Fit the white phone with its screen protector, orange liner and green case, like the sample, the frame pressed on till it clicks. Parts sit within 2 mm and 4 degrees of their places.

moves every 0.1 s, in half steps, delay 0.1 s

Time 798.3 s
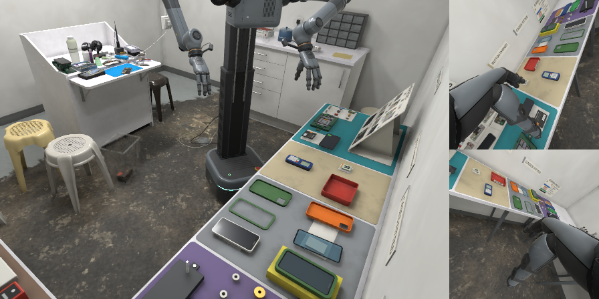C534 R478621563501600500536499407096t517487622i529606624m506607625r482607621e428512637 L593610562501600500464500593096t517513622i529394624m506393625r482393621e640526645

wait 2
L497500504501498504500
L490502508503496509500
L483504513505494515500
L478504520506492521500e507500505
L473504524509488528500e509498508
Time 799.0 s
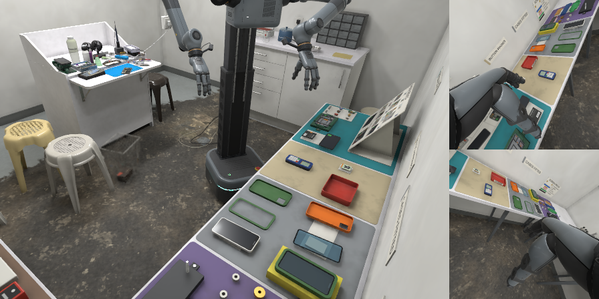C534 R478621563501600500537500407096t517487622i529606624m506607625r482607621e428513637 L590610564492600503461494592096t517513622i529394623m506393625r482393621e641527645

L464500528510486534500e512504510
L458496529513482539500e514508513
L456492531514478543500e516506513
L452484530516476548500e518506515
L450474529519472554500e521508520
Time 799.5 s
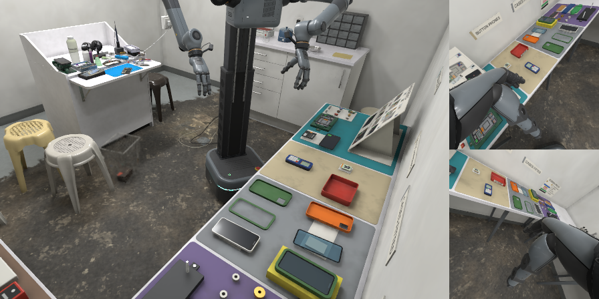C534 R478621563501600500537500407096t517487622i529606624m506607625r482607621e428513637 L578609572457590509453469583096t517513622i529394623m506393625r482393621e645527648

L449464525522466559500e520510522
L452454520523462561500e522510522
L457444513525458564500e524510527
L467436504529454566500e525510529
L479430494530450569500e527510529
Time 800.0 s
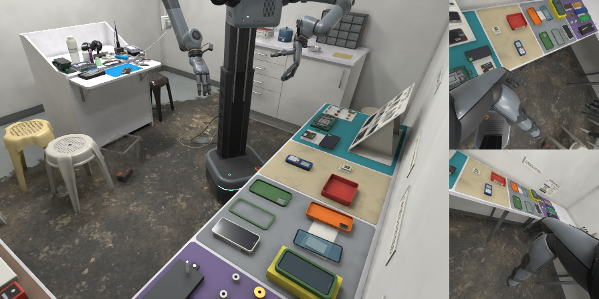C534 R478621563501600500537500407096t517487622i529606624m506607625r482607621e428513637 L563595577414551500458428555096t517513622i529394623m506393625r482393621e650529654

L493426484532446569500e525510531
L509424473536442570500e524510533
L526426466540438570500e524512535
L546434460542436573500e526510537
L563446455544436571500e522510537
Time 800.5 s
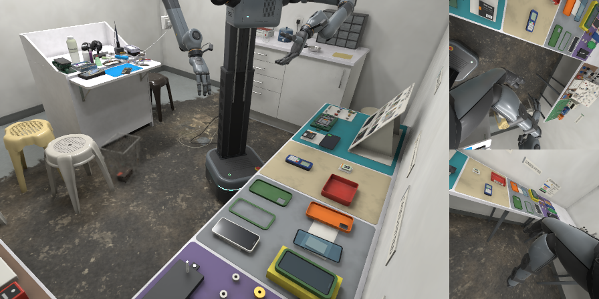C534 R478621563501600500537500407096t517487622i529606624m506607625r482607621e428513637 L565574569410497456498401511096t517513622i529394623m506393625r482393621e656531662

L580460454548434570500e521510538
L593474458550432570500e521508540
L604494464551432568500e519506540
L613512474553432567500e517506540
L614530486553434565500e519504540
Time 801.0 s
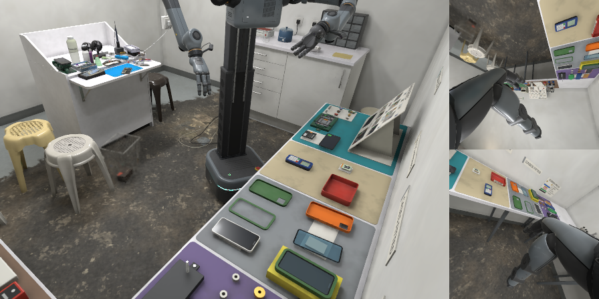C534 R478621563501600500536499407096t517487622i529606624m506607625r482607621e428512637 L591566556464486408562422487096t517513622i529394623m506393625r482393621e662533672

L612544498554436563500
L603558513556438559500
L597568526557440557500
L586576540555442555500
L572578552553444552500e510502536
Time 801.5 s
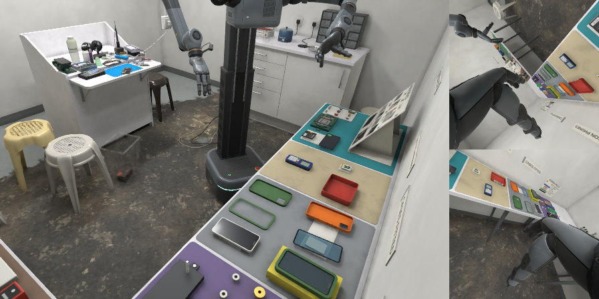C534 R478621563501600500536500407096t517487622i529606624m506607625r482607621e428512637 L622583559518533407596473508096t517513622i529394623m506393625r482393621e666532682

L558576559554446550500e508502534
L544574569553450546500e506498532
L534568571549456543500e505496529
L523562573547458541500
L511554573544462537500
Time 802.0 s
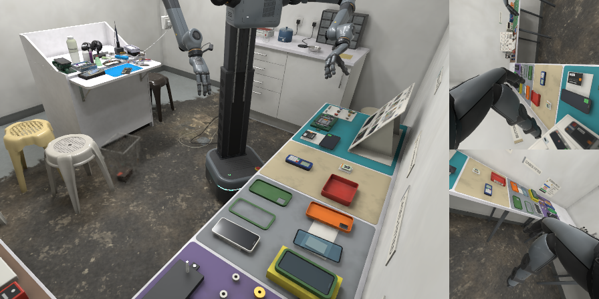C534 R478621563501600500537500407096t517487622i529606624m506607625r482607621e428512637 L635604578527581447588502548096t517513622i529394623m506393625r482393621e667532692

L504546570541466534500
L498538565537470531500
L495532560534474526500
L493526552529478521500
L492520545523482518500e501502514
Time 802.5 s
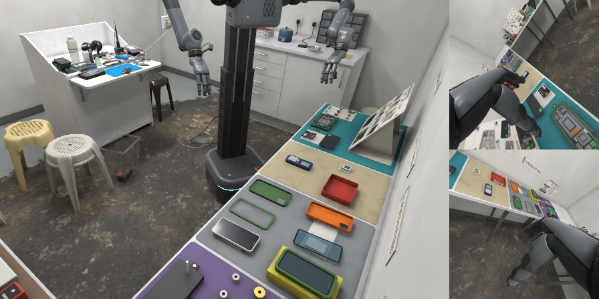C534 R478621563501600500537500407096t517487622i529606624m506607625r482607621e428512637 L635616598511598485569504572096t517513622i529394623m506393625r482393621e668530697

L492514535519486516500e502504513
L493508527516490511500
L495504517511494508500
hold
L500500502502498500500
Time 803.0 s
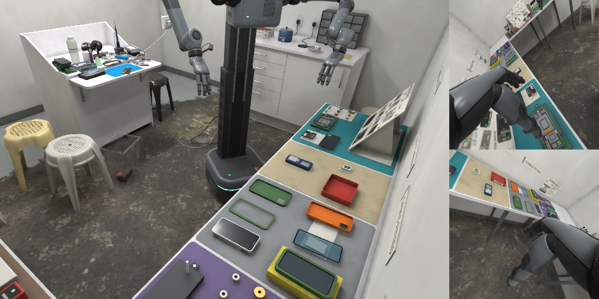C534 R478621563501600500537500407096t517487622i529606624m506607625r482607621e428513637 L633619606500600500561500580096t517513622i529394623m506393625r482393621e668530700

hold
hold
hold
B500500496
B500500486
B500500473
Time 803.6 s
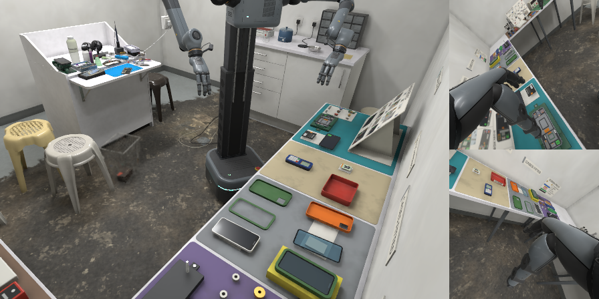C534 R478621563501600500536499407096t517487622i529606624m506607625r482607621e428513637 L632619606500600500560500580096t517513622i529394623m506393625r482393621e668530700

R498500502 B500500461
L496500499 B500500452
B500500444
R496500501 L498500500 B500500436
L498500500 B500500430
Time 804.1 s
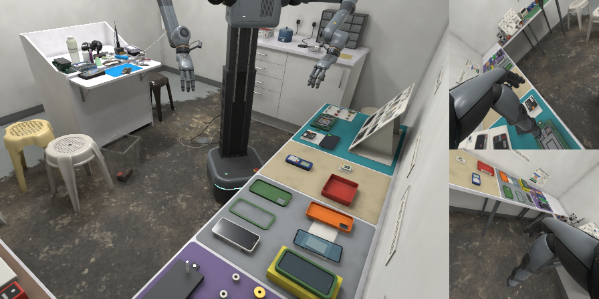C534 R458621573501600500522500402096t517487622i529606623m506607625r482607621e420512654 L617619592500600500571500570096t517513622i529394623m506393625r482393621e666530680

B500500426
B500500422
B500500421
L498498500 B500500422
R500500502 B500500424
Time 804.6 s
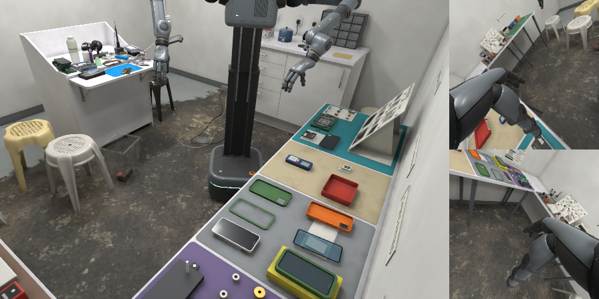C534 R424621600501600500494500400096t517487622i529606623m506607625r482607621e411512688 L583619574500600500588500548096t517513622i529394623m506393625r482393621e655530645

B500500427
L502500500 B500500433
B500500441
R502500498 B500500450
L504500501 B500500460
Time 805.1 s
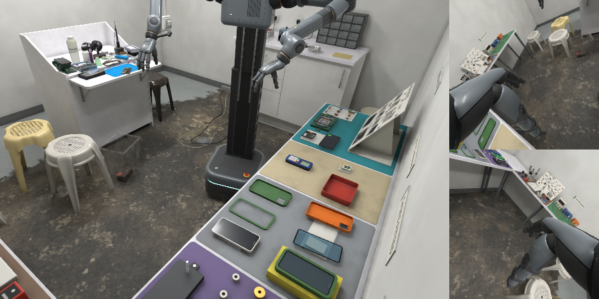C534 R401621633500600499468499405096t517487622i529606623m506607625r482607621e411512721 L547619567500600500597500523096t517513622i529394623m506393625r482393621e635530616

B500500471
B500500482
R502498498
R503498496 L504500499 B503500499
B509500501
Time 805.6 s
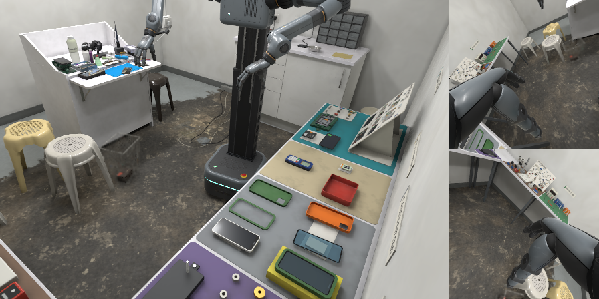C534 R395621647500600499459499409096t517487622i529606623m506607625r482607621e413512734 L534619566500600500599500513096t517513622i529394623m506393625r482393621e626530607

B515500501
B522500501
L495504495500500500500 B528500500
B534500500
B539500500
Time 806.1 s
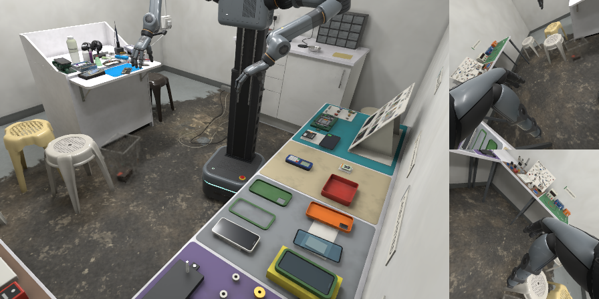C534 R392621638500600499459499409096t517487622i529606623m506607625r482607621e409512725 L531619558500600500599500514096t517513622i529394623m506393625r482393621e623530598

B544500500
B549500499
B553500499
L499502496 B558500500
B562500500
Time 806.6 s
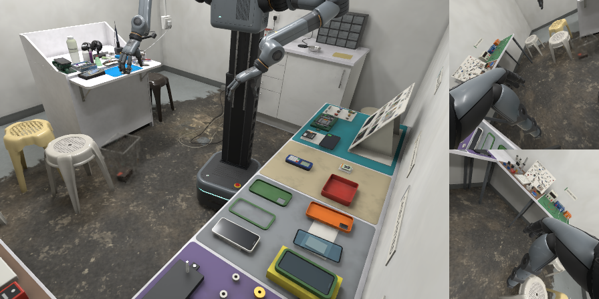C534 R382621616500600499459499409096t517487622i529606623m506607625r482607621e399512702 L521619536500600500599500514096t517513622i529394623m506393625r482393621e613530576

B565500500
B567500500
R500500500 B570500500
B570500500
B571500500
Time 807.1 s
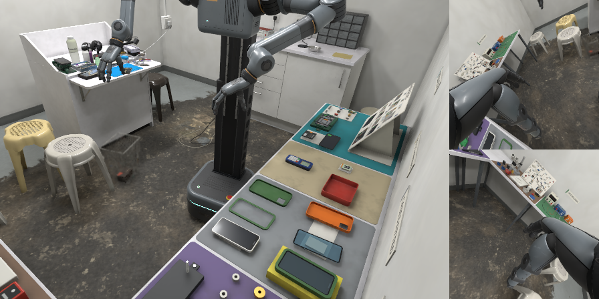C534 R367621583500600499459499409096t517487622i529606623m506607625r482607621e385513670 L506619503500600500599500514096t517513622i529394623m506393625r482393621e598530543

B572500500
B572500499
B572500499
B570500500
B569500500
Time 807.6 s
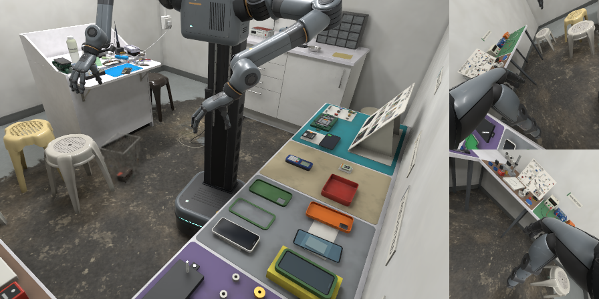C534 R351621547500600499459500409096t517487622i529606623m506607625r482607621e369513634 L490619467500600500599500513096t517513622i529394623m506393625r482393621e582530508

B566500500
B564500500
B559500500
B555500500
B551500500
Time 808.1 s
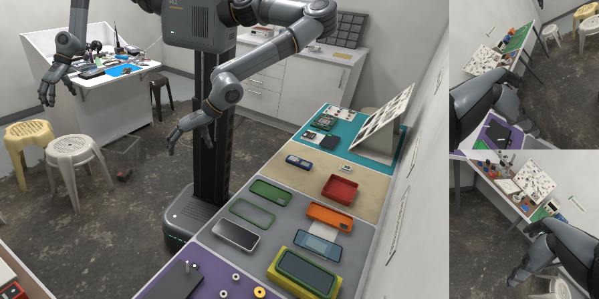C534 R336621514500600499459500409096t517487622i529606623m506607625r482607621e354513602 L475619434500600500599500513096t517513622i529394623m506393625r482393621e567530475

B547500500
B542500500
B537500500
B532500500
B525500500
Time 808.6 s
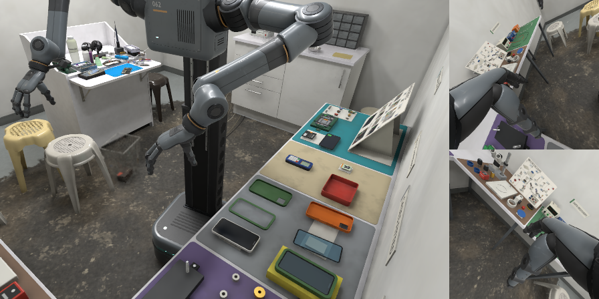C534 R326621492500600500459500409096t517487622i529606623m506607625r482607621e344513579 L465619412500600500599500513096t517513622i529394623m506393625r482393621e557530453

B519500500
B513500500
hold
B501500502
B500500510
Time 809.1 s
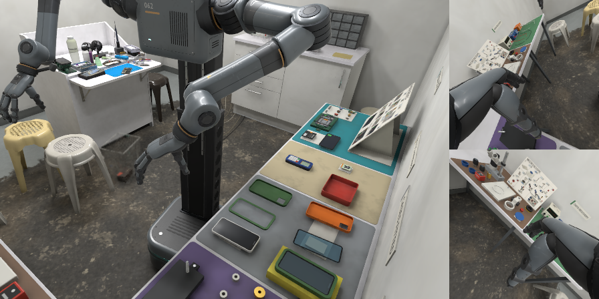C534 R322622483500600500459500409096t517487622i529606623m506607625r482607621e340513571 L461619403500600500599500513096t517513622i529394623m506393625r482393621e553530444

B500500522
L502500498 B500500534
R501500494 B500500544
B500500552
R504498499 L504500501 B500500560
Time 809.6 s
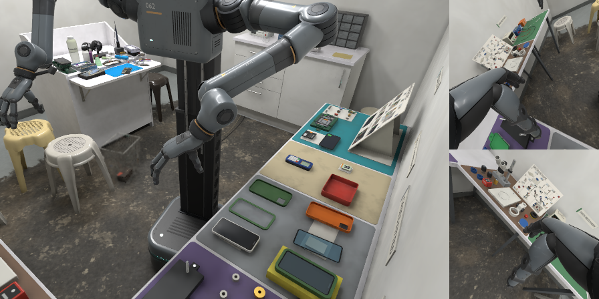C534 R327621471500600499468499405096t517487622i529606623m506607625r482607621e337513560 L473619404500600500597500522096t517513622i529394623m506393625r482393621e561530453

B500500566
B500500571
R500500500 B500500576
B500500579
R502500498 B500500581
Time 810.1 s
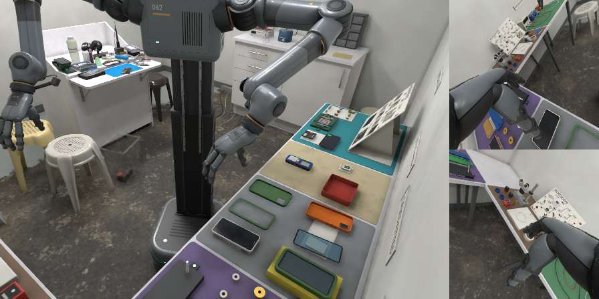C534 R349621440501600499492499400096t517487622i529606623m506607625r482607621e336513528 L507619411500600500589500546096t517513622i529394623m506393625r482393621e580529480

L502500500 B500500580
B500500578
B500500575
B500500571
B500500565
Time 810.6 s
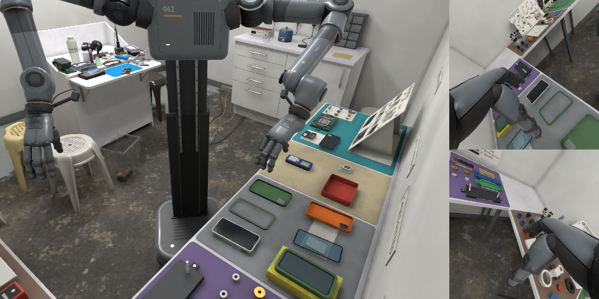C534 R384621411501600500522500402096t517487622i529606623m506607625r482607621e345513492 L544619430500600500572500570096t517513622i529394623m506393625r482393621e593529517

B500500558
R498500502 B500500549
L498500500 B500500540
B500500529
B500500518
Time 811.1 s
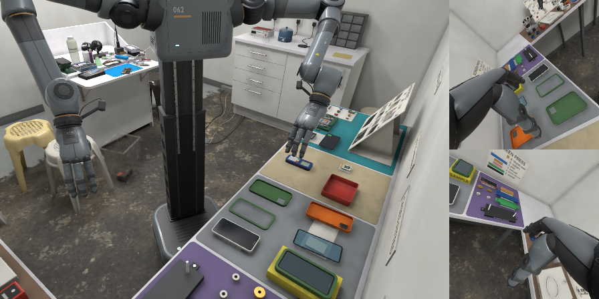C534 R413621397501600500542500409096t517487622i529606623m506607625r482607621e358513468 L565619449500600500555500583096t517513622i529394623m506393625r482393621e595529545

R496502499 B500500508
L496500497
hold
R498500500
hold
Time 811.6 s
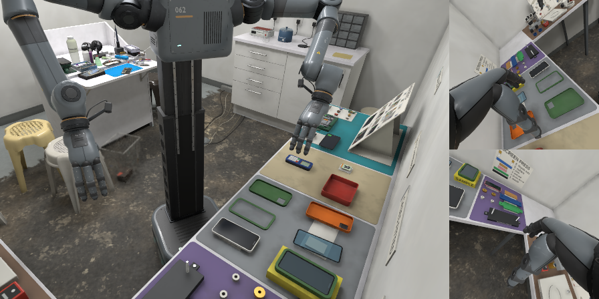C534 R417621396501600500545500411096t517487622i529606623m506607625r482607621e361513465 L567619452500600500553500585096t517513622i529394623m506393625r482393621e594530549

hold
hold
R500504500e500504500 L500504500
R500514500e500514500 L500514500e500514500
R500526500e500526500 L500526500e500526500
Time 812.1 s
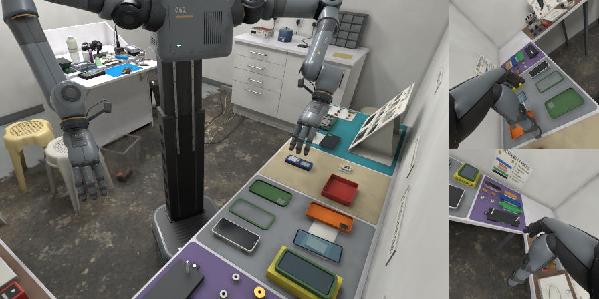C534 R417622396501600500545499411096t517487622i529606623m506607625r482607621e361513465 L567620452500600500553500585096t517513622i529394623m506393625r482393621e594530549

R500536500e500536500 L500536500e500536500
R500544500e493552505 L500544500e500542500
R500550500e484570511 L500550500e500544498
R500546500e488562508 L500544500e500542498
R500540498e495548503 L498540500e500540500
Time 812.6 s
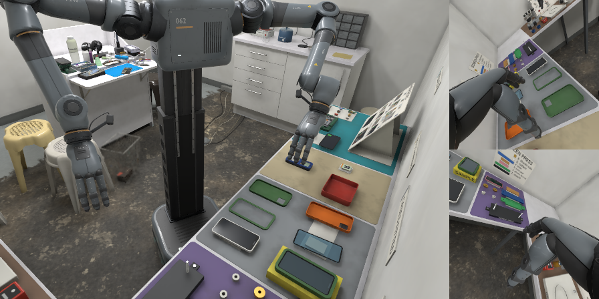C534 R417632396501600500545500410096t517487622i529606623m506607625r482607621e359525466 L567630452500600500553500585096t517513622i529394623m506393625r482393621e594540549

R502536500e502536498 L500536500e500536500
R502538500e502536498 L500538500e500538500
R500542500e500540500 L500540500e500542500
R500542500e498546502 L500542500e500542500
R500540500e500542500 L500540502e500540500
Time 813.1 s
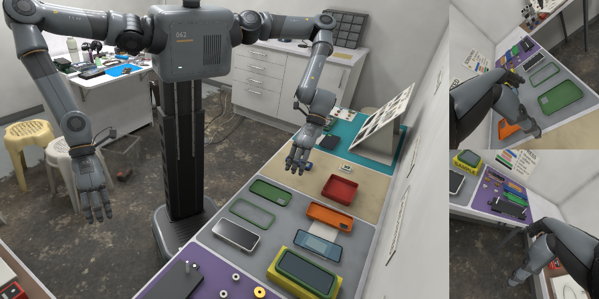C534 R417643396501600500545500410096t517487622i529606623m506607625r482607621e358537466 L567641452500600500553500585096t517513622i529394623m506393625r482393621e594551549

R500540500e502538498 L500540500e500540500
R500540500e502538498 L500540500e500542500
R500540500e502538498 L500540500e500542500
R500542500e500542500 L500542500e500542500
R500542500e500542500 L500542500e500544500
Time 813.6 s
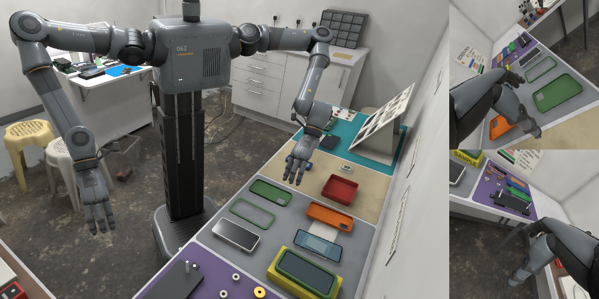C534 R417654396501600500545499411096t517487622i529606623m506607625r482607621e359548466 L567652452500600500553500585096t517513622i529394623m506393625r482393621e594562549

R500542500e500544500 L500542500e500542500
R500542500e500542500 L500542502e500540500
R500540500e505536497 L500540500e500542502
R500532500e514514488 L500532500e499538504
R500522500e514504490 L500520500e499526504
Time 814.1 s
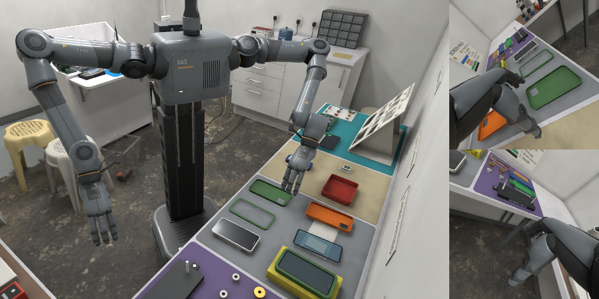C534 R417666396501600500545499411096t517487622i529606623m506607625r482607621e359559466 L567664452500600500553500585096t517513622i529394623m506393625r482393621e594574549

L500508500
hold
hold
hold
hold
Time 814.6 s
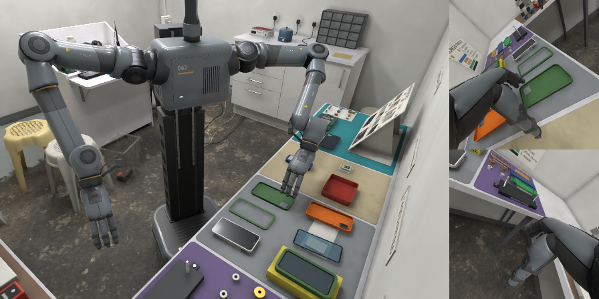C534 R417669396501600500545499411096t517487622i529606623m506607625r482607621e361560465 L567666452500600500553500585096t517513622i529394623m506393625r482393621e594577549

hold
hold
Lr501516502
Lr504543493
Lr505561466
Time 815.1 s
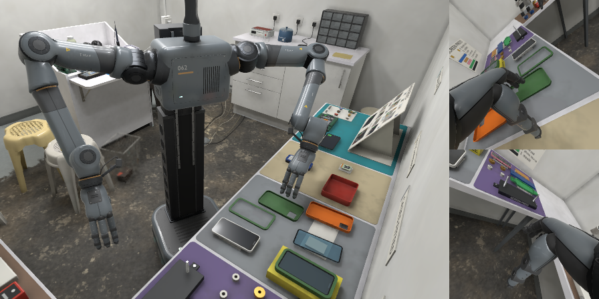C534 R417669396501600500545499410096t517487622i529606623m506607625r482607621e361560465 L567667452500600500553500585096t517513622i529394623m506393625r482397622e594577549

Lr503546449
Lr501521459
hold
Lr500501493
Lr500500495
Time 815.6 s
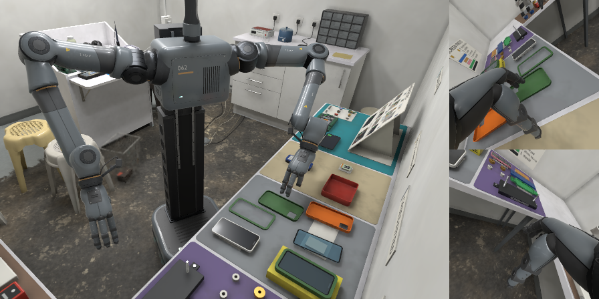C534 R417669396501600500545499410096t517487622i529606623m506607625r482607621e361560465 L567667452500600500553500585096t517513622i529394623m506393625r487460571e594577549

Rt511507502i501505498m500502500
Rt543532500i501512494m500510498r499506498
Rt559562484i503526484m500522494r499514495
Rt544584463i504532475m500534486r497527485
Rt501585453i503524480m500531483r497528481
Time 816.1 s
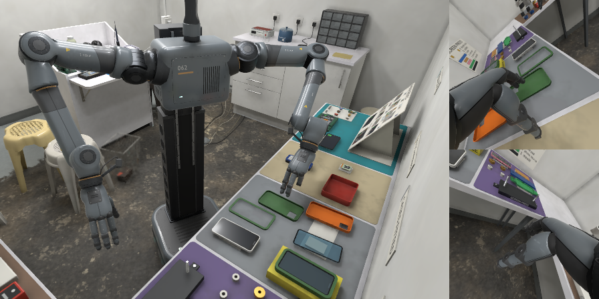C534 R417669396501600500545499410085t560516621i530618618m506618623r481614619e361560465 L567667452500600500553500585096t517513622i529394623m506393625r487460567e594577549

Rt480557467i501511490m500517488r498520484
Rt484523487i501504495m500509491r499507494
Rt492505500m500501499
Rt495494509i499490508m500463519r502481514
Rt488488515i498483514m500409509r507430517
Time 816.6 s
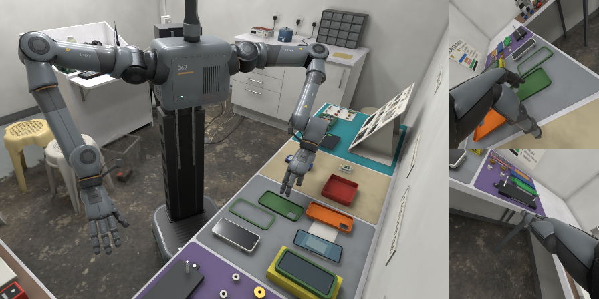C534 R417669396501600500545499410030t564599576i533641599m506650605r479641601e361560465 L567667452500600500553500585096t517513622i529394623m506393625r487460567e594577549

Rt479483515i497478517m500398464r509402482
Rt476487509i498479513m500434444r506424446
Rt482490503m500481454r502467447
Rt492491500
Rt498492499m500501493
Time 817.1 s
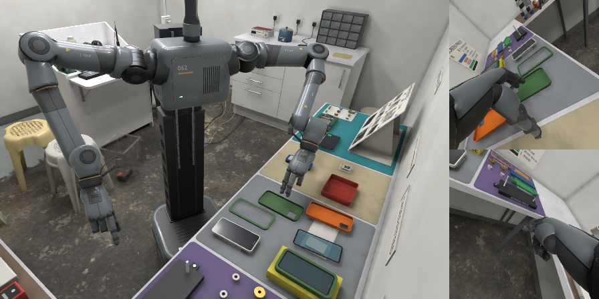C534 R417669396501600500545500410000t539587597i530613619m506539572r487537569e361560465 L567667452500600500553500585096t517513622i529394623m506393625r487460567e594577549

Rt498492495r500501495 L502500500t500498501i500501501m500502500
L510500492t500495501i500504501m500505500
Rt499496499 L522498478t500496501i500504501m500505500
Rt499497499 L540496457t500496501i500504501m500505500
L560496438t500494502i500504501m500501501
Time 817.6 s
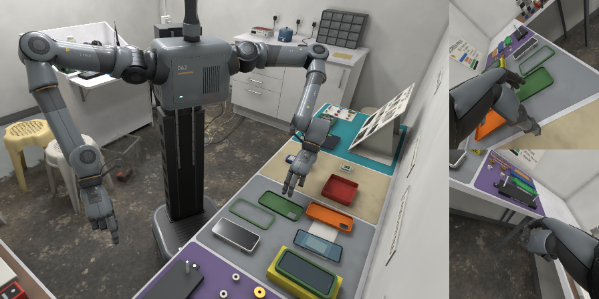C534 R417669396501600500545499410000t536579595i530610620m506540565r487537560e361560465 L570666450500600500553500585095t517509623i529398624m506397625r487460567e594578548

L570496427500498500500t500498501i500502500m500502500
L573494424
L572494426
R500500502 L572494430e484524430
L557494443
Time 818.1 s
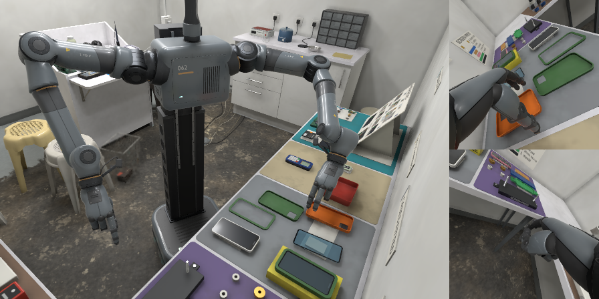C534 R417669395501600500545499410000t535577594i530610620m506540565r487537560e361560465 L588665431500600500552500585089t517506624i528401625m506401625r487460567e593586532

L537496462
L522498482
hold
hold
L500500502500498498500
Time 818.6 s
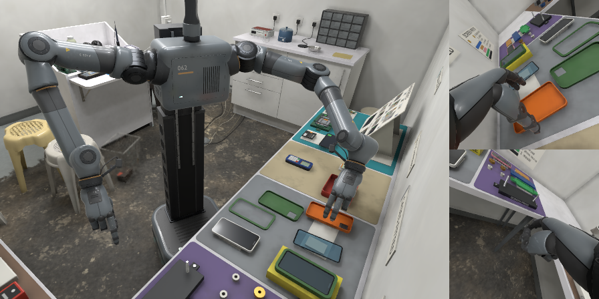C534 R417669396501600500545500410000t535577594i530610620m506540565r487537560e361560465 L597664422500600500552500585089t517506624i528401625m506401625r487460567e590589522

hold
hold
L502514498t500501500i500501500m500501500
L502526498498500500500t499500500i500502500
L502536500t500490502i500506501m500506500r500500498
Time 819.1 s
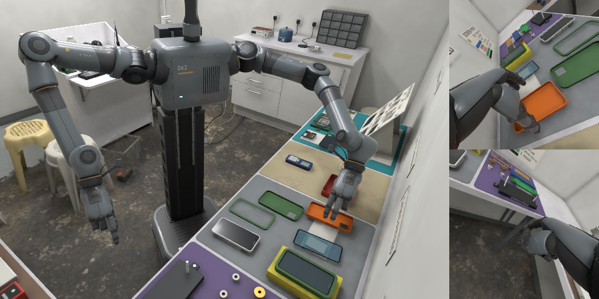C534 R417669396501600500545499410000t535577594i530610620m506540565r487537560e361560465 L597665422501600500551499586089t517506624i528401625m506401625r487460567e590589522

L500536500t500498500i500501500m500501500r500500501
L500534500t500492501i500504500m500505500r500500499
L500526500t500504499i500497500m500497500r500500501
L500514500t500504499i500497500
Lm500497500
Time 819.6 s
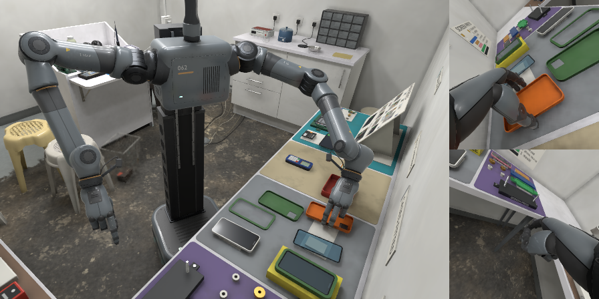C534 R417669396501600500545500410000t535577594i530610620m506540565r487537560e361560465 L597674422501600500551500586079t517500625i528405625m506405625r487460566e589594520

hold
hold
Lt500496500i500504500m500505500
Lt500490500i499510500m500511500
Lt500498500i500499500m500501500
Lt500496500i500501500m500502500r500500498
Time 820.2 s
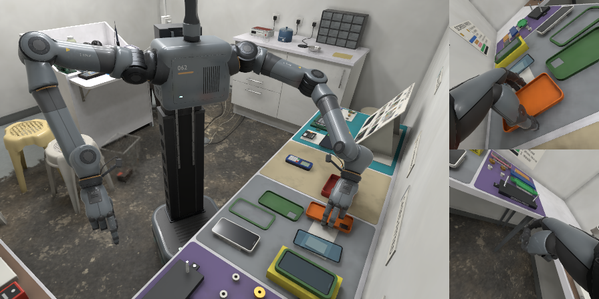C534 R417669396501600500545500410000t535577594i530610620m506540565r487537560e361560465 L597675422501600500551500586077t517500624i528407625m506407625r487460567e588595520

Lt500496500i500501500m500501500r500500497
Lr500500497
Li500502500m500502500r500500497
Lt500496500i500502500m500503500r500500497
hold
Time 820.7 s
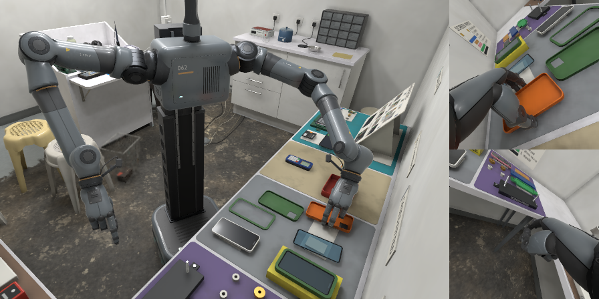C534 R417669396501600500545500410000t535577594i530610620m506540565r487537560e361560465 L597675422501600500551500586073t517497624i528408625m506408625r487460563e588595520

Li500502500m500503500r500499498
hold
Lm500503500r500499499
Lt500495501i500502500
L500492500
L498476502
L485470505
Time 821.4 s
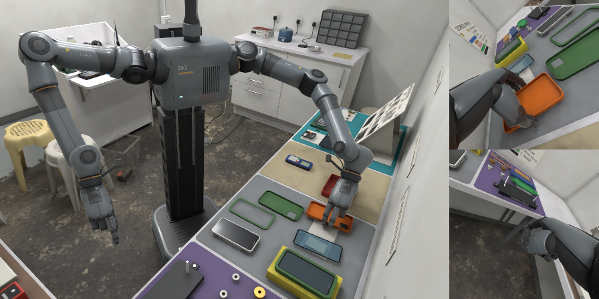C534 R417669396501600500545500410000t535577594i530610620m506540565r487537560e361560465 L597674422501600500551500586072t517497624i528408625m506409625r487459560e589594520

L463474512500504502500e511474516
L438482517500506502500
L412490525500508500500
L399496530500510500500
L399496530500510500500
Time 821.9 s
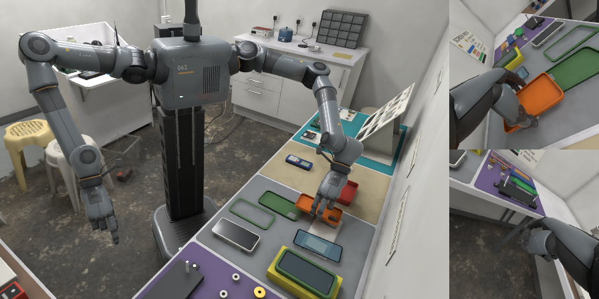C534 R417669396501600500545500410000t535577594i530610620m506540565r487537560e361560465 L584669426500600499555500584072t517497624i528408625m506409625r487459560e592588526

L412496527500508500500
L438498519
L464498510502502500500
hold
L498500502500502502500
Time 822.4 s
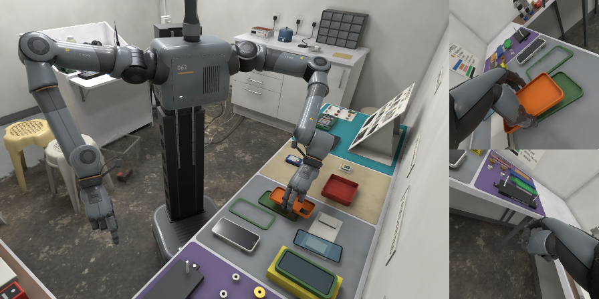C534 R417669396501600500545499410000t535577594i530610620m506540565r487537560e361560465 L565668431501600500559500581072t517497624i528408625m506409625r487459560e593585530

hold
L500500500
hold
L498502502500500498500
L493506505501500496500
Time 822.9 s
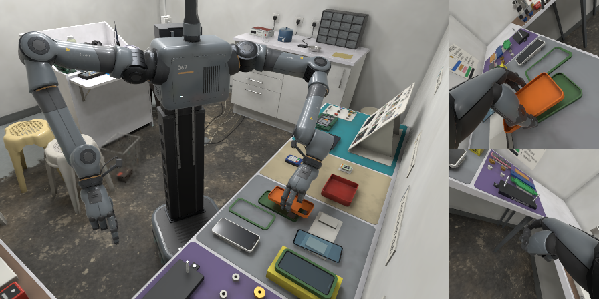C534 R417669396501600500545499410000t535577594i530610620m506540565r487537560e361560465 L564668432500600499560500580072t517497624i528408625m506409625r487459560e593585530

L488510510499502492500
L483512513498502489500e502492500
L479512513498502489500
L479510514498500487500
L482510511498500487500
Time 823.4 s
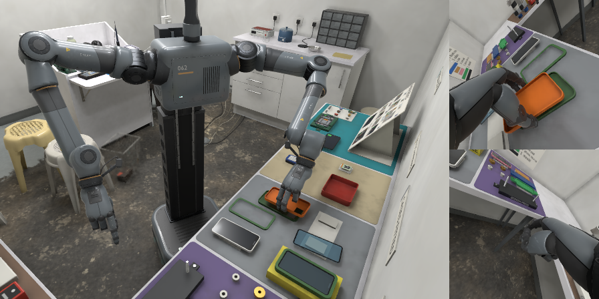C534 R417669396501600500545499410000t535577594i530610620m506540565r487537560e361560465 L561671434507600499561496579072t517497624i528408625m506409625r487459560e593584531

L486512508499500492500
L491512504501500496500
L495512503500500498500
L496508501
L496504501
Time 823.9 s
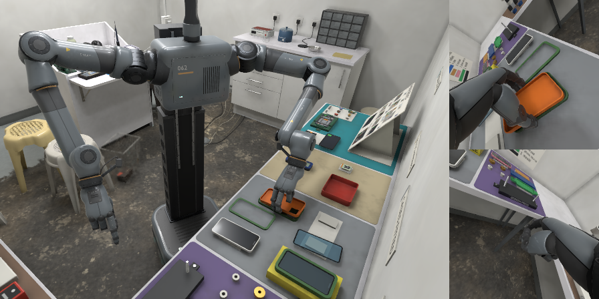C534 R417669396501600500545499410000t535577594i530610620m506540565r487537560e361560465 L558674436514599498560493580072t517497624i528408625m506409625r487459560e593586531

L496500501
L496500501498500502500
L498502500495500503500
L500504502495500505500
L502504502495500505500
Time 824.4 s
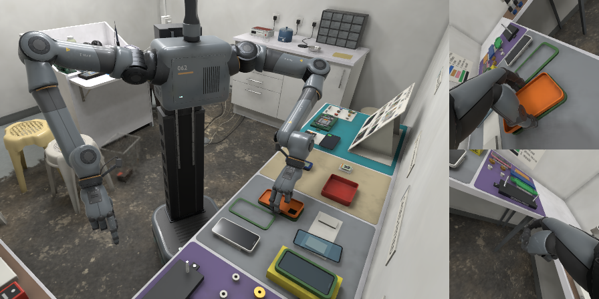C534 R417669396501600500545500410000t535577594i530610620m506540565r487537560e361560465 L557674436513599497560495580072t517497624i528408625m506409625r487459560e593587531

L500504502495502507500
R500500500 L500504500
L500504500501500504500
hold
L498502500
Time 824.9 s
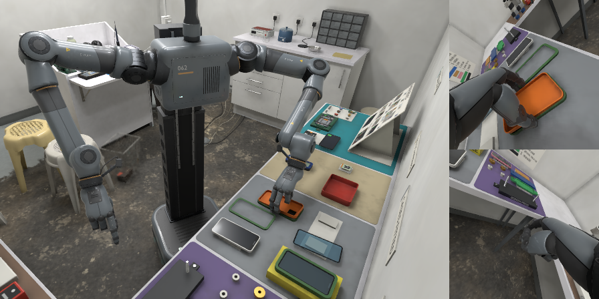C534 R417669396501600500545500411000t535577594i530610620m506540565r487537560e361560465 L557675436508599494561500579072t517497624i528408625m506409625r487459560e593588533

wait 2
Lt500496500
Lt500499500i500501500m500501500
Lt500501500i500499500m500499500
Lt500501500i500498500m500498500
Lt500502500i500497500m500497500
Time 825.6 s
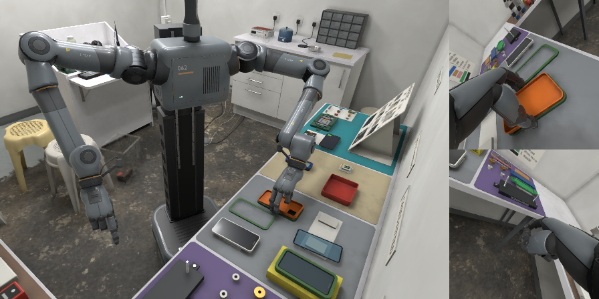C534 R417669396501600500545500410000t535577594i530610620m506540565r487537560e361560465 L556676436508600494561500579073t516499624i528408625m506409625r487459560e593588532

Lt500502500i500497500m500497500
Lt500502500
hold
Li500498500m500497500r500501503
Lt501501500r500501505
Lt501502500r500501505
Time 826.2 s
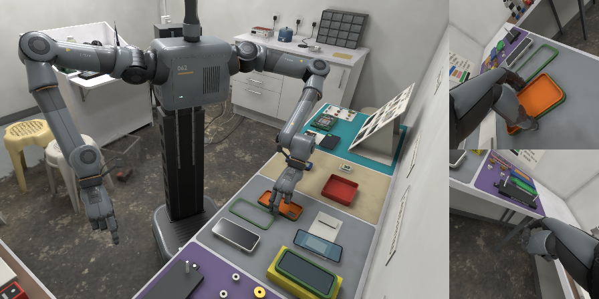C534 R417669396501600500545499410000t535577594i530610620m506540565r487537560e361560465 L556676436508600494561500579081t516502624i528404625m506404625r487459562e593588532

hold
hold
R516496499500496500500 L502484500r500500502
R537492499500494500500 L503470496t500496501i500502501m500502500r500499500
R563490501500488500500 L510468479498498498500t500499500i500501500m500501500r500500501
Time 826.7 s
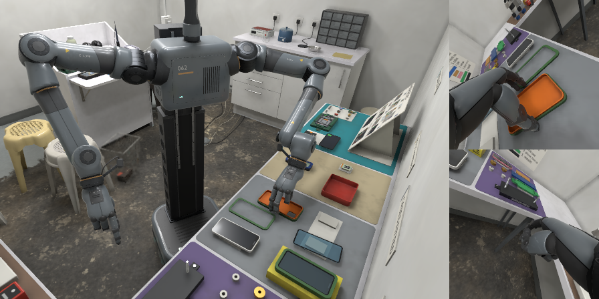C534 R419668395501600500546499411000t535577594i530610620m506540565r487537560e360561465 L556674436508600494561500579084t517503624i528403625m506403625r487460566e593587533

R587488502500482500500 L519474461499496496500t500498500i500501500m500501500r500500499
R604486501500478502500 L530482434497494495500t500497500i500501500m500501500r500500497e491494458
R608484499500476502500 L540488416495492493500t500502500i500499500m500499500r500500501
R608482497500476500500 L545494409495490493500m500499500r500500502
R608480499500478500500 L543496408495490493500
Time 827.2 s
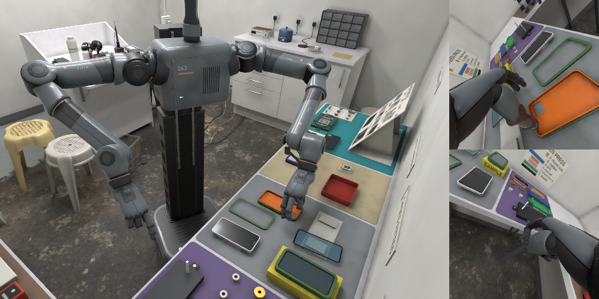C534 R444665396501600500561500421000t535577594i530610620m506540565r487537560e358581462 L564668420513599492556499583081t517502624i528404625m506404625r487460566e591585525

R606480501500478500500 L543498408493490493500
R604482499500478500500 L543500410494492491500
R604482499498478500500 L539504420496492491500
R606482499498480500500 L530506434495492493500e465512449
R604482501500480500500 L519514461
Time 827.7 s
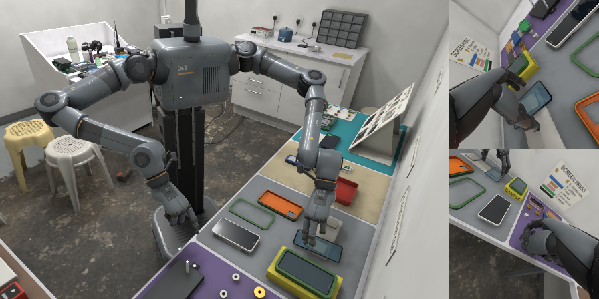C534 R473660396500600500576500435000t535577594i530610620m506540565r487537560e370599450 L576668397520597490549499587084t517504624i528404625m506403625r487460567e583591507

R606482501500478500500 L511520484
R606482501500478500500 L505516497
R606480501500478498500
R604482501498480498500
R604482499498480500500
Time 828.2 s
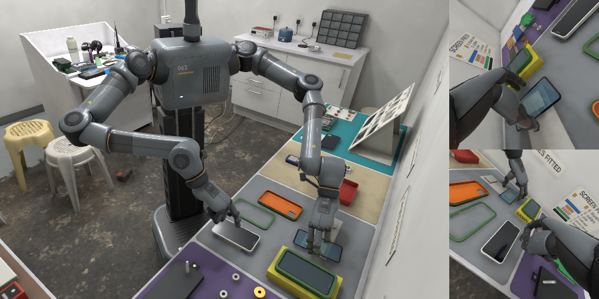C534 R502655396500600501588500452000t535577594i530610620m506540565r487537560e392608437 L578671393521597489548500587084t517504624i528404625m506403625r487460567e579593502

R604486501500480500500e593496468
R605494503500480498500
R602514506498482498500
R594536511498486500500
R581556515
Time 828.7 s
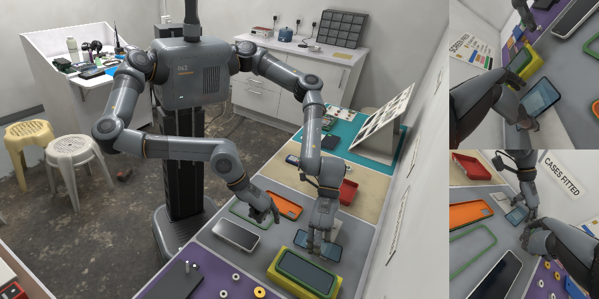C534 R530655397500600500595500469000t535577594i530610620m506540565r487537560e418608430 L578671393521597489548500587084t517504624i528404625m506403625r487460567e579593502

R566566516
R545558512500500498500
R527542509
R509520504
hold
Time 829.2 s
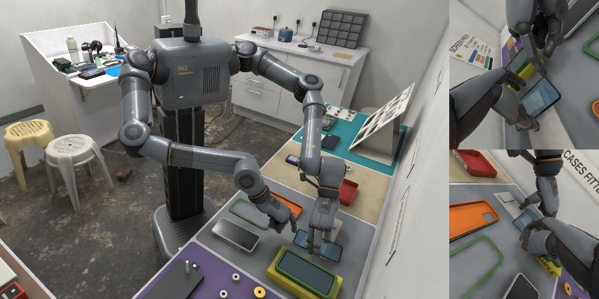C534 R544669401500600501596501471000t535577594i530610620m506540565r487537560e435614433 L578672393521597489548500587084t517504624i528404625m506403625r487460567e579593502

R498500500
hold
R502502498 Li500501500m500502500
R509508497 Li500499500m500501500
R517514497498498500500 Lt500496501i500501500m500502500r500500497
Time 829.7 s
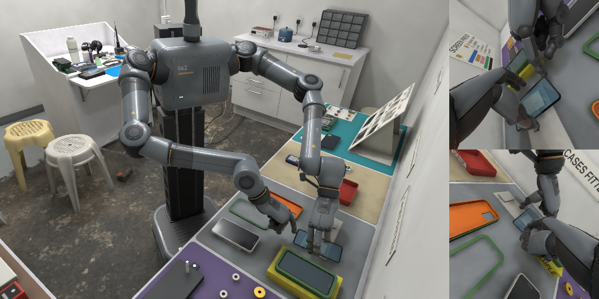C534 R544669400500600500596500471000t535577594i530610620m506540565r487537560e435614434 L578671393521597489548500587083t517504624i528404625m506404625r487460567e579593502

R521520496 L500500500498500498500t500497500i500502500r500500499
R520524493 L500502500497498495500t500499500i500501500
R513520494 L502508500t500498500i500501500m500502500r500500498
R507516497 L502512500498500498500t500500499m500500499r500500501
R500514498 L502514498t500499500m500501500r500500501
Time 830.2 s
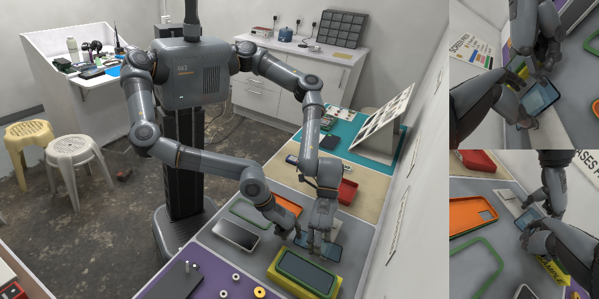C534 R549675399500600500596500472000t535577594i530610620m506540565r487537560e441615436 L578673393523596487548500588078t517500624i528405625m506406625r487460565e579594502

R500514502 L502514498498500500500t500502499m500499500r500500502
R500510502 Lt500501499
hold
L500500498
hold
Ri500499501
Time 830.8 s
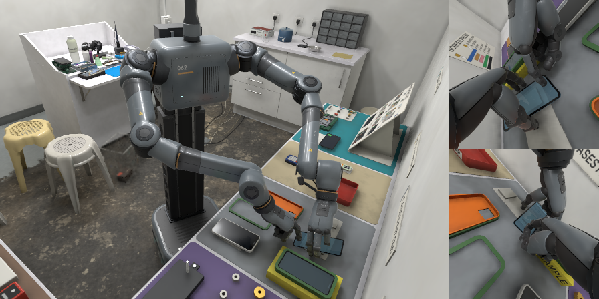C534 R549677399501600499596499471000t535577594i530611620m506540565r487537560e442616436 L578675393524596486548501588079t517501623i528406625m506405625r487460567e578595502

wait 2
Lt500495500i500501499m500503500
Lt500493500i499506499m500505500
Lt500493501i500504500m500505500
Ri500500499 Lt500495500i499506500m500505500
Lt500499500m500505500
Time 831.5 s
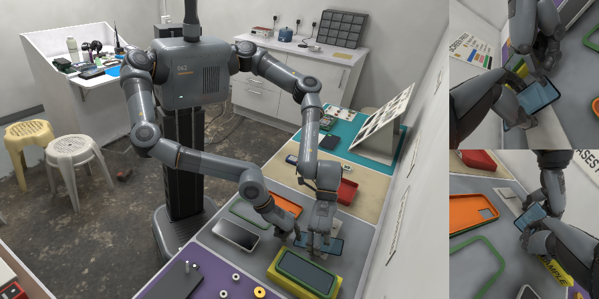C534 R549677399501600499596499471000t535577594i530610621m506540565r487537560e442616436 L578675393524596486548501588069t517496623i527410624m506410625r487460567e578595502

Ri500499500 Lt500496500i500502500m500501500r500500499
Lm500499500r500500498
Ri500498501 Lt500494500i500502500m500500499r500500497
Ri500499501 Lm500501500r500500497
hold
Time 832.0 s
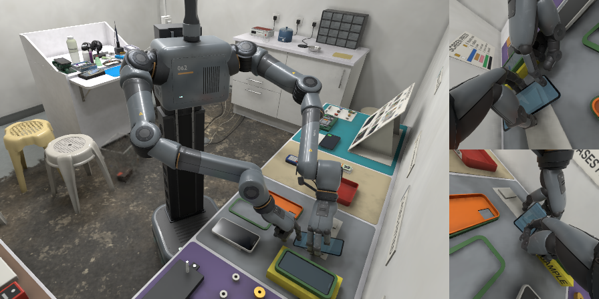C534 R549677399501600499596499471000t535577594i530610620m506540565r487537560e442616436 L578675393524596486548501588066t517494623i527412625m506411624r487460565e578595502

hold
R491486503i500499500
R485464505 L500498500
R475434506e462474477 L500490500
R460416509502504500500i500501500 L500482502
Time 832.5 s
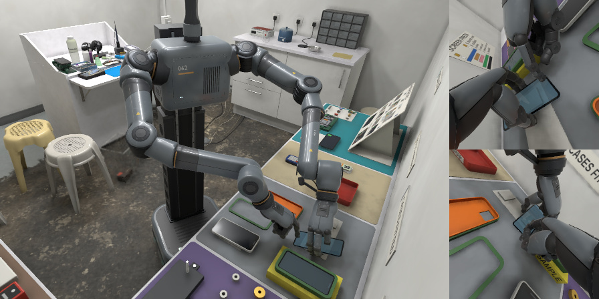C534 R547671400500600499596499472000t535577594i529609621m506540565r487537560e439615435 L579675393524596487548501588065t517493623i527412624m506411625r487460563e578595502

R437422509502510500500 L498476502
R419438508500516500500 L494474501
R406454505500522500500 L484470501502500502500
R400466504502526500500 L471468501503502505500
R396472503502528502500 L447464502505502507500e504476501
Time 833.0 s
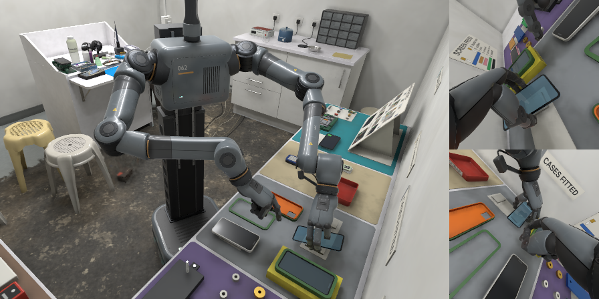C534 R527654401501600499591499459000t535577594i530610621m506540565r487537560e419611431 L576668393523596487548500588065t517493623i527412624m506411625r487460563e580592503

R396474503502526502500 L424464504504502509500e503476496
R396472503502526500500 L411474506506504511500e497486491
R396472503502528500500 L405486507508504512500e492496488
R398474502500526502500 L401494506508504512500e488500486
R396474503500526502500 L399500506506504513500e485504481
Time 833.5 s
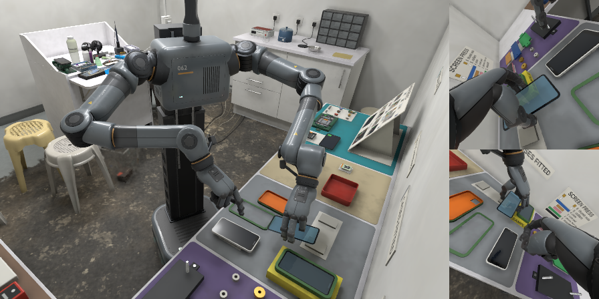C534 R499646402501600500578499437000t535577594i530610621m506540565r487537560e393608436 L554661394514599492550500586065t517493623i527412624m506411625r487460563e580588502

R396472503502528500500 L401502506506504513500
R396472503502528500500 L403504507506504511500
R396472501500526500500 L409512506506502511500
R396472501500526502500 L420516504506502511500
R398474502502526502500e436390560 L442514504
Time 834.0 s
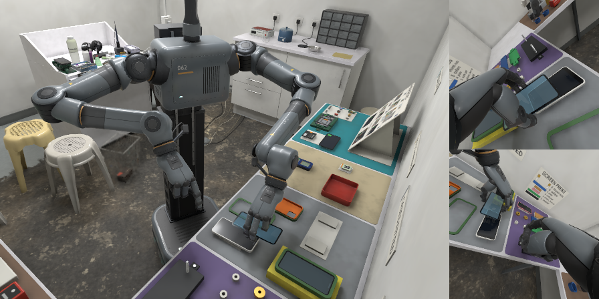C534 R471639403501600499560499420000t535577594i530610621m506540565r487537560e370595448 L527663396502600497553501585065t517493623i527412624m506411625r487460563e575591496

R402474502502526500500e451352568 L465510504501502504500
R422478504500520500500e487334561 L485504503
R448484505500514502500e524330545 L498500502
R475490504e532386524
Re514456511
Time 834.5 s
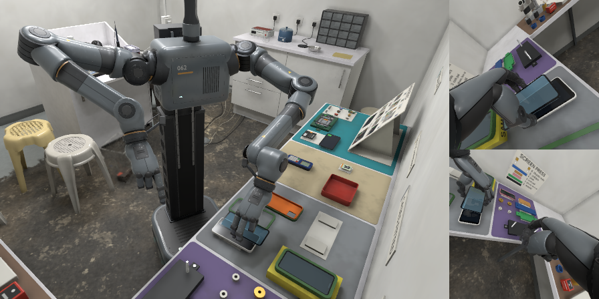C534 R451634404500600499544499410000t535577594i530610621m506540565r487537560e363556464 L520665396500600499554501584065t517493623i527412624m506411625r487460563e572593494

L500502498
hold
R496500499
hold
hold
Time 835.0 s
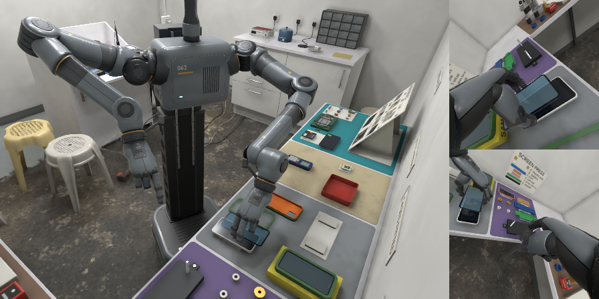C534 R450634403500600500544500410000t535577594i530610621m506540565r487537560e365550465 L521665396500600499554501584065t517493623i527412624m506411625r487460563e572593494

L502498502
hold
hold
L500500500
Lt501496501m500502500
L498504502
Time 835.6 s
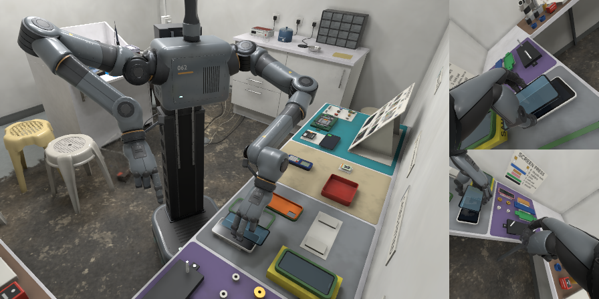C534 R450634403500600500544500410000t535577594i530610621m506540565r487537560e365550465 L521665396500600499554501584065t517493623i527412624m506411625r487460563e572593494

L488512508
R500500500 L479520513500498500500
L475528516
L479530516
L486526512
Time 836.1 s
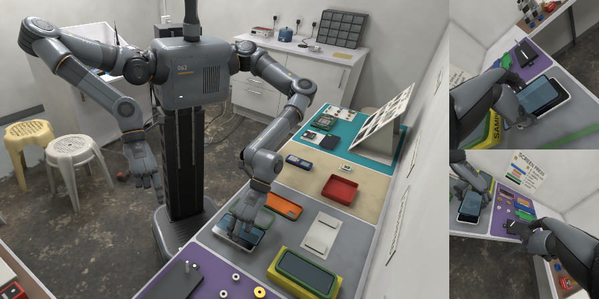C534 R450634403500600500544500410000t535577594i530610621m506540565r487537560e365550465 L517669398500600499553501585065t517494624i527412624m506412625r487460563e572596494

L493520505
L498518502
L500512500
hold
hold
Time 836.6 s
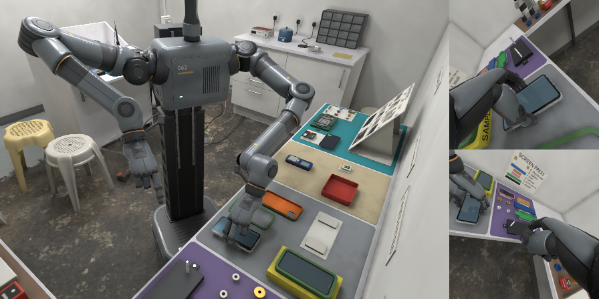C534 R450634403500600500544500410000t535577594i530610621m506540565r487537560e365550465 L515674400499600498553502585065t517494624i527412624m506412625r487460563e571599495

Lt500497500m500501500
Lt500499500i500501500
L502504500502498498500t500501500i500499500m500499500
Lt500501500
Lt500502500i500498500m500498500
Lt500503500i500498500m500498500
Li500497500m500497500
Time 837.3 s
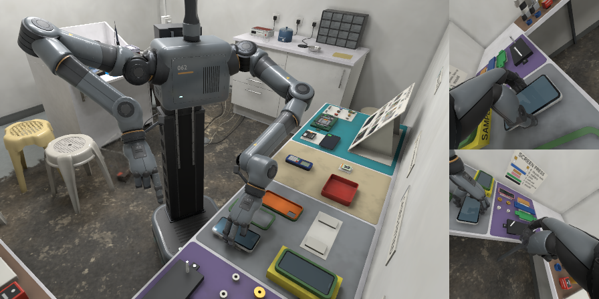C534 R450634403500600500544500410000t535577594i530610621m506540565r487537560e365550465 L515675400500600499552501585069t517495624i528410624m506410624r487460563e570599495

Lt500501500
Li500499500
Lt500501500r500500502
Lr500500503
Lr500500503
hold
Lr500500501
L500502500500502500500t500501499
L500506500e497494493
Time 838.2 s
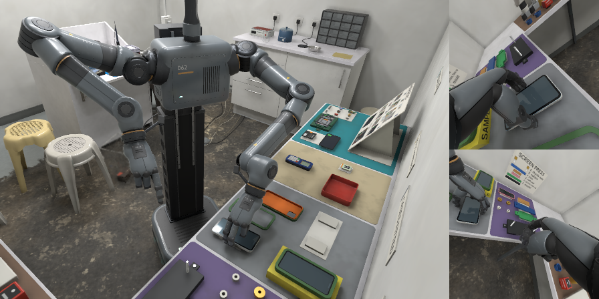C534 R450634403500600500544500410000t535577594i530610621m506540565r487537560e365550465 L515675400500600499552501585074t517498624i528408624m506407624r487460566e570599495

L500506500t500501500
hold
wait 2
Lt500498500i500504500m500502500
Lt500496500i499506500m500505500
Lt500496500i499506500m500505500
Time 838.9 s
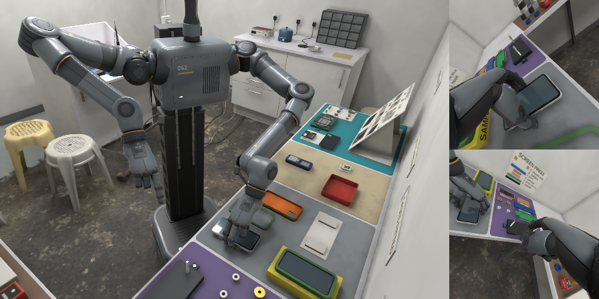C534 R450634403500600500544500410000t535577594i530610621m506540565r487537560e365550465 L515676400500600499553501585074t517499624i528408624m506407624r487460566e570599494

Lt500496500i500501500m500505500
Lt500499500i500502500m500501500
Lt500495500i500504500m500502500
Lt500491501i500506501m500503500r500500497
Lt500489500i500506500m500505499
Lr500500497
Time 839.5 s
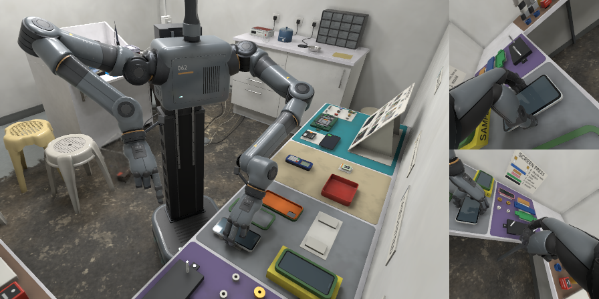C534 R450634403500600500544500410000t535577594i530610621m506540565r487537560e365550465 L515676400500600499553501585066t517495624i527413625m506412624r487460565e570599494

Lt501489500i500507500m500505500r500500497
Lr500500497
Lr500500497
hold
L500498500r500499497
L500486500
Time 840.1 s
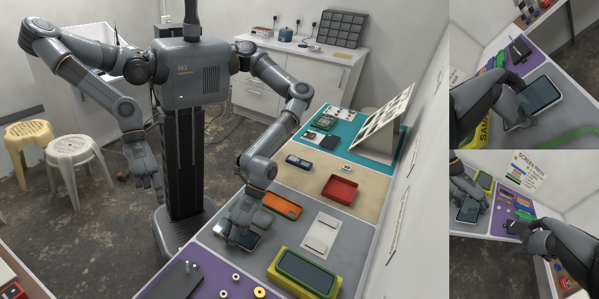C534 R450634403500600500544500410000t535577594i530610621m506540565r487537560e365550465 L515676400500600499553501585065t516495624i527413625m506413625r487460560e570599494

L504472503
L522464514r500499499
L544466528500502500500
L565472542500504500500
L582480554500504500500
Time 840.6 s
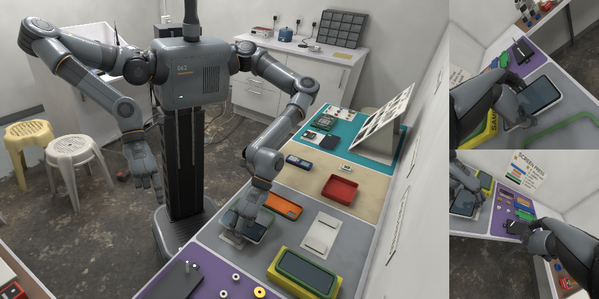C534 R450634403500600500544500410000t535577594i530610621m506540565r487537560e365550465 L521669404500600499554501584065t516495624i527413625m506413625r487458557e575595498

L589488559500504500500
L591494559502504500500e545466567
L591498559502504500500e537466564
L591498557500504500500e531470563
L589500559502504500500
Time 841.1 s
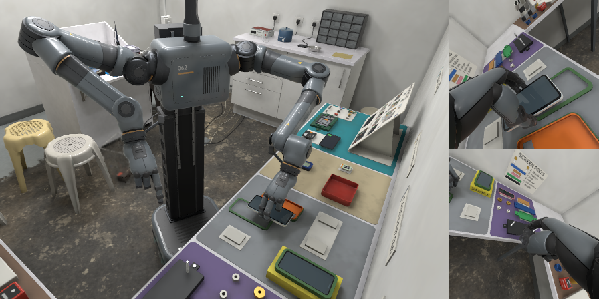C534 R450634403500600500544500410000t535577594i530610621m506540565r487537560e365550465 L546667420500600499557501582065t516495624i527413625m506413625r487458557e588587515

L585498556502504500500
L567498543
L544498528500502500500
L522500514
hold
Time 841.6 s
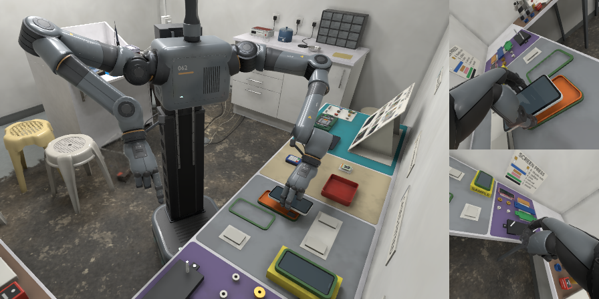C534 R450633403500600500544500410000t535577594i530610621m506540565r487537560e365550465 L563666432500600499559501581065t516495624i527413625m506413625r487458557e593583530

hold
hold
hold
hold
L495502505500500498500
L490508510501500496500
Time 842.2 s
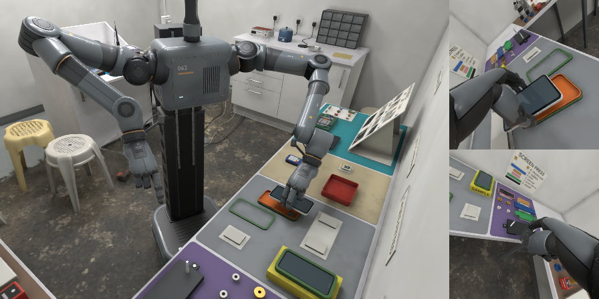C534 R450634403500600500544500410000t535577594i530610621m506540565r487537560e365550465 L564667432500600499559501581065t516495624i527413625m506413625r487458557e593583530

L487512516499500492500
L484516519498500489500
L480512519498500487500
L479508516499500486500e501500506
L482508511498500487500e500500500
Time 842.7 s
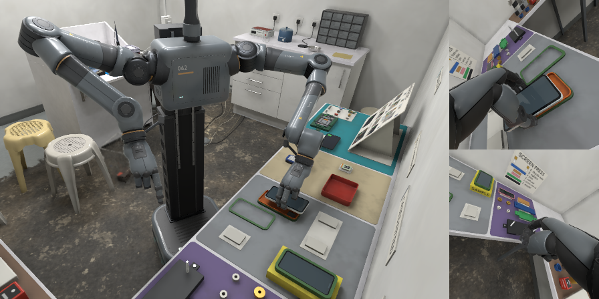C534 R450634403500600500544500410000t535577594i530610621m506540565r487537560e365550465 L560670435508600499559497581065t517495624i527413625m506413625r487458557e593583532

L487510506497500491500
L493510503
L497508504
L496506501
L494502499t502489500r500499499
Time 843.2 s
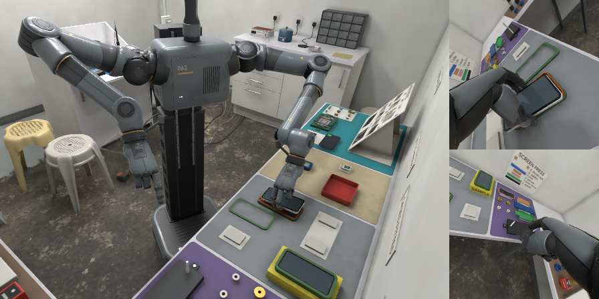C534 R450634403500600500544500410000t535577594i530610621m506540565r487537560e365550465 L558673437515599497559494581065t517495624i527413625m506413625r487458557e593584532

L494500499498500502500
L496500501497500504500
L498500502495500503500
L499502504493502505500
L499504504495502505500
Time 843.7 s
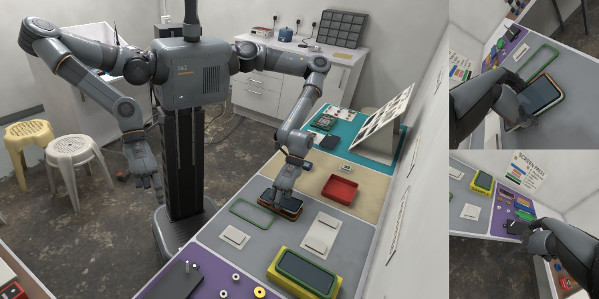C534 R450634403500600500544500410000t535577594i530610621m506540565r487537560e365550465 L556673437513599495559496581065t518495624i527413625m506413625r486457556e593585533

L500504502497500504500
hold
hold
L498504500t500492500i500504500m500503499
Lt500497500i500501500m500501500
Lt500501500i500499500m500499500
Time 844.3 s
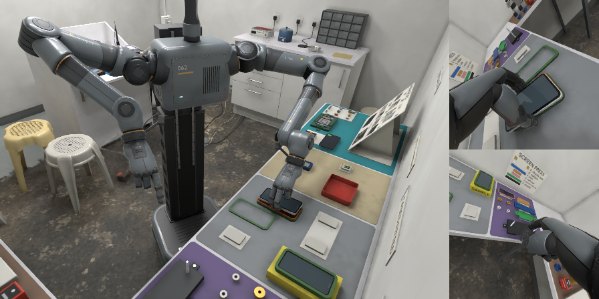C534 R450634403500600500544500410000t535577594i530610621m506540565r487537560e365550465 L556674437510599492559501581066t517496624i527414625m506413625r486457556e593586534

Li500498500m500498500
Lt500501500i500498500m500498500
Lt500502500i500497500m500497500
Lt500505500i501492500m500494500r500501502
Lr500501505
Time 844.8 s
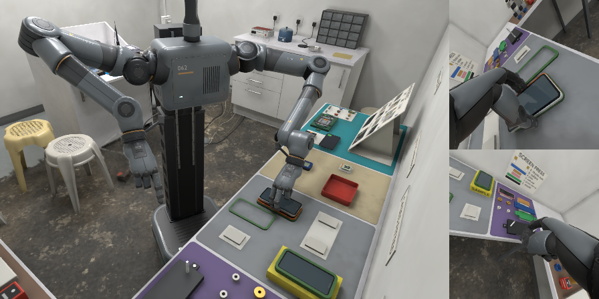C534 R450634403500600500544500410000t535577594i530610621m506540565r487537560e365550465 L556674437510599492559501581070t517498624i527412625m506411625r486457556e593586534

Lt500501500r500501505
Li500499500r500501505
L500496500r500501505
L500486500i500501500r500501504
L502476498502500502500r500501503
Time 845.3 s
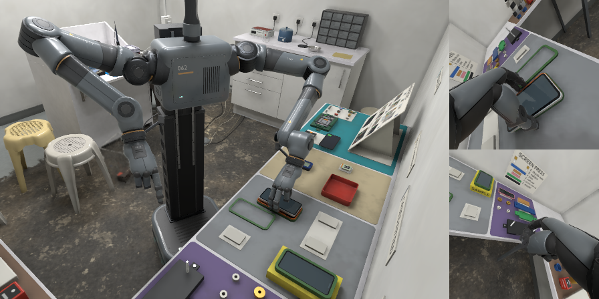C534 R450634403500600500544500410000t535577594i530610621m506540565r487537560e365550465 L556674437510599492559500581079t517501624i528405625m506406625r487459563e593586534

L506468489507500507500
L509466481510500510500
L510470479510500512500
L507478483508502510500e498484479
L503488492505502505500e497488485
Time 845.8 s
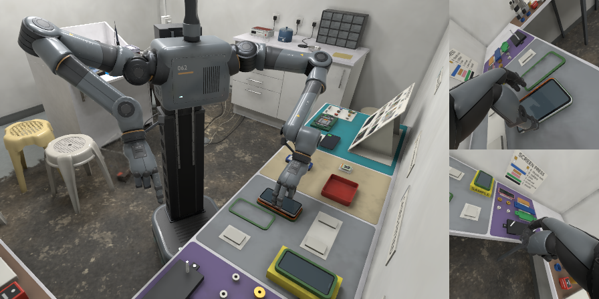C534 R450634403500600500544500410000t535577594i530610621m506540565r487537560e365550465 L558667434503600498559500581079t517501624i528406625m506406625r487460566e593580531

L500494498
hold
hold
L498510510
L495522517500498502500
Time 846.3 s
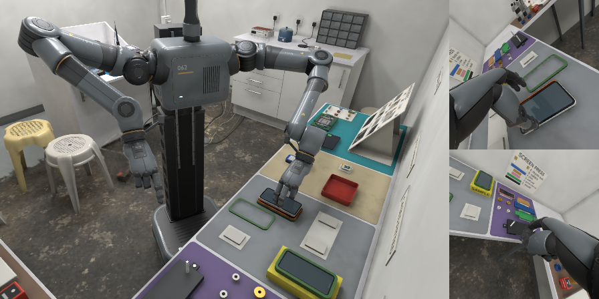C534 R450634403500600500544500410000t535577594i530610621m506540565r487537560e365550465 L558665433501600500560499580079t517501624i528406625m506406625r487460566e593578529

L494532521498498502500
L494534519
L496532511
L499528504
L500516500
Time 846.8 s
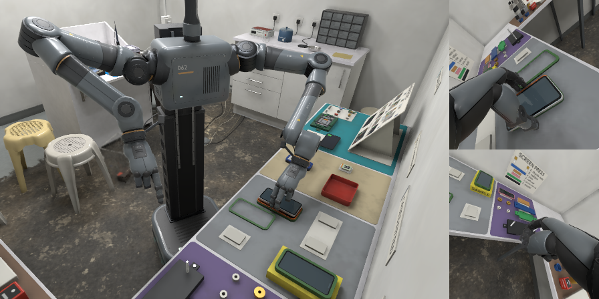C534 R450633403500600500544500410000t535577594i530610621m506540565r487537560e365550465 L557673438500600499559500581079t517501624i528406625m506406625r487460566e593581531

L500506500
hold
hold
Lt500495500i499506500m500505500
hold
Lt500495500i499506500m500505500
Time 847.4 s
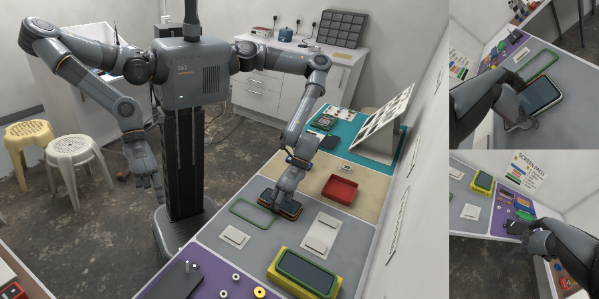C534 R450634403500600500544500410000t535577594i530610621m506540565r487537560e365550465 L556675438500600499559501581074t517498624i528409625m506407624r487460566e593582530

Lt499495500i500505500m500501500
Lt499499500i500501500
Lt500496500i500503500m500502500
Lt501492500i500505500m500505500r500500497
Lt501490500i499507500m500506500
Lr500500497
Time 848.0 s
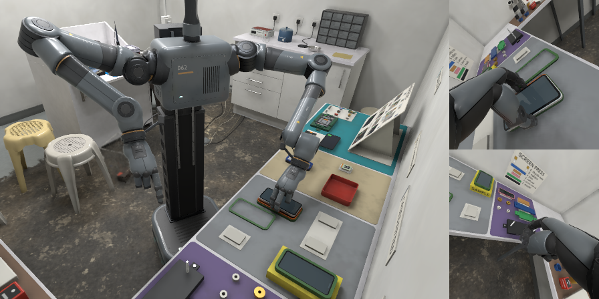C534 R450634403500600500544500410000t535577594i530610621m506540565r487537560e365550465 L556675438500600499559501581068t517494624i527411624m506408624r487460566e593583530

Lt500490500i499509500m500508500r500500497
Lr500500497
Lr500500497
Lt502490500r500500497
L502494502
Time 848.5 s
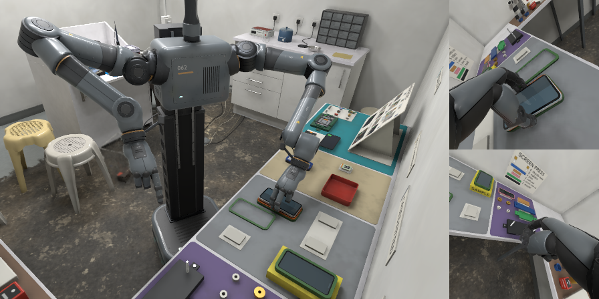C534 R450634403500600500544500410000t535577594i530610621m506540565r487537560e365550465 L556675437500600499559501580066t516493624i527412624m506409624r487460560e593583530

L502480502
L510468492m500505499r500499498
L519462475
L524466468
L522476469500502500500t500489500m500503500r500498499
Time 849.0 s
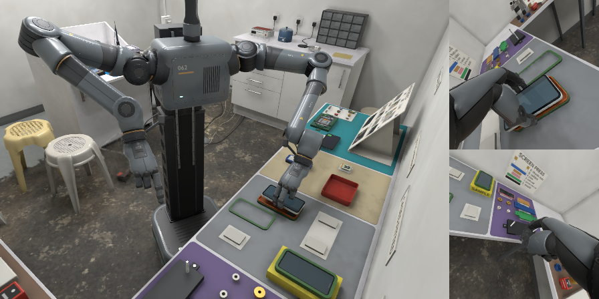C534 R450633403500600499544500410000t535577594i530610621m506540565r487537560e365550465 L559669436500600499559500581065t517494624i527412624m506412624r487459557e593580531

L516488481
L508494491
hold
hold
hold
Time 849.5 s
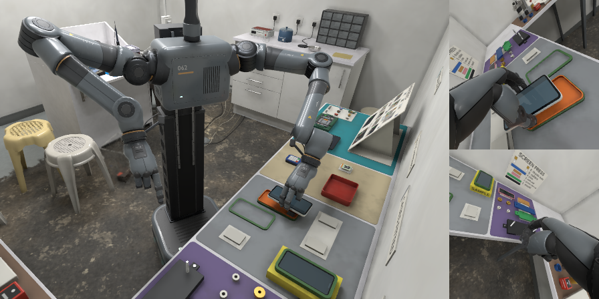C534 R450634403500600500544500410000t535577594i530610621m506540565r487537560e365550465 L562666431500600500560500580065t516494624i527412624m506411624r486457556e593580528

hold
hold
L500500498
hold
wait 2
L497504508498498498500
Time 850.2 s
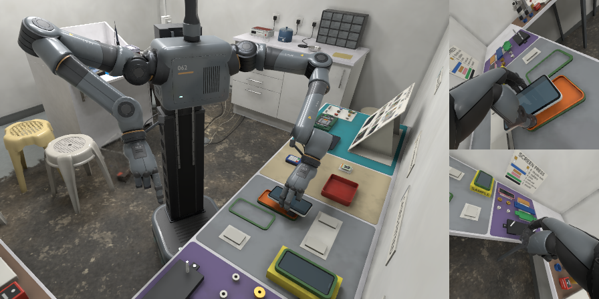C534 R450634403500600500544500410000t535577594i530610621m506540565r487537560e365550465 L562666431500600499560500580065t516494624i527412624m506411624r486457556e593581528

L491508515499496496500e503490509
L488512522499496494500e503490509
L486512522498496489500
L484514521498496487500
L479510516497498485500
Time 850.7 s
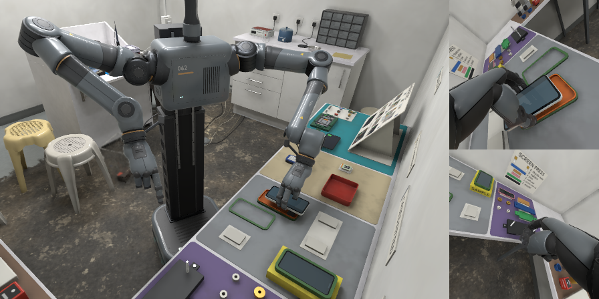C534 R450634403500600500544500410000t535577594i530610621m506540565r487537560e365550465 L560669435506600498557498582065t516494624i527412624m506411624r486457556e593579530

L482508511496500487500t502489500m500504500
L489508506
L493510503498500498500
L496510501
L496506501
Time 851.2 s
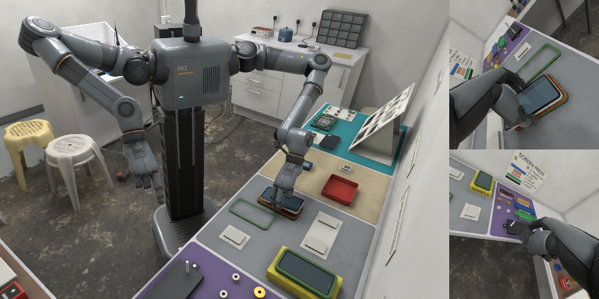C534 R450634403500600500544500410000t535577594i530610621m506540565r487537560e365550465 L557672437514599496556495582065t517494624i527412624m506411625r486457556e593582532

L494500499
L494498499
L496500501498502502500
L497502504495502505500
L499502504493500505500
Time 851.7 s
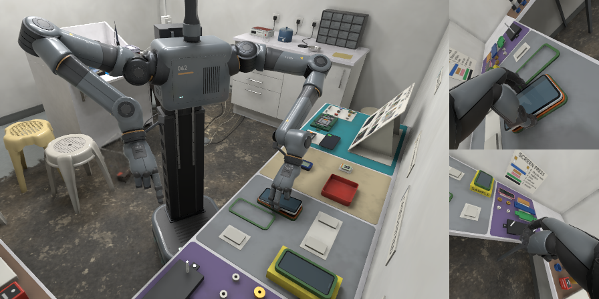C534 R450634403500600500544500410000t535577594i530610621m506540565r487537560e365550465 L555673437514599495557496582065t517494624i527412624m506411625r486457556e593584532

L500504502495500505500
L500504502497500504500
hold
hold
hold
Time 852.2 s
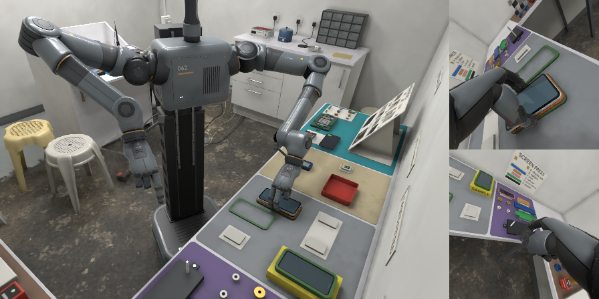C534 R450634403500600500544500410000t535577594i530610621m506540565r487537560e365550465 L555674437510599492557501582065t517494624i527412624m506411625r486457556e593585534

Lt500492500i500506500m500503499
Lt500497500i500502500m500501500
Lt500501500i500499500m500499500
L500500500t500501500i500499500m500498500
Lt500502500i500498500m500498500
Lt500503500i500497500m500497500
Lt500506500i501494500m500495500r500501503
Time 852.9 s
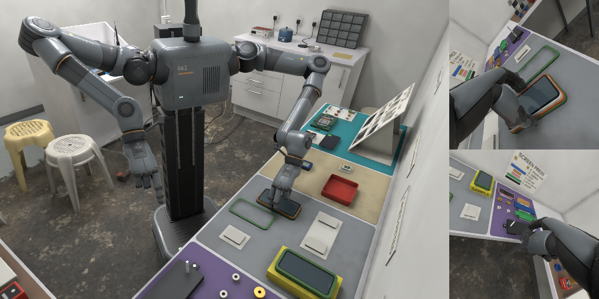C534 R450634403500600500544500410000t535577594i530610621m506540565r487537560e365550465 L555674437510599492557501582070t517496624i527410624m506409625r486457556e593585534

Lm500496500r500502506
Lt500503500m500498500r500503507
Lr500501506
L500498500r500500504
L500488500500500502500r500500503
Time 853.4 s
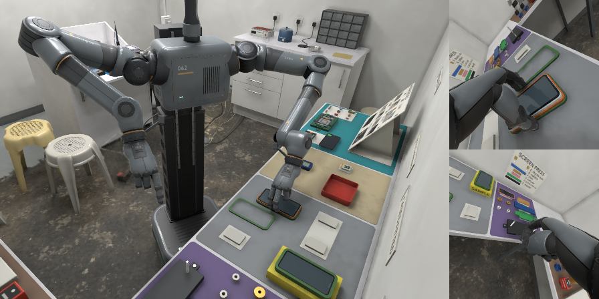C534 R450634403500600500544500410000t535577594i530610621m506540565r487537560e365550465 L555674437510599492557501582080t517501624i528405624m506405625r487460564e593585534

L502476498502502502500e501474496
L508468491507502505500e500456480
L511466482510502510500e493452470
L511472482512502510500e493464470
L509478485510502510500e494480477
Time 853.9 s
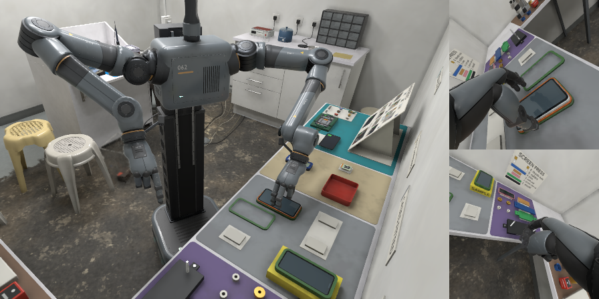C534 R450634403500600500544500410000t535577594i530610621m506540565r487537560e365550465 L557667435504600497558500581080t517501624i528405624m506405625r487460566e593577530

L503486492505502507500e497490491
Le499496496
hold
hold
L493512505505498497500
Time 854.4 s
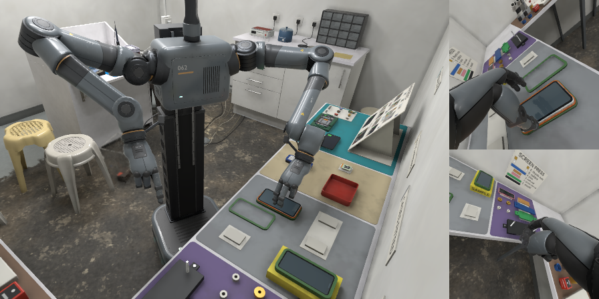C534 R450633403500600500544500410000t535577594i530610621m506540565r487537560e365550465 L557665434501600500559500581080t517501624i528405624m506405625r487460566e592574527

L488524510507498495500
L488532512507500493500
L490536512507500495500
L495534507505500497500
L500528502
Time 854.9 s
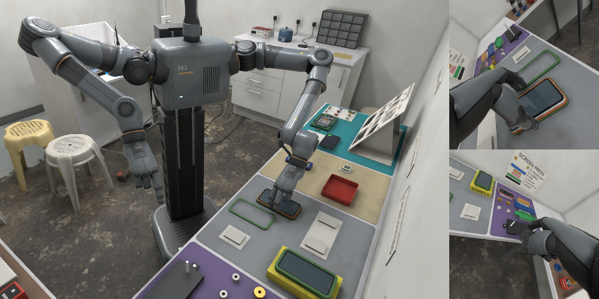C534 R450634403500600500544500410000t535577594i530610621m506540565r487537560e365550465 L555672437505600506558492581080t517501624i528405624m506405625r487460566e592576525

L500516500
hold
hold
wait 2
L500500500t500497500i500504500m500503500
Lt500495500i499506500m500505500
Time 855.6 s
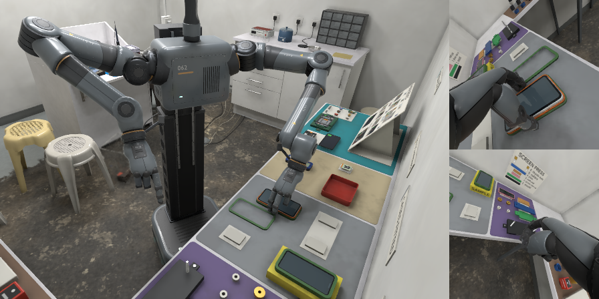C534 R450634403500600500544500410000t535577594i530610621m506540565r487537560e365550465 L555675437505600506558492581079t517501624i528405624m506406625r487460566e591578524

Lt500495500i499506500m500505500
Lt500498500i500502500m500501500
Lt500497501i500503501m500501500r500500499
Lt500494501i500504501m500503500r500500497
Lm500503500
Li500504500m500503500r500500497
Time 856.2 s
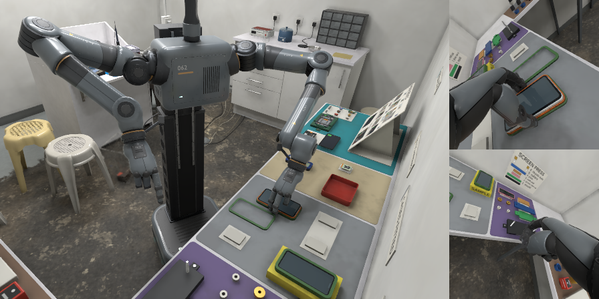C534 R450634403500600500544500410000t535577594i530610621m506540565r487537560e365550465 L555675437505600506558492581070t517496624i528410625m506409625r487460564e591578524

Li500504500r500500497
Lr500500497
Lr500500497
Lr500499498
hold
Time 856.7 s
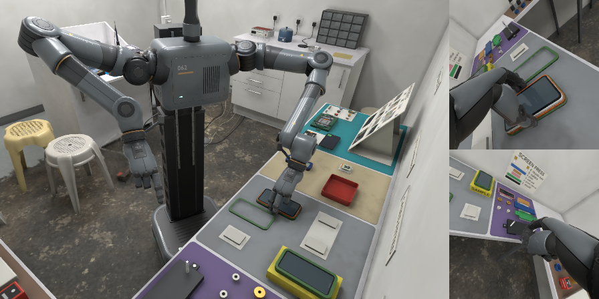C534 R450634403500600500544500410000t535577594i530610621m506540565r487537560e365550465 L555675437505600506558492581070t517496624i527410625m506410625r487460560e591578524

hold
Lr500499499
L502502500498500502500
hold
L502502502498500502500t500496500i500503500m500502500
Lt500499500i500501500m500501500
Lt500501500i500499500m500499500
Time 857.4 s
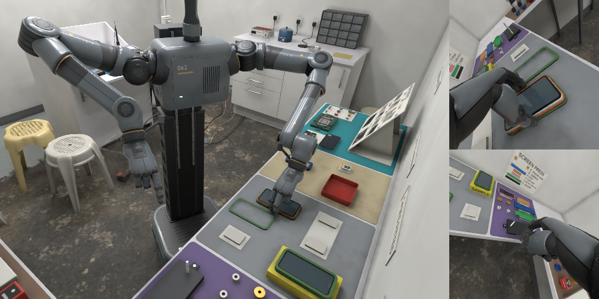C534 R450634403500600500544500410000t535577594i530610621m506540565r487537560e365550465 L555675437504600504558494581069t517496624i527410625m506410625r487458558e592578524

L500502500t500502500i500499500m500498500
Lt500502500i500498500m500498500
L500502500t500502500m500498500
hold
Lt500499500
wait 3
L498490500
L498480498498500502500
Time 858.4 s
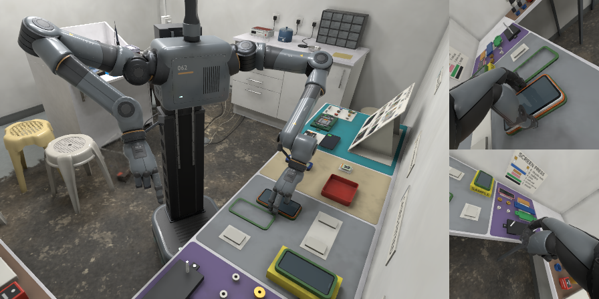C534 R450634403500600500544500410000t535577594i530610621m506540565r487537560e365550465 L555676437504600504558494581074t516498624i528408625m506407625r487458558e592579525

L497480493495500503500t500501500i500498500m500499500r500501502
L494486491493500505500t500502500r500501505
L490490488490500508500r500501506
L490492486488500508500t500502500r500501505
L494498489491500506500r500500503
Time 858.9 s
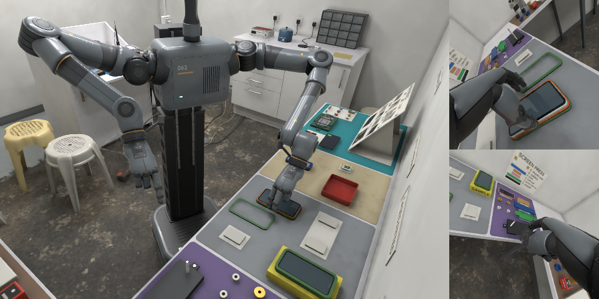C534 R450634403500600500544500410000t535577594i530610621m506540565r487537560e365550465 L553671435500600499559501581077t516500624i528406625m506406625r487459563e592578526

L495506495495500505500r500500502
L498508498
L500506500
L500508502t501499500
L502512502
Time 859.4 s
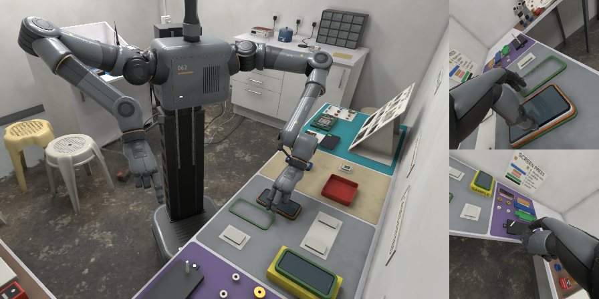C534 R450633403500600499544499410000t535577594i530610621m506540565r487537560e365550465 L552672433496600495558506581079t516502624i528406625m506406625r487460566e592579526

L502512500
L500506500
L500504502
L500506502
hold
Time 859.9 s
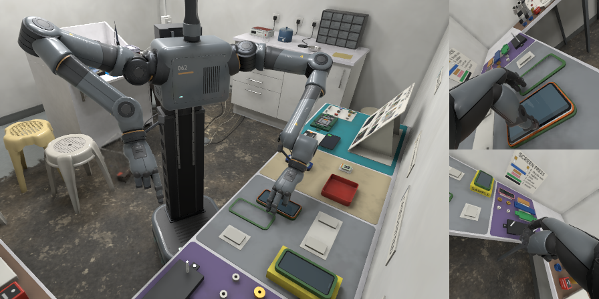C534 R450634403500600500544500410000t535577594i530610621m506540565r487537560e365550465 L552674433496600495558506581078t517501624i528406625m506406625r487460566e592580526

hold
hold
L500496502e500490498
L502484502
L510470502502500498500
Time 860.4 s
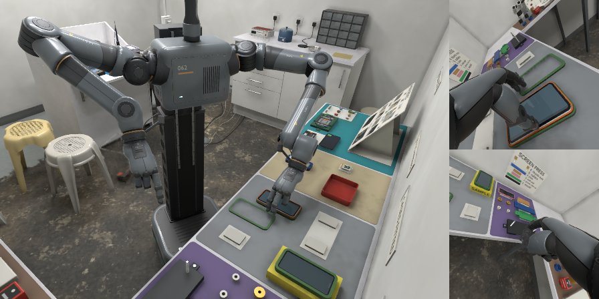C534 R450634403500600500544500410000t535577594i530610621m506540565r487537560e365550465 L552673433496600495558506581079t517501624i528406625m506406625r487460566e592579525

L517462505507500495500
L517466505507500493500
L511476504505500495500
L508488503
hold
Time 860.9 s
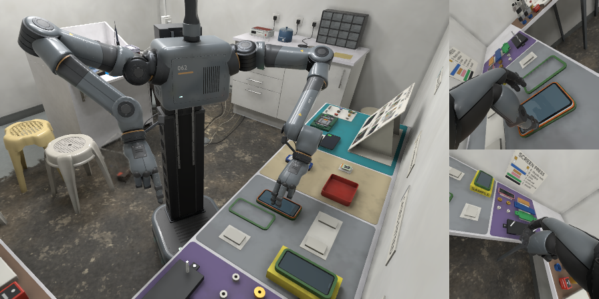C534 R450634403500600500544500410000t535577594i530610621m506540565r487537560e365550465 L556665434500600500558500581079t517501624i528406625m506406625r487460566e592574527

L500500500502500500500
hold
hold
hold
Lt500501500i500498500m500505499
Lt500505499i501495500m500523492
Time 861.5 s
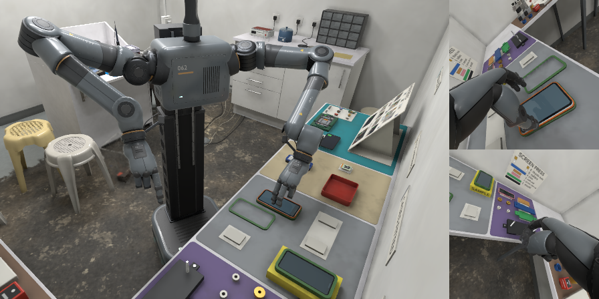C534 R450634403500600500544500410000t535577594i530610621m506540565r487537560e365550465 L556665434500600500558499581079t517501624i528406625m506406625r487460566e592574527

Lt500509499i501491500m500543473
Lt500510498i501492499m500541458
Lt500507499m500524462
hold
Li500499500m500501492
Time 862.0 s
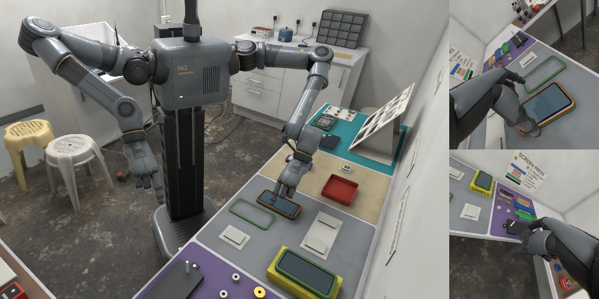C534 R450634403500600500544500410000t535577594i530610621m506540565r487537560e365550465 L556665434500600500558499581070t517512622i529396624m506455580r487460566e592574527

Lm500500497
hold
hold
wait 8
L489502494500498500500t500495501i500501500
L476504486500494500500t500487502i499506501
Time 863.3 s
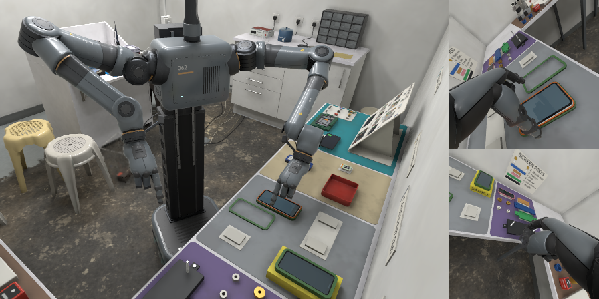C534 R450634403500600500544500410000t535577594i530610621m506540565r487537560e365550465 L556665434500600500558499581071t517513622i529395624m506456575r487460566e592574527

L454510473500488500500t500484499i499511501
L435514466500484500500t500486495i499514498
L424516460500482500500t500488489i499512495
L420516457498480500500t500488486i499512488
L422516459498480500500t500489489i499512486
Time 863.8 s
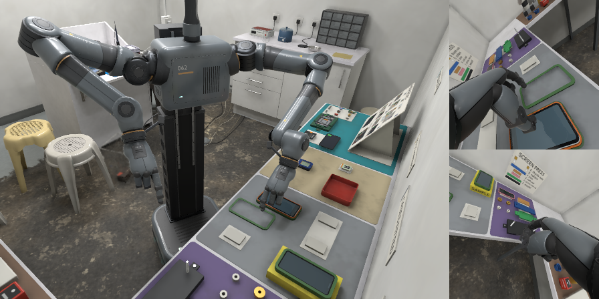C534 R450634403500600500544500410000t535577594i530610621m506540565r487537560e365550465 L543668427500600501549499587042t517492618i527412622m506456575r487460566e590580519

L428514462498482502500t500490494i499511490
L446510472498486502500t500491499i499510496
L467506482500490500500t500490500i499510499
L485502491500496500500t500501500i500501500
Lt500499499i500501499m500501497r500500498
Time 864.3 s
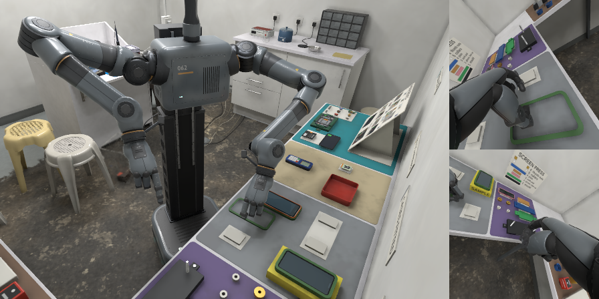C534 R450634403500600500544500410000t535577594i530610621m506540565r487537560e365550465 L526671418500600500535500593016t517476608i526430609m506456575r487460566e584593510

Lt500502500i500504500m500501500r500500501
Lt500498500r500500501
Lt500497500m500500501
Lt500498500
L500502500
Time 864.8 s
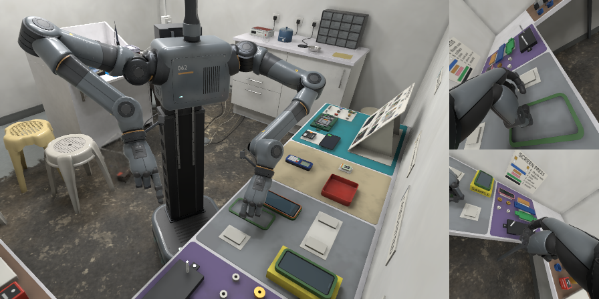C534 R450634403500600500544500410000t535577594i530610621m506540565r487537560e365550465 L526671417500600500535500594012t517475608i526435609m506457575r487460567e584594510

L500512500t500501500i500501500
L500524500t501498499i500504499m500500498r500500498
L500530500t500500499i500501500m500499500r500501500e494514497
L500532500t500497499i500502499m500500499r500500499e493514495
L500526500t499499501i500498501m500500501r500500501
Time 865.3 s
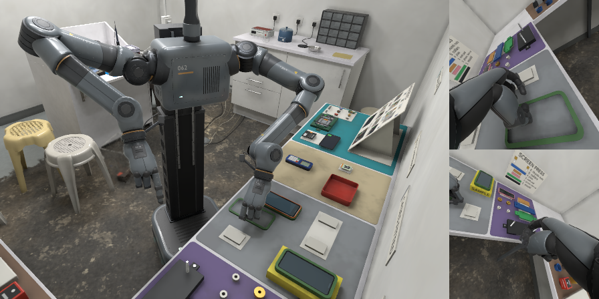C534 R450634403500600500544500410000t535577594i530610621m506540565r487537560e365550465 L526676417500600500535500594009t518473607i525438608m506456574r487460566e583596509

L500522500t500499501m500500501
L500518500
L500514500i500499500
L500508500
hold
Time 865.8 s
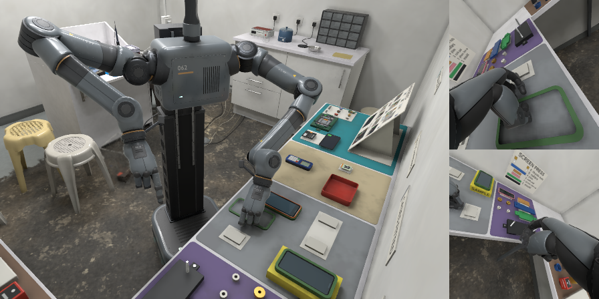C534 R450634403500600500544500410000t535577594i530610621m506540565r487537560e365550465 L526681417500600500535500594009t517472608i526436609m506456575r487460567e581599509

hold
Lt500498500i500503500
Lt500495500i500505500
hold
Li500505500
Li500505500
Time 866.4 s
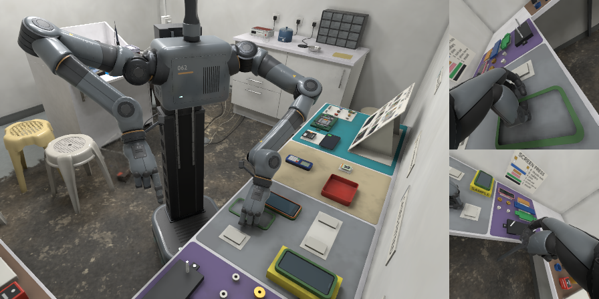C534 R450634403500600500544500410000t535577594i530610621m506540565r487537560e365550465 L526682417500600500535500594003t517468607i525440609m506456575r487460567e581600509

Lt500498500i500505500
Lt500498500i500505500
Lt500497500i500505500
Lt500496500i500505500
Lt500499500i500501500
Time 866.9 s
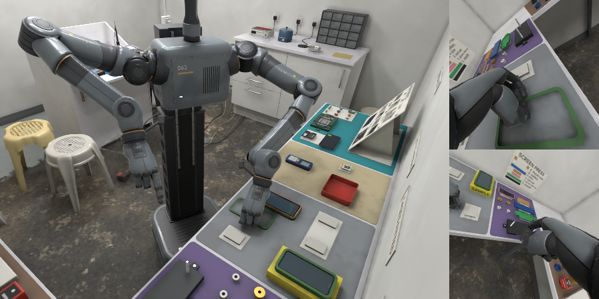C534 R450633403500600500544500410000t535577594i530610621m506540565r487537560e365550465 L526681417500600500535500594000t517466607i525446609m506456575r487460567e581600509

Lt501498499i500502498m500500498r500500498
Lt501496497i500504496m500500497r500500497
Lt501496498i500504497m500500497
Lt501495498i500505497m500500497r500500497
Lm500500497r500500497
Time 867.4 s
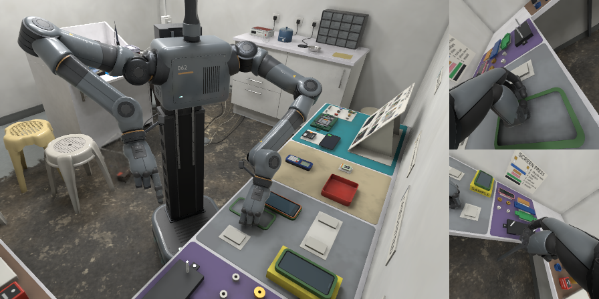C534 R450634403500600500544500410000t535577594i530610621m506540565r487537560e365550465 L526682417500600500535500594000t517465606i525446608m506456572r487460564e581600509

Lm500500497r500500497
hold
Lm500500497r500500497
L500494502
L502482502
L506466501t501496499m500500497r500499498
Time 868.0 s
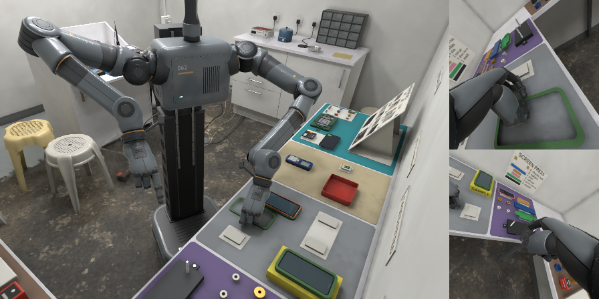C534 R450634403500600500544500410000t535577594i530610621m506540565r487537560e365550465 L526681417500600500535500594000t517465606i525446608m506456567r487460559e582599509

L514458501
L528464505504500501500t501498500i500503499m500499498r500498499
L544474506506498501500m500500501r500499501
L565484510508498503500
L581490513508498503500e518452522
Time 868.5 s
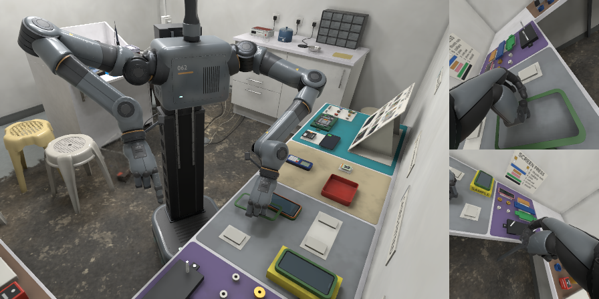C534 R450634403500600500544500410000t535577594i530610621m506540565r487537560e365550465 L532673418500600502535498594000t518464607i524447609m506455564r487458557e585592511

L577492514508498501500t500496498i500504498m500500502r500500501
L567492512508498501500
L547494509
L528498505504500501500r500501501
L512500502
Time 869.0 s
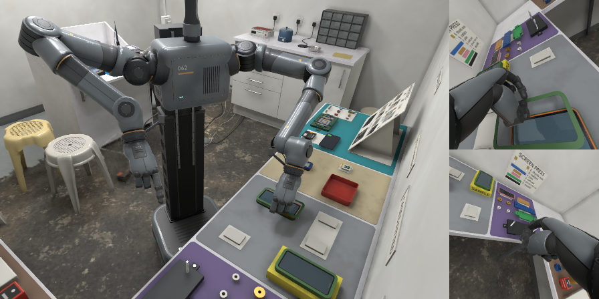C534 R450633403500600500544500410000t535577594i530610621m506540565r487537560e365550465 L550670422497600508533493594000t517464607i524448609m506456567r487458559e589582516

hold
hold
hold
L499504504
L498508510502498498500
L495514517
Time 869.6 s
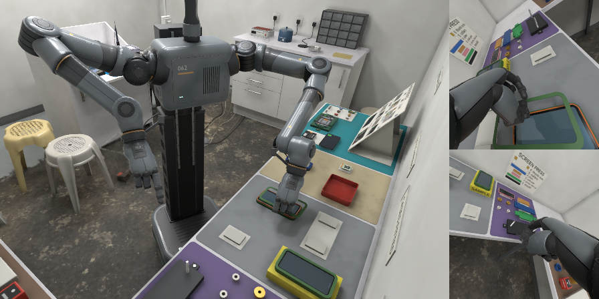C534 R450634403500600500544500410000t535577594i530610621m506540565r487537560e365550465 L551671422497600509534492594000t517464607i524448609m506456567r487459560e589582516

L494520523505496497500
L494522523505496497500
L492518519
L496514511500498498500
L497514504
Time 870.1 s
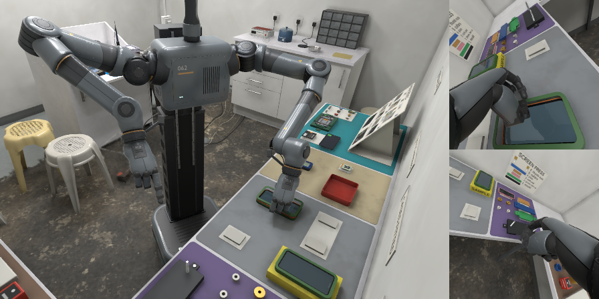C534 R450634403500600500544500410000t535577594i530610621m506540565r487537560e365550465 L550675428499599512531489594000t517464607i524448609m506456567r487459560e589584518

L500510500
L502506500
L504504501
L506502501
L506502501502500502500
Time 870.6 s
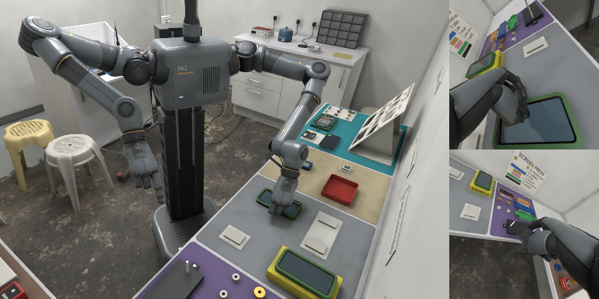C534 R450634403500600500544500410000t535577594i530610621m506540565r487537560e365550465 L550678428500599512530488595000t517464607i524448609m506456567r487459560e589586518

L506500501503500505500
L504500501501500506500
L504500501497500506500
L504500501493500507500
L502500502490500508500
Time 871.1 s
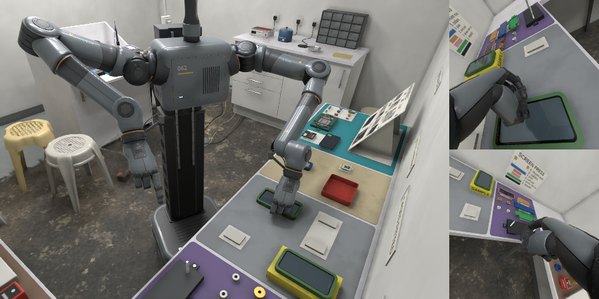C534 R450634403500600500544500410000t535577594i530610621m506540565r487537560e365550465 L551678428496599513530489595000t517464607i524448609m506456567r487459560e589585519

L502500502493500507500
hold
hold
hold
Lt501498500i500502499
Lt500500501i500501500
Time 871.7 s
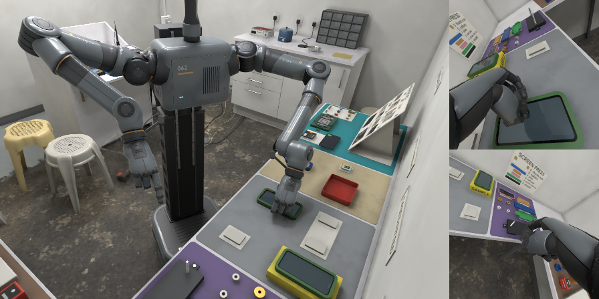C534 R450634403500600500544500410000t535577594i530610621m506540565r487537560e365550465 L551678428491599508531495595000t517464607i524448609m506456567r487459560e590586521

Lt500501500i500499500
Lt500502500i500498500
Lt500503500i500497500
Lt500504500i501496500
Lt500509500i501490500m500500503r500501503
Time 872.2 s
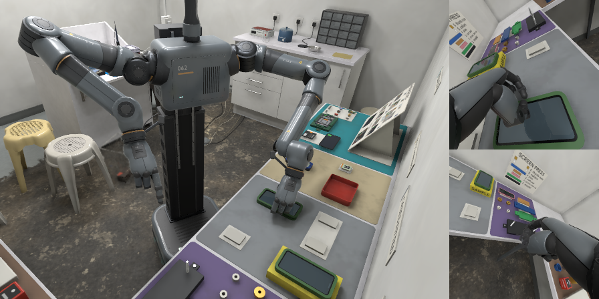C534 R450634403500600500544500410000t535577594i530610621m506540565r487537560e365550465 L551678428491599508531495595000t517465607i525446609m506456567r487459560e590586521

Lt500506500m500500505r500501505
Lt500503500m500500506r500501505
Lr500500504
L500494500t500505500i500494500m500500503
L500482502t500510500i501489500e502480500
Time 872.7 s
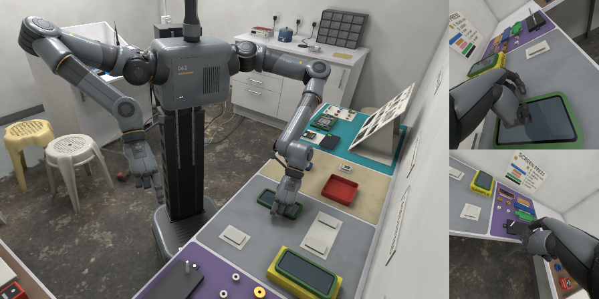C534 R450634403500600500544500410000t535577594i530610621m506540565r487537560e365550465 L551678428491599508531495595009t517472607i526436609m506456573r487460565e590586521

L503474507498504498500t500515503i501485503e504478509
L508474514496508497500t500514507i501487506e507478518
L516476523493512495500t500508505
L523474533490518490500t500504503
L523478533492518490500i500499501
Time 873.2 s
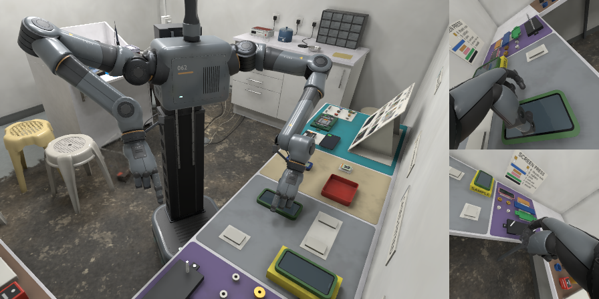C534 R450634403500600500544500410000t535577594i530610621m506540565r487537560e365550465 L553672431494600505536497593035t517489613i527418615m506456575r487460566e592581525

L516484525493514493500
L508490514496508497500
L503496505
hold
hold
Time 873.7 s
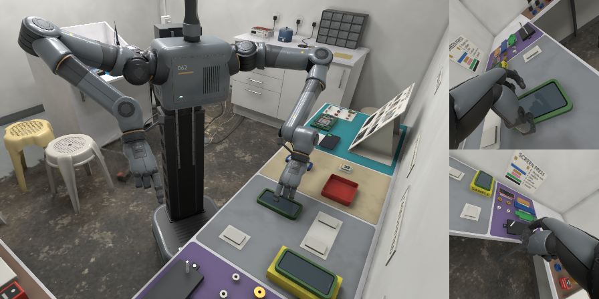C534 R450634403500600500544500410000t535577594i530610621m506540565r487537560e365550465 L557668437500600500545500589037t517490614i527417616m506456575r487460566e593576531

hold
L500510500
L500520500
L500528500
L500530500500502500500
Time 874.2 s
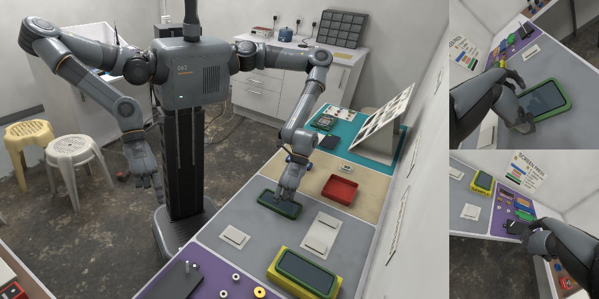C534 R450634403500600500544500410000t535577594i530610621m506540565r487537560e365550465 L557671436500600500546500589037t517490614i527417616m506456575r487460566e593578530

L498526500
L500518500
L500514500
L502518502
L502524502
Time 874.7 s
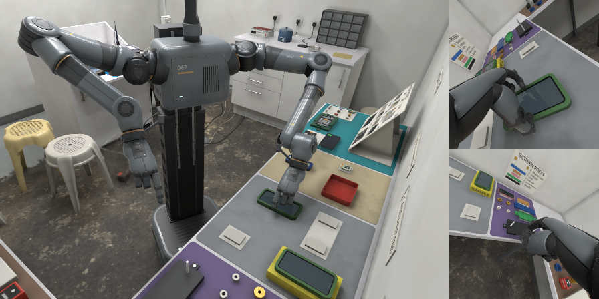C534 R450633404500600499544499410000t535577594i530610621m506540565r487537560e365550465 L557676436500600500546501589038t517491613i527417615m506456575r487460566e593581529

L502528502t500499501
L502532502
L502534502
Lt500499502
hold
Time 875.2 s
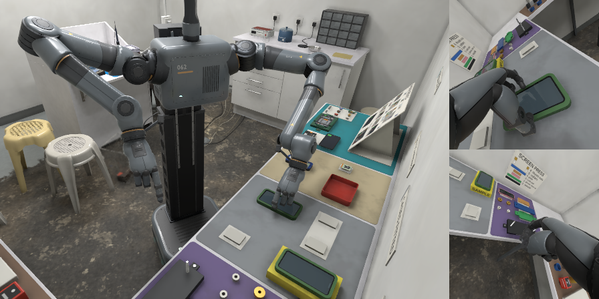C534 R450633404500600499544499410000t535577594i530610621m506540565r487537560e365550465 L557676436500600499546500589038t517491613i527417615m506456575r487460566e593581528

hold
L503524505t501499503i500500502
L503510505
L503490505
L502470502t501499502i500499501
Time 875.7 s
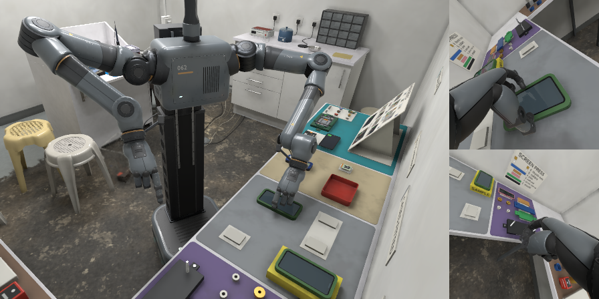C534 R450634403500600500544500410000t535577594i530610621m506540565r487537560e365550465 L557676436500600501546499589037t517490615i527417616m506456575r487460566e593581528

L500458500498498500500t500500499e502472511
L502466502i500500499
L502482502
hold
L500500500
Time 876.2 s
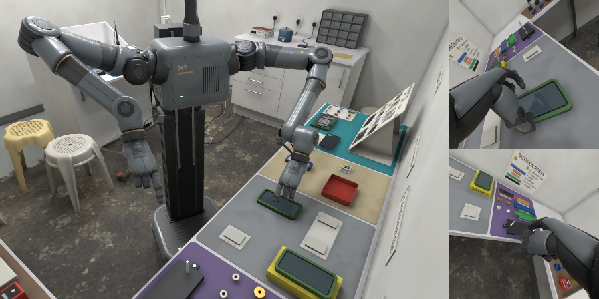C534 R450633404500600499544499410000t535577594i530610621m506540565r487537560e365550465 L557668437500600500545500589037t518490615i527417616m506456575r487460566e593576531

L498502500
hold
L498498502t499503503i500497504
L499484506t499507508i500491509
L498468510t500514508i501490508
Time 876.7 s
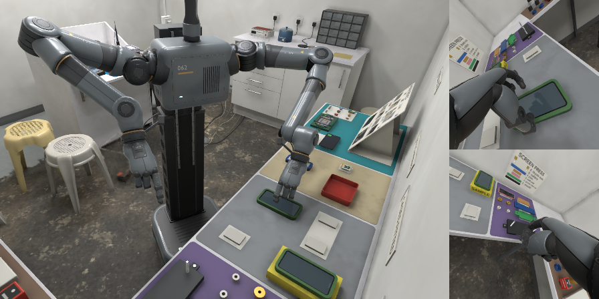C534 R450633403500600500544500410000t535577594i530610621m506540565r487537560e365550465 L557668437500600500545500589040t517492616i527415619m506456575r487460566e593576531

L496442520t500514505i501488505
L493418527t501513501i501490501
L490408533i501491498
L490412531t500505498
L494434523t500503499
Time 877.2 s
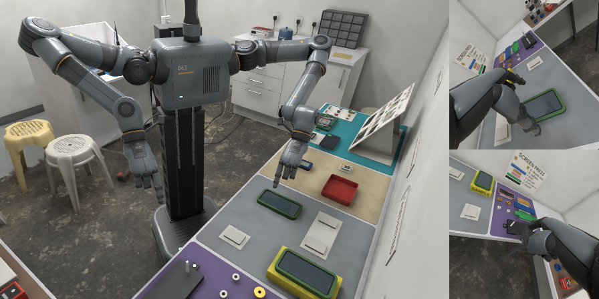C534 R450633403500600500544500410000t535577594i530610621m506540565r487537560e365550465 L555649443500600500545500589067t517510623i529398625m506456575r487460566e593567541

L496458513
L499480506
hold
L500500500
hold
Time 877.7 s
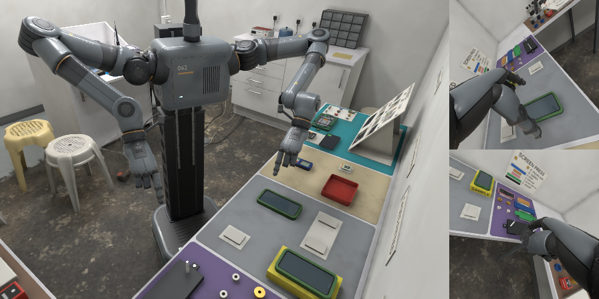C534 R450634403500600500544500410000t535577594i530610621m506540565r487537560e365550465 L555641446500600500545500589069t517513622i529399625m506456575r487460566e593562547

hold
hold
hold
hold
hold
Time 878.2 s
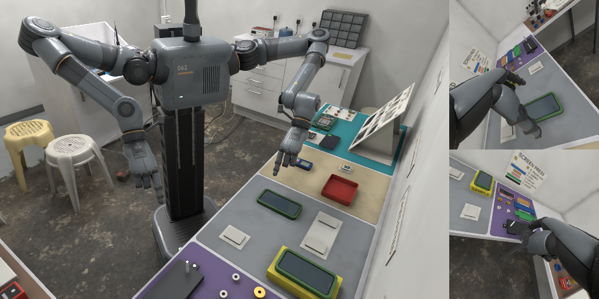C534 R450634403500600500544500410000t535577594i530610621m506540565r487537560e365550465 L555641446500600500545500589069t517513622i529399625m506456575r487460566e593562546

hold
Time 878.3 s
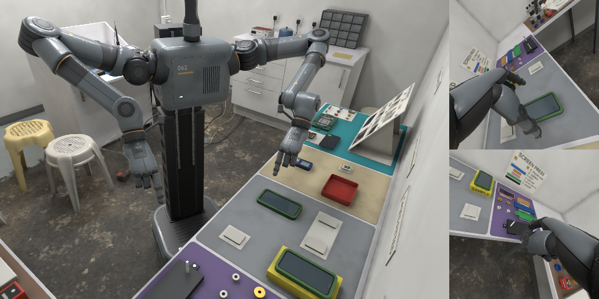C534 R450634403500600500544500410000t535577594i530610621m506540565r487537560e365550465 L555641446500600500545500589069t517513622i529399625m506456575r487460566e593562546

hold
hold
hold
hold
hold
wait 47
done
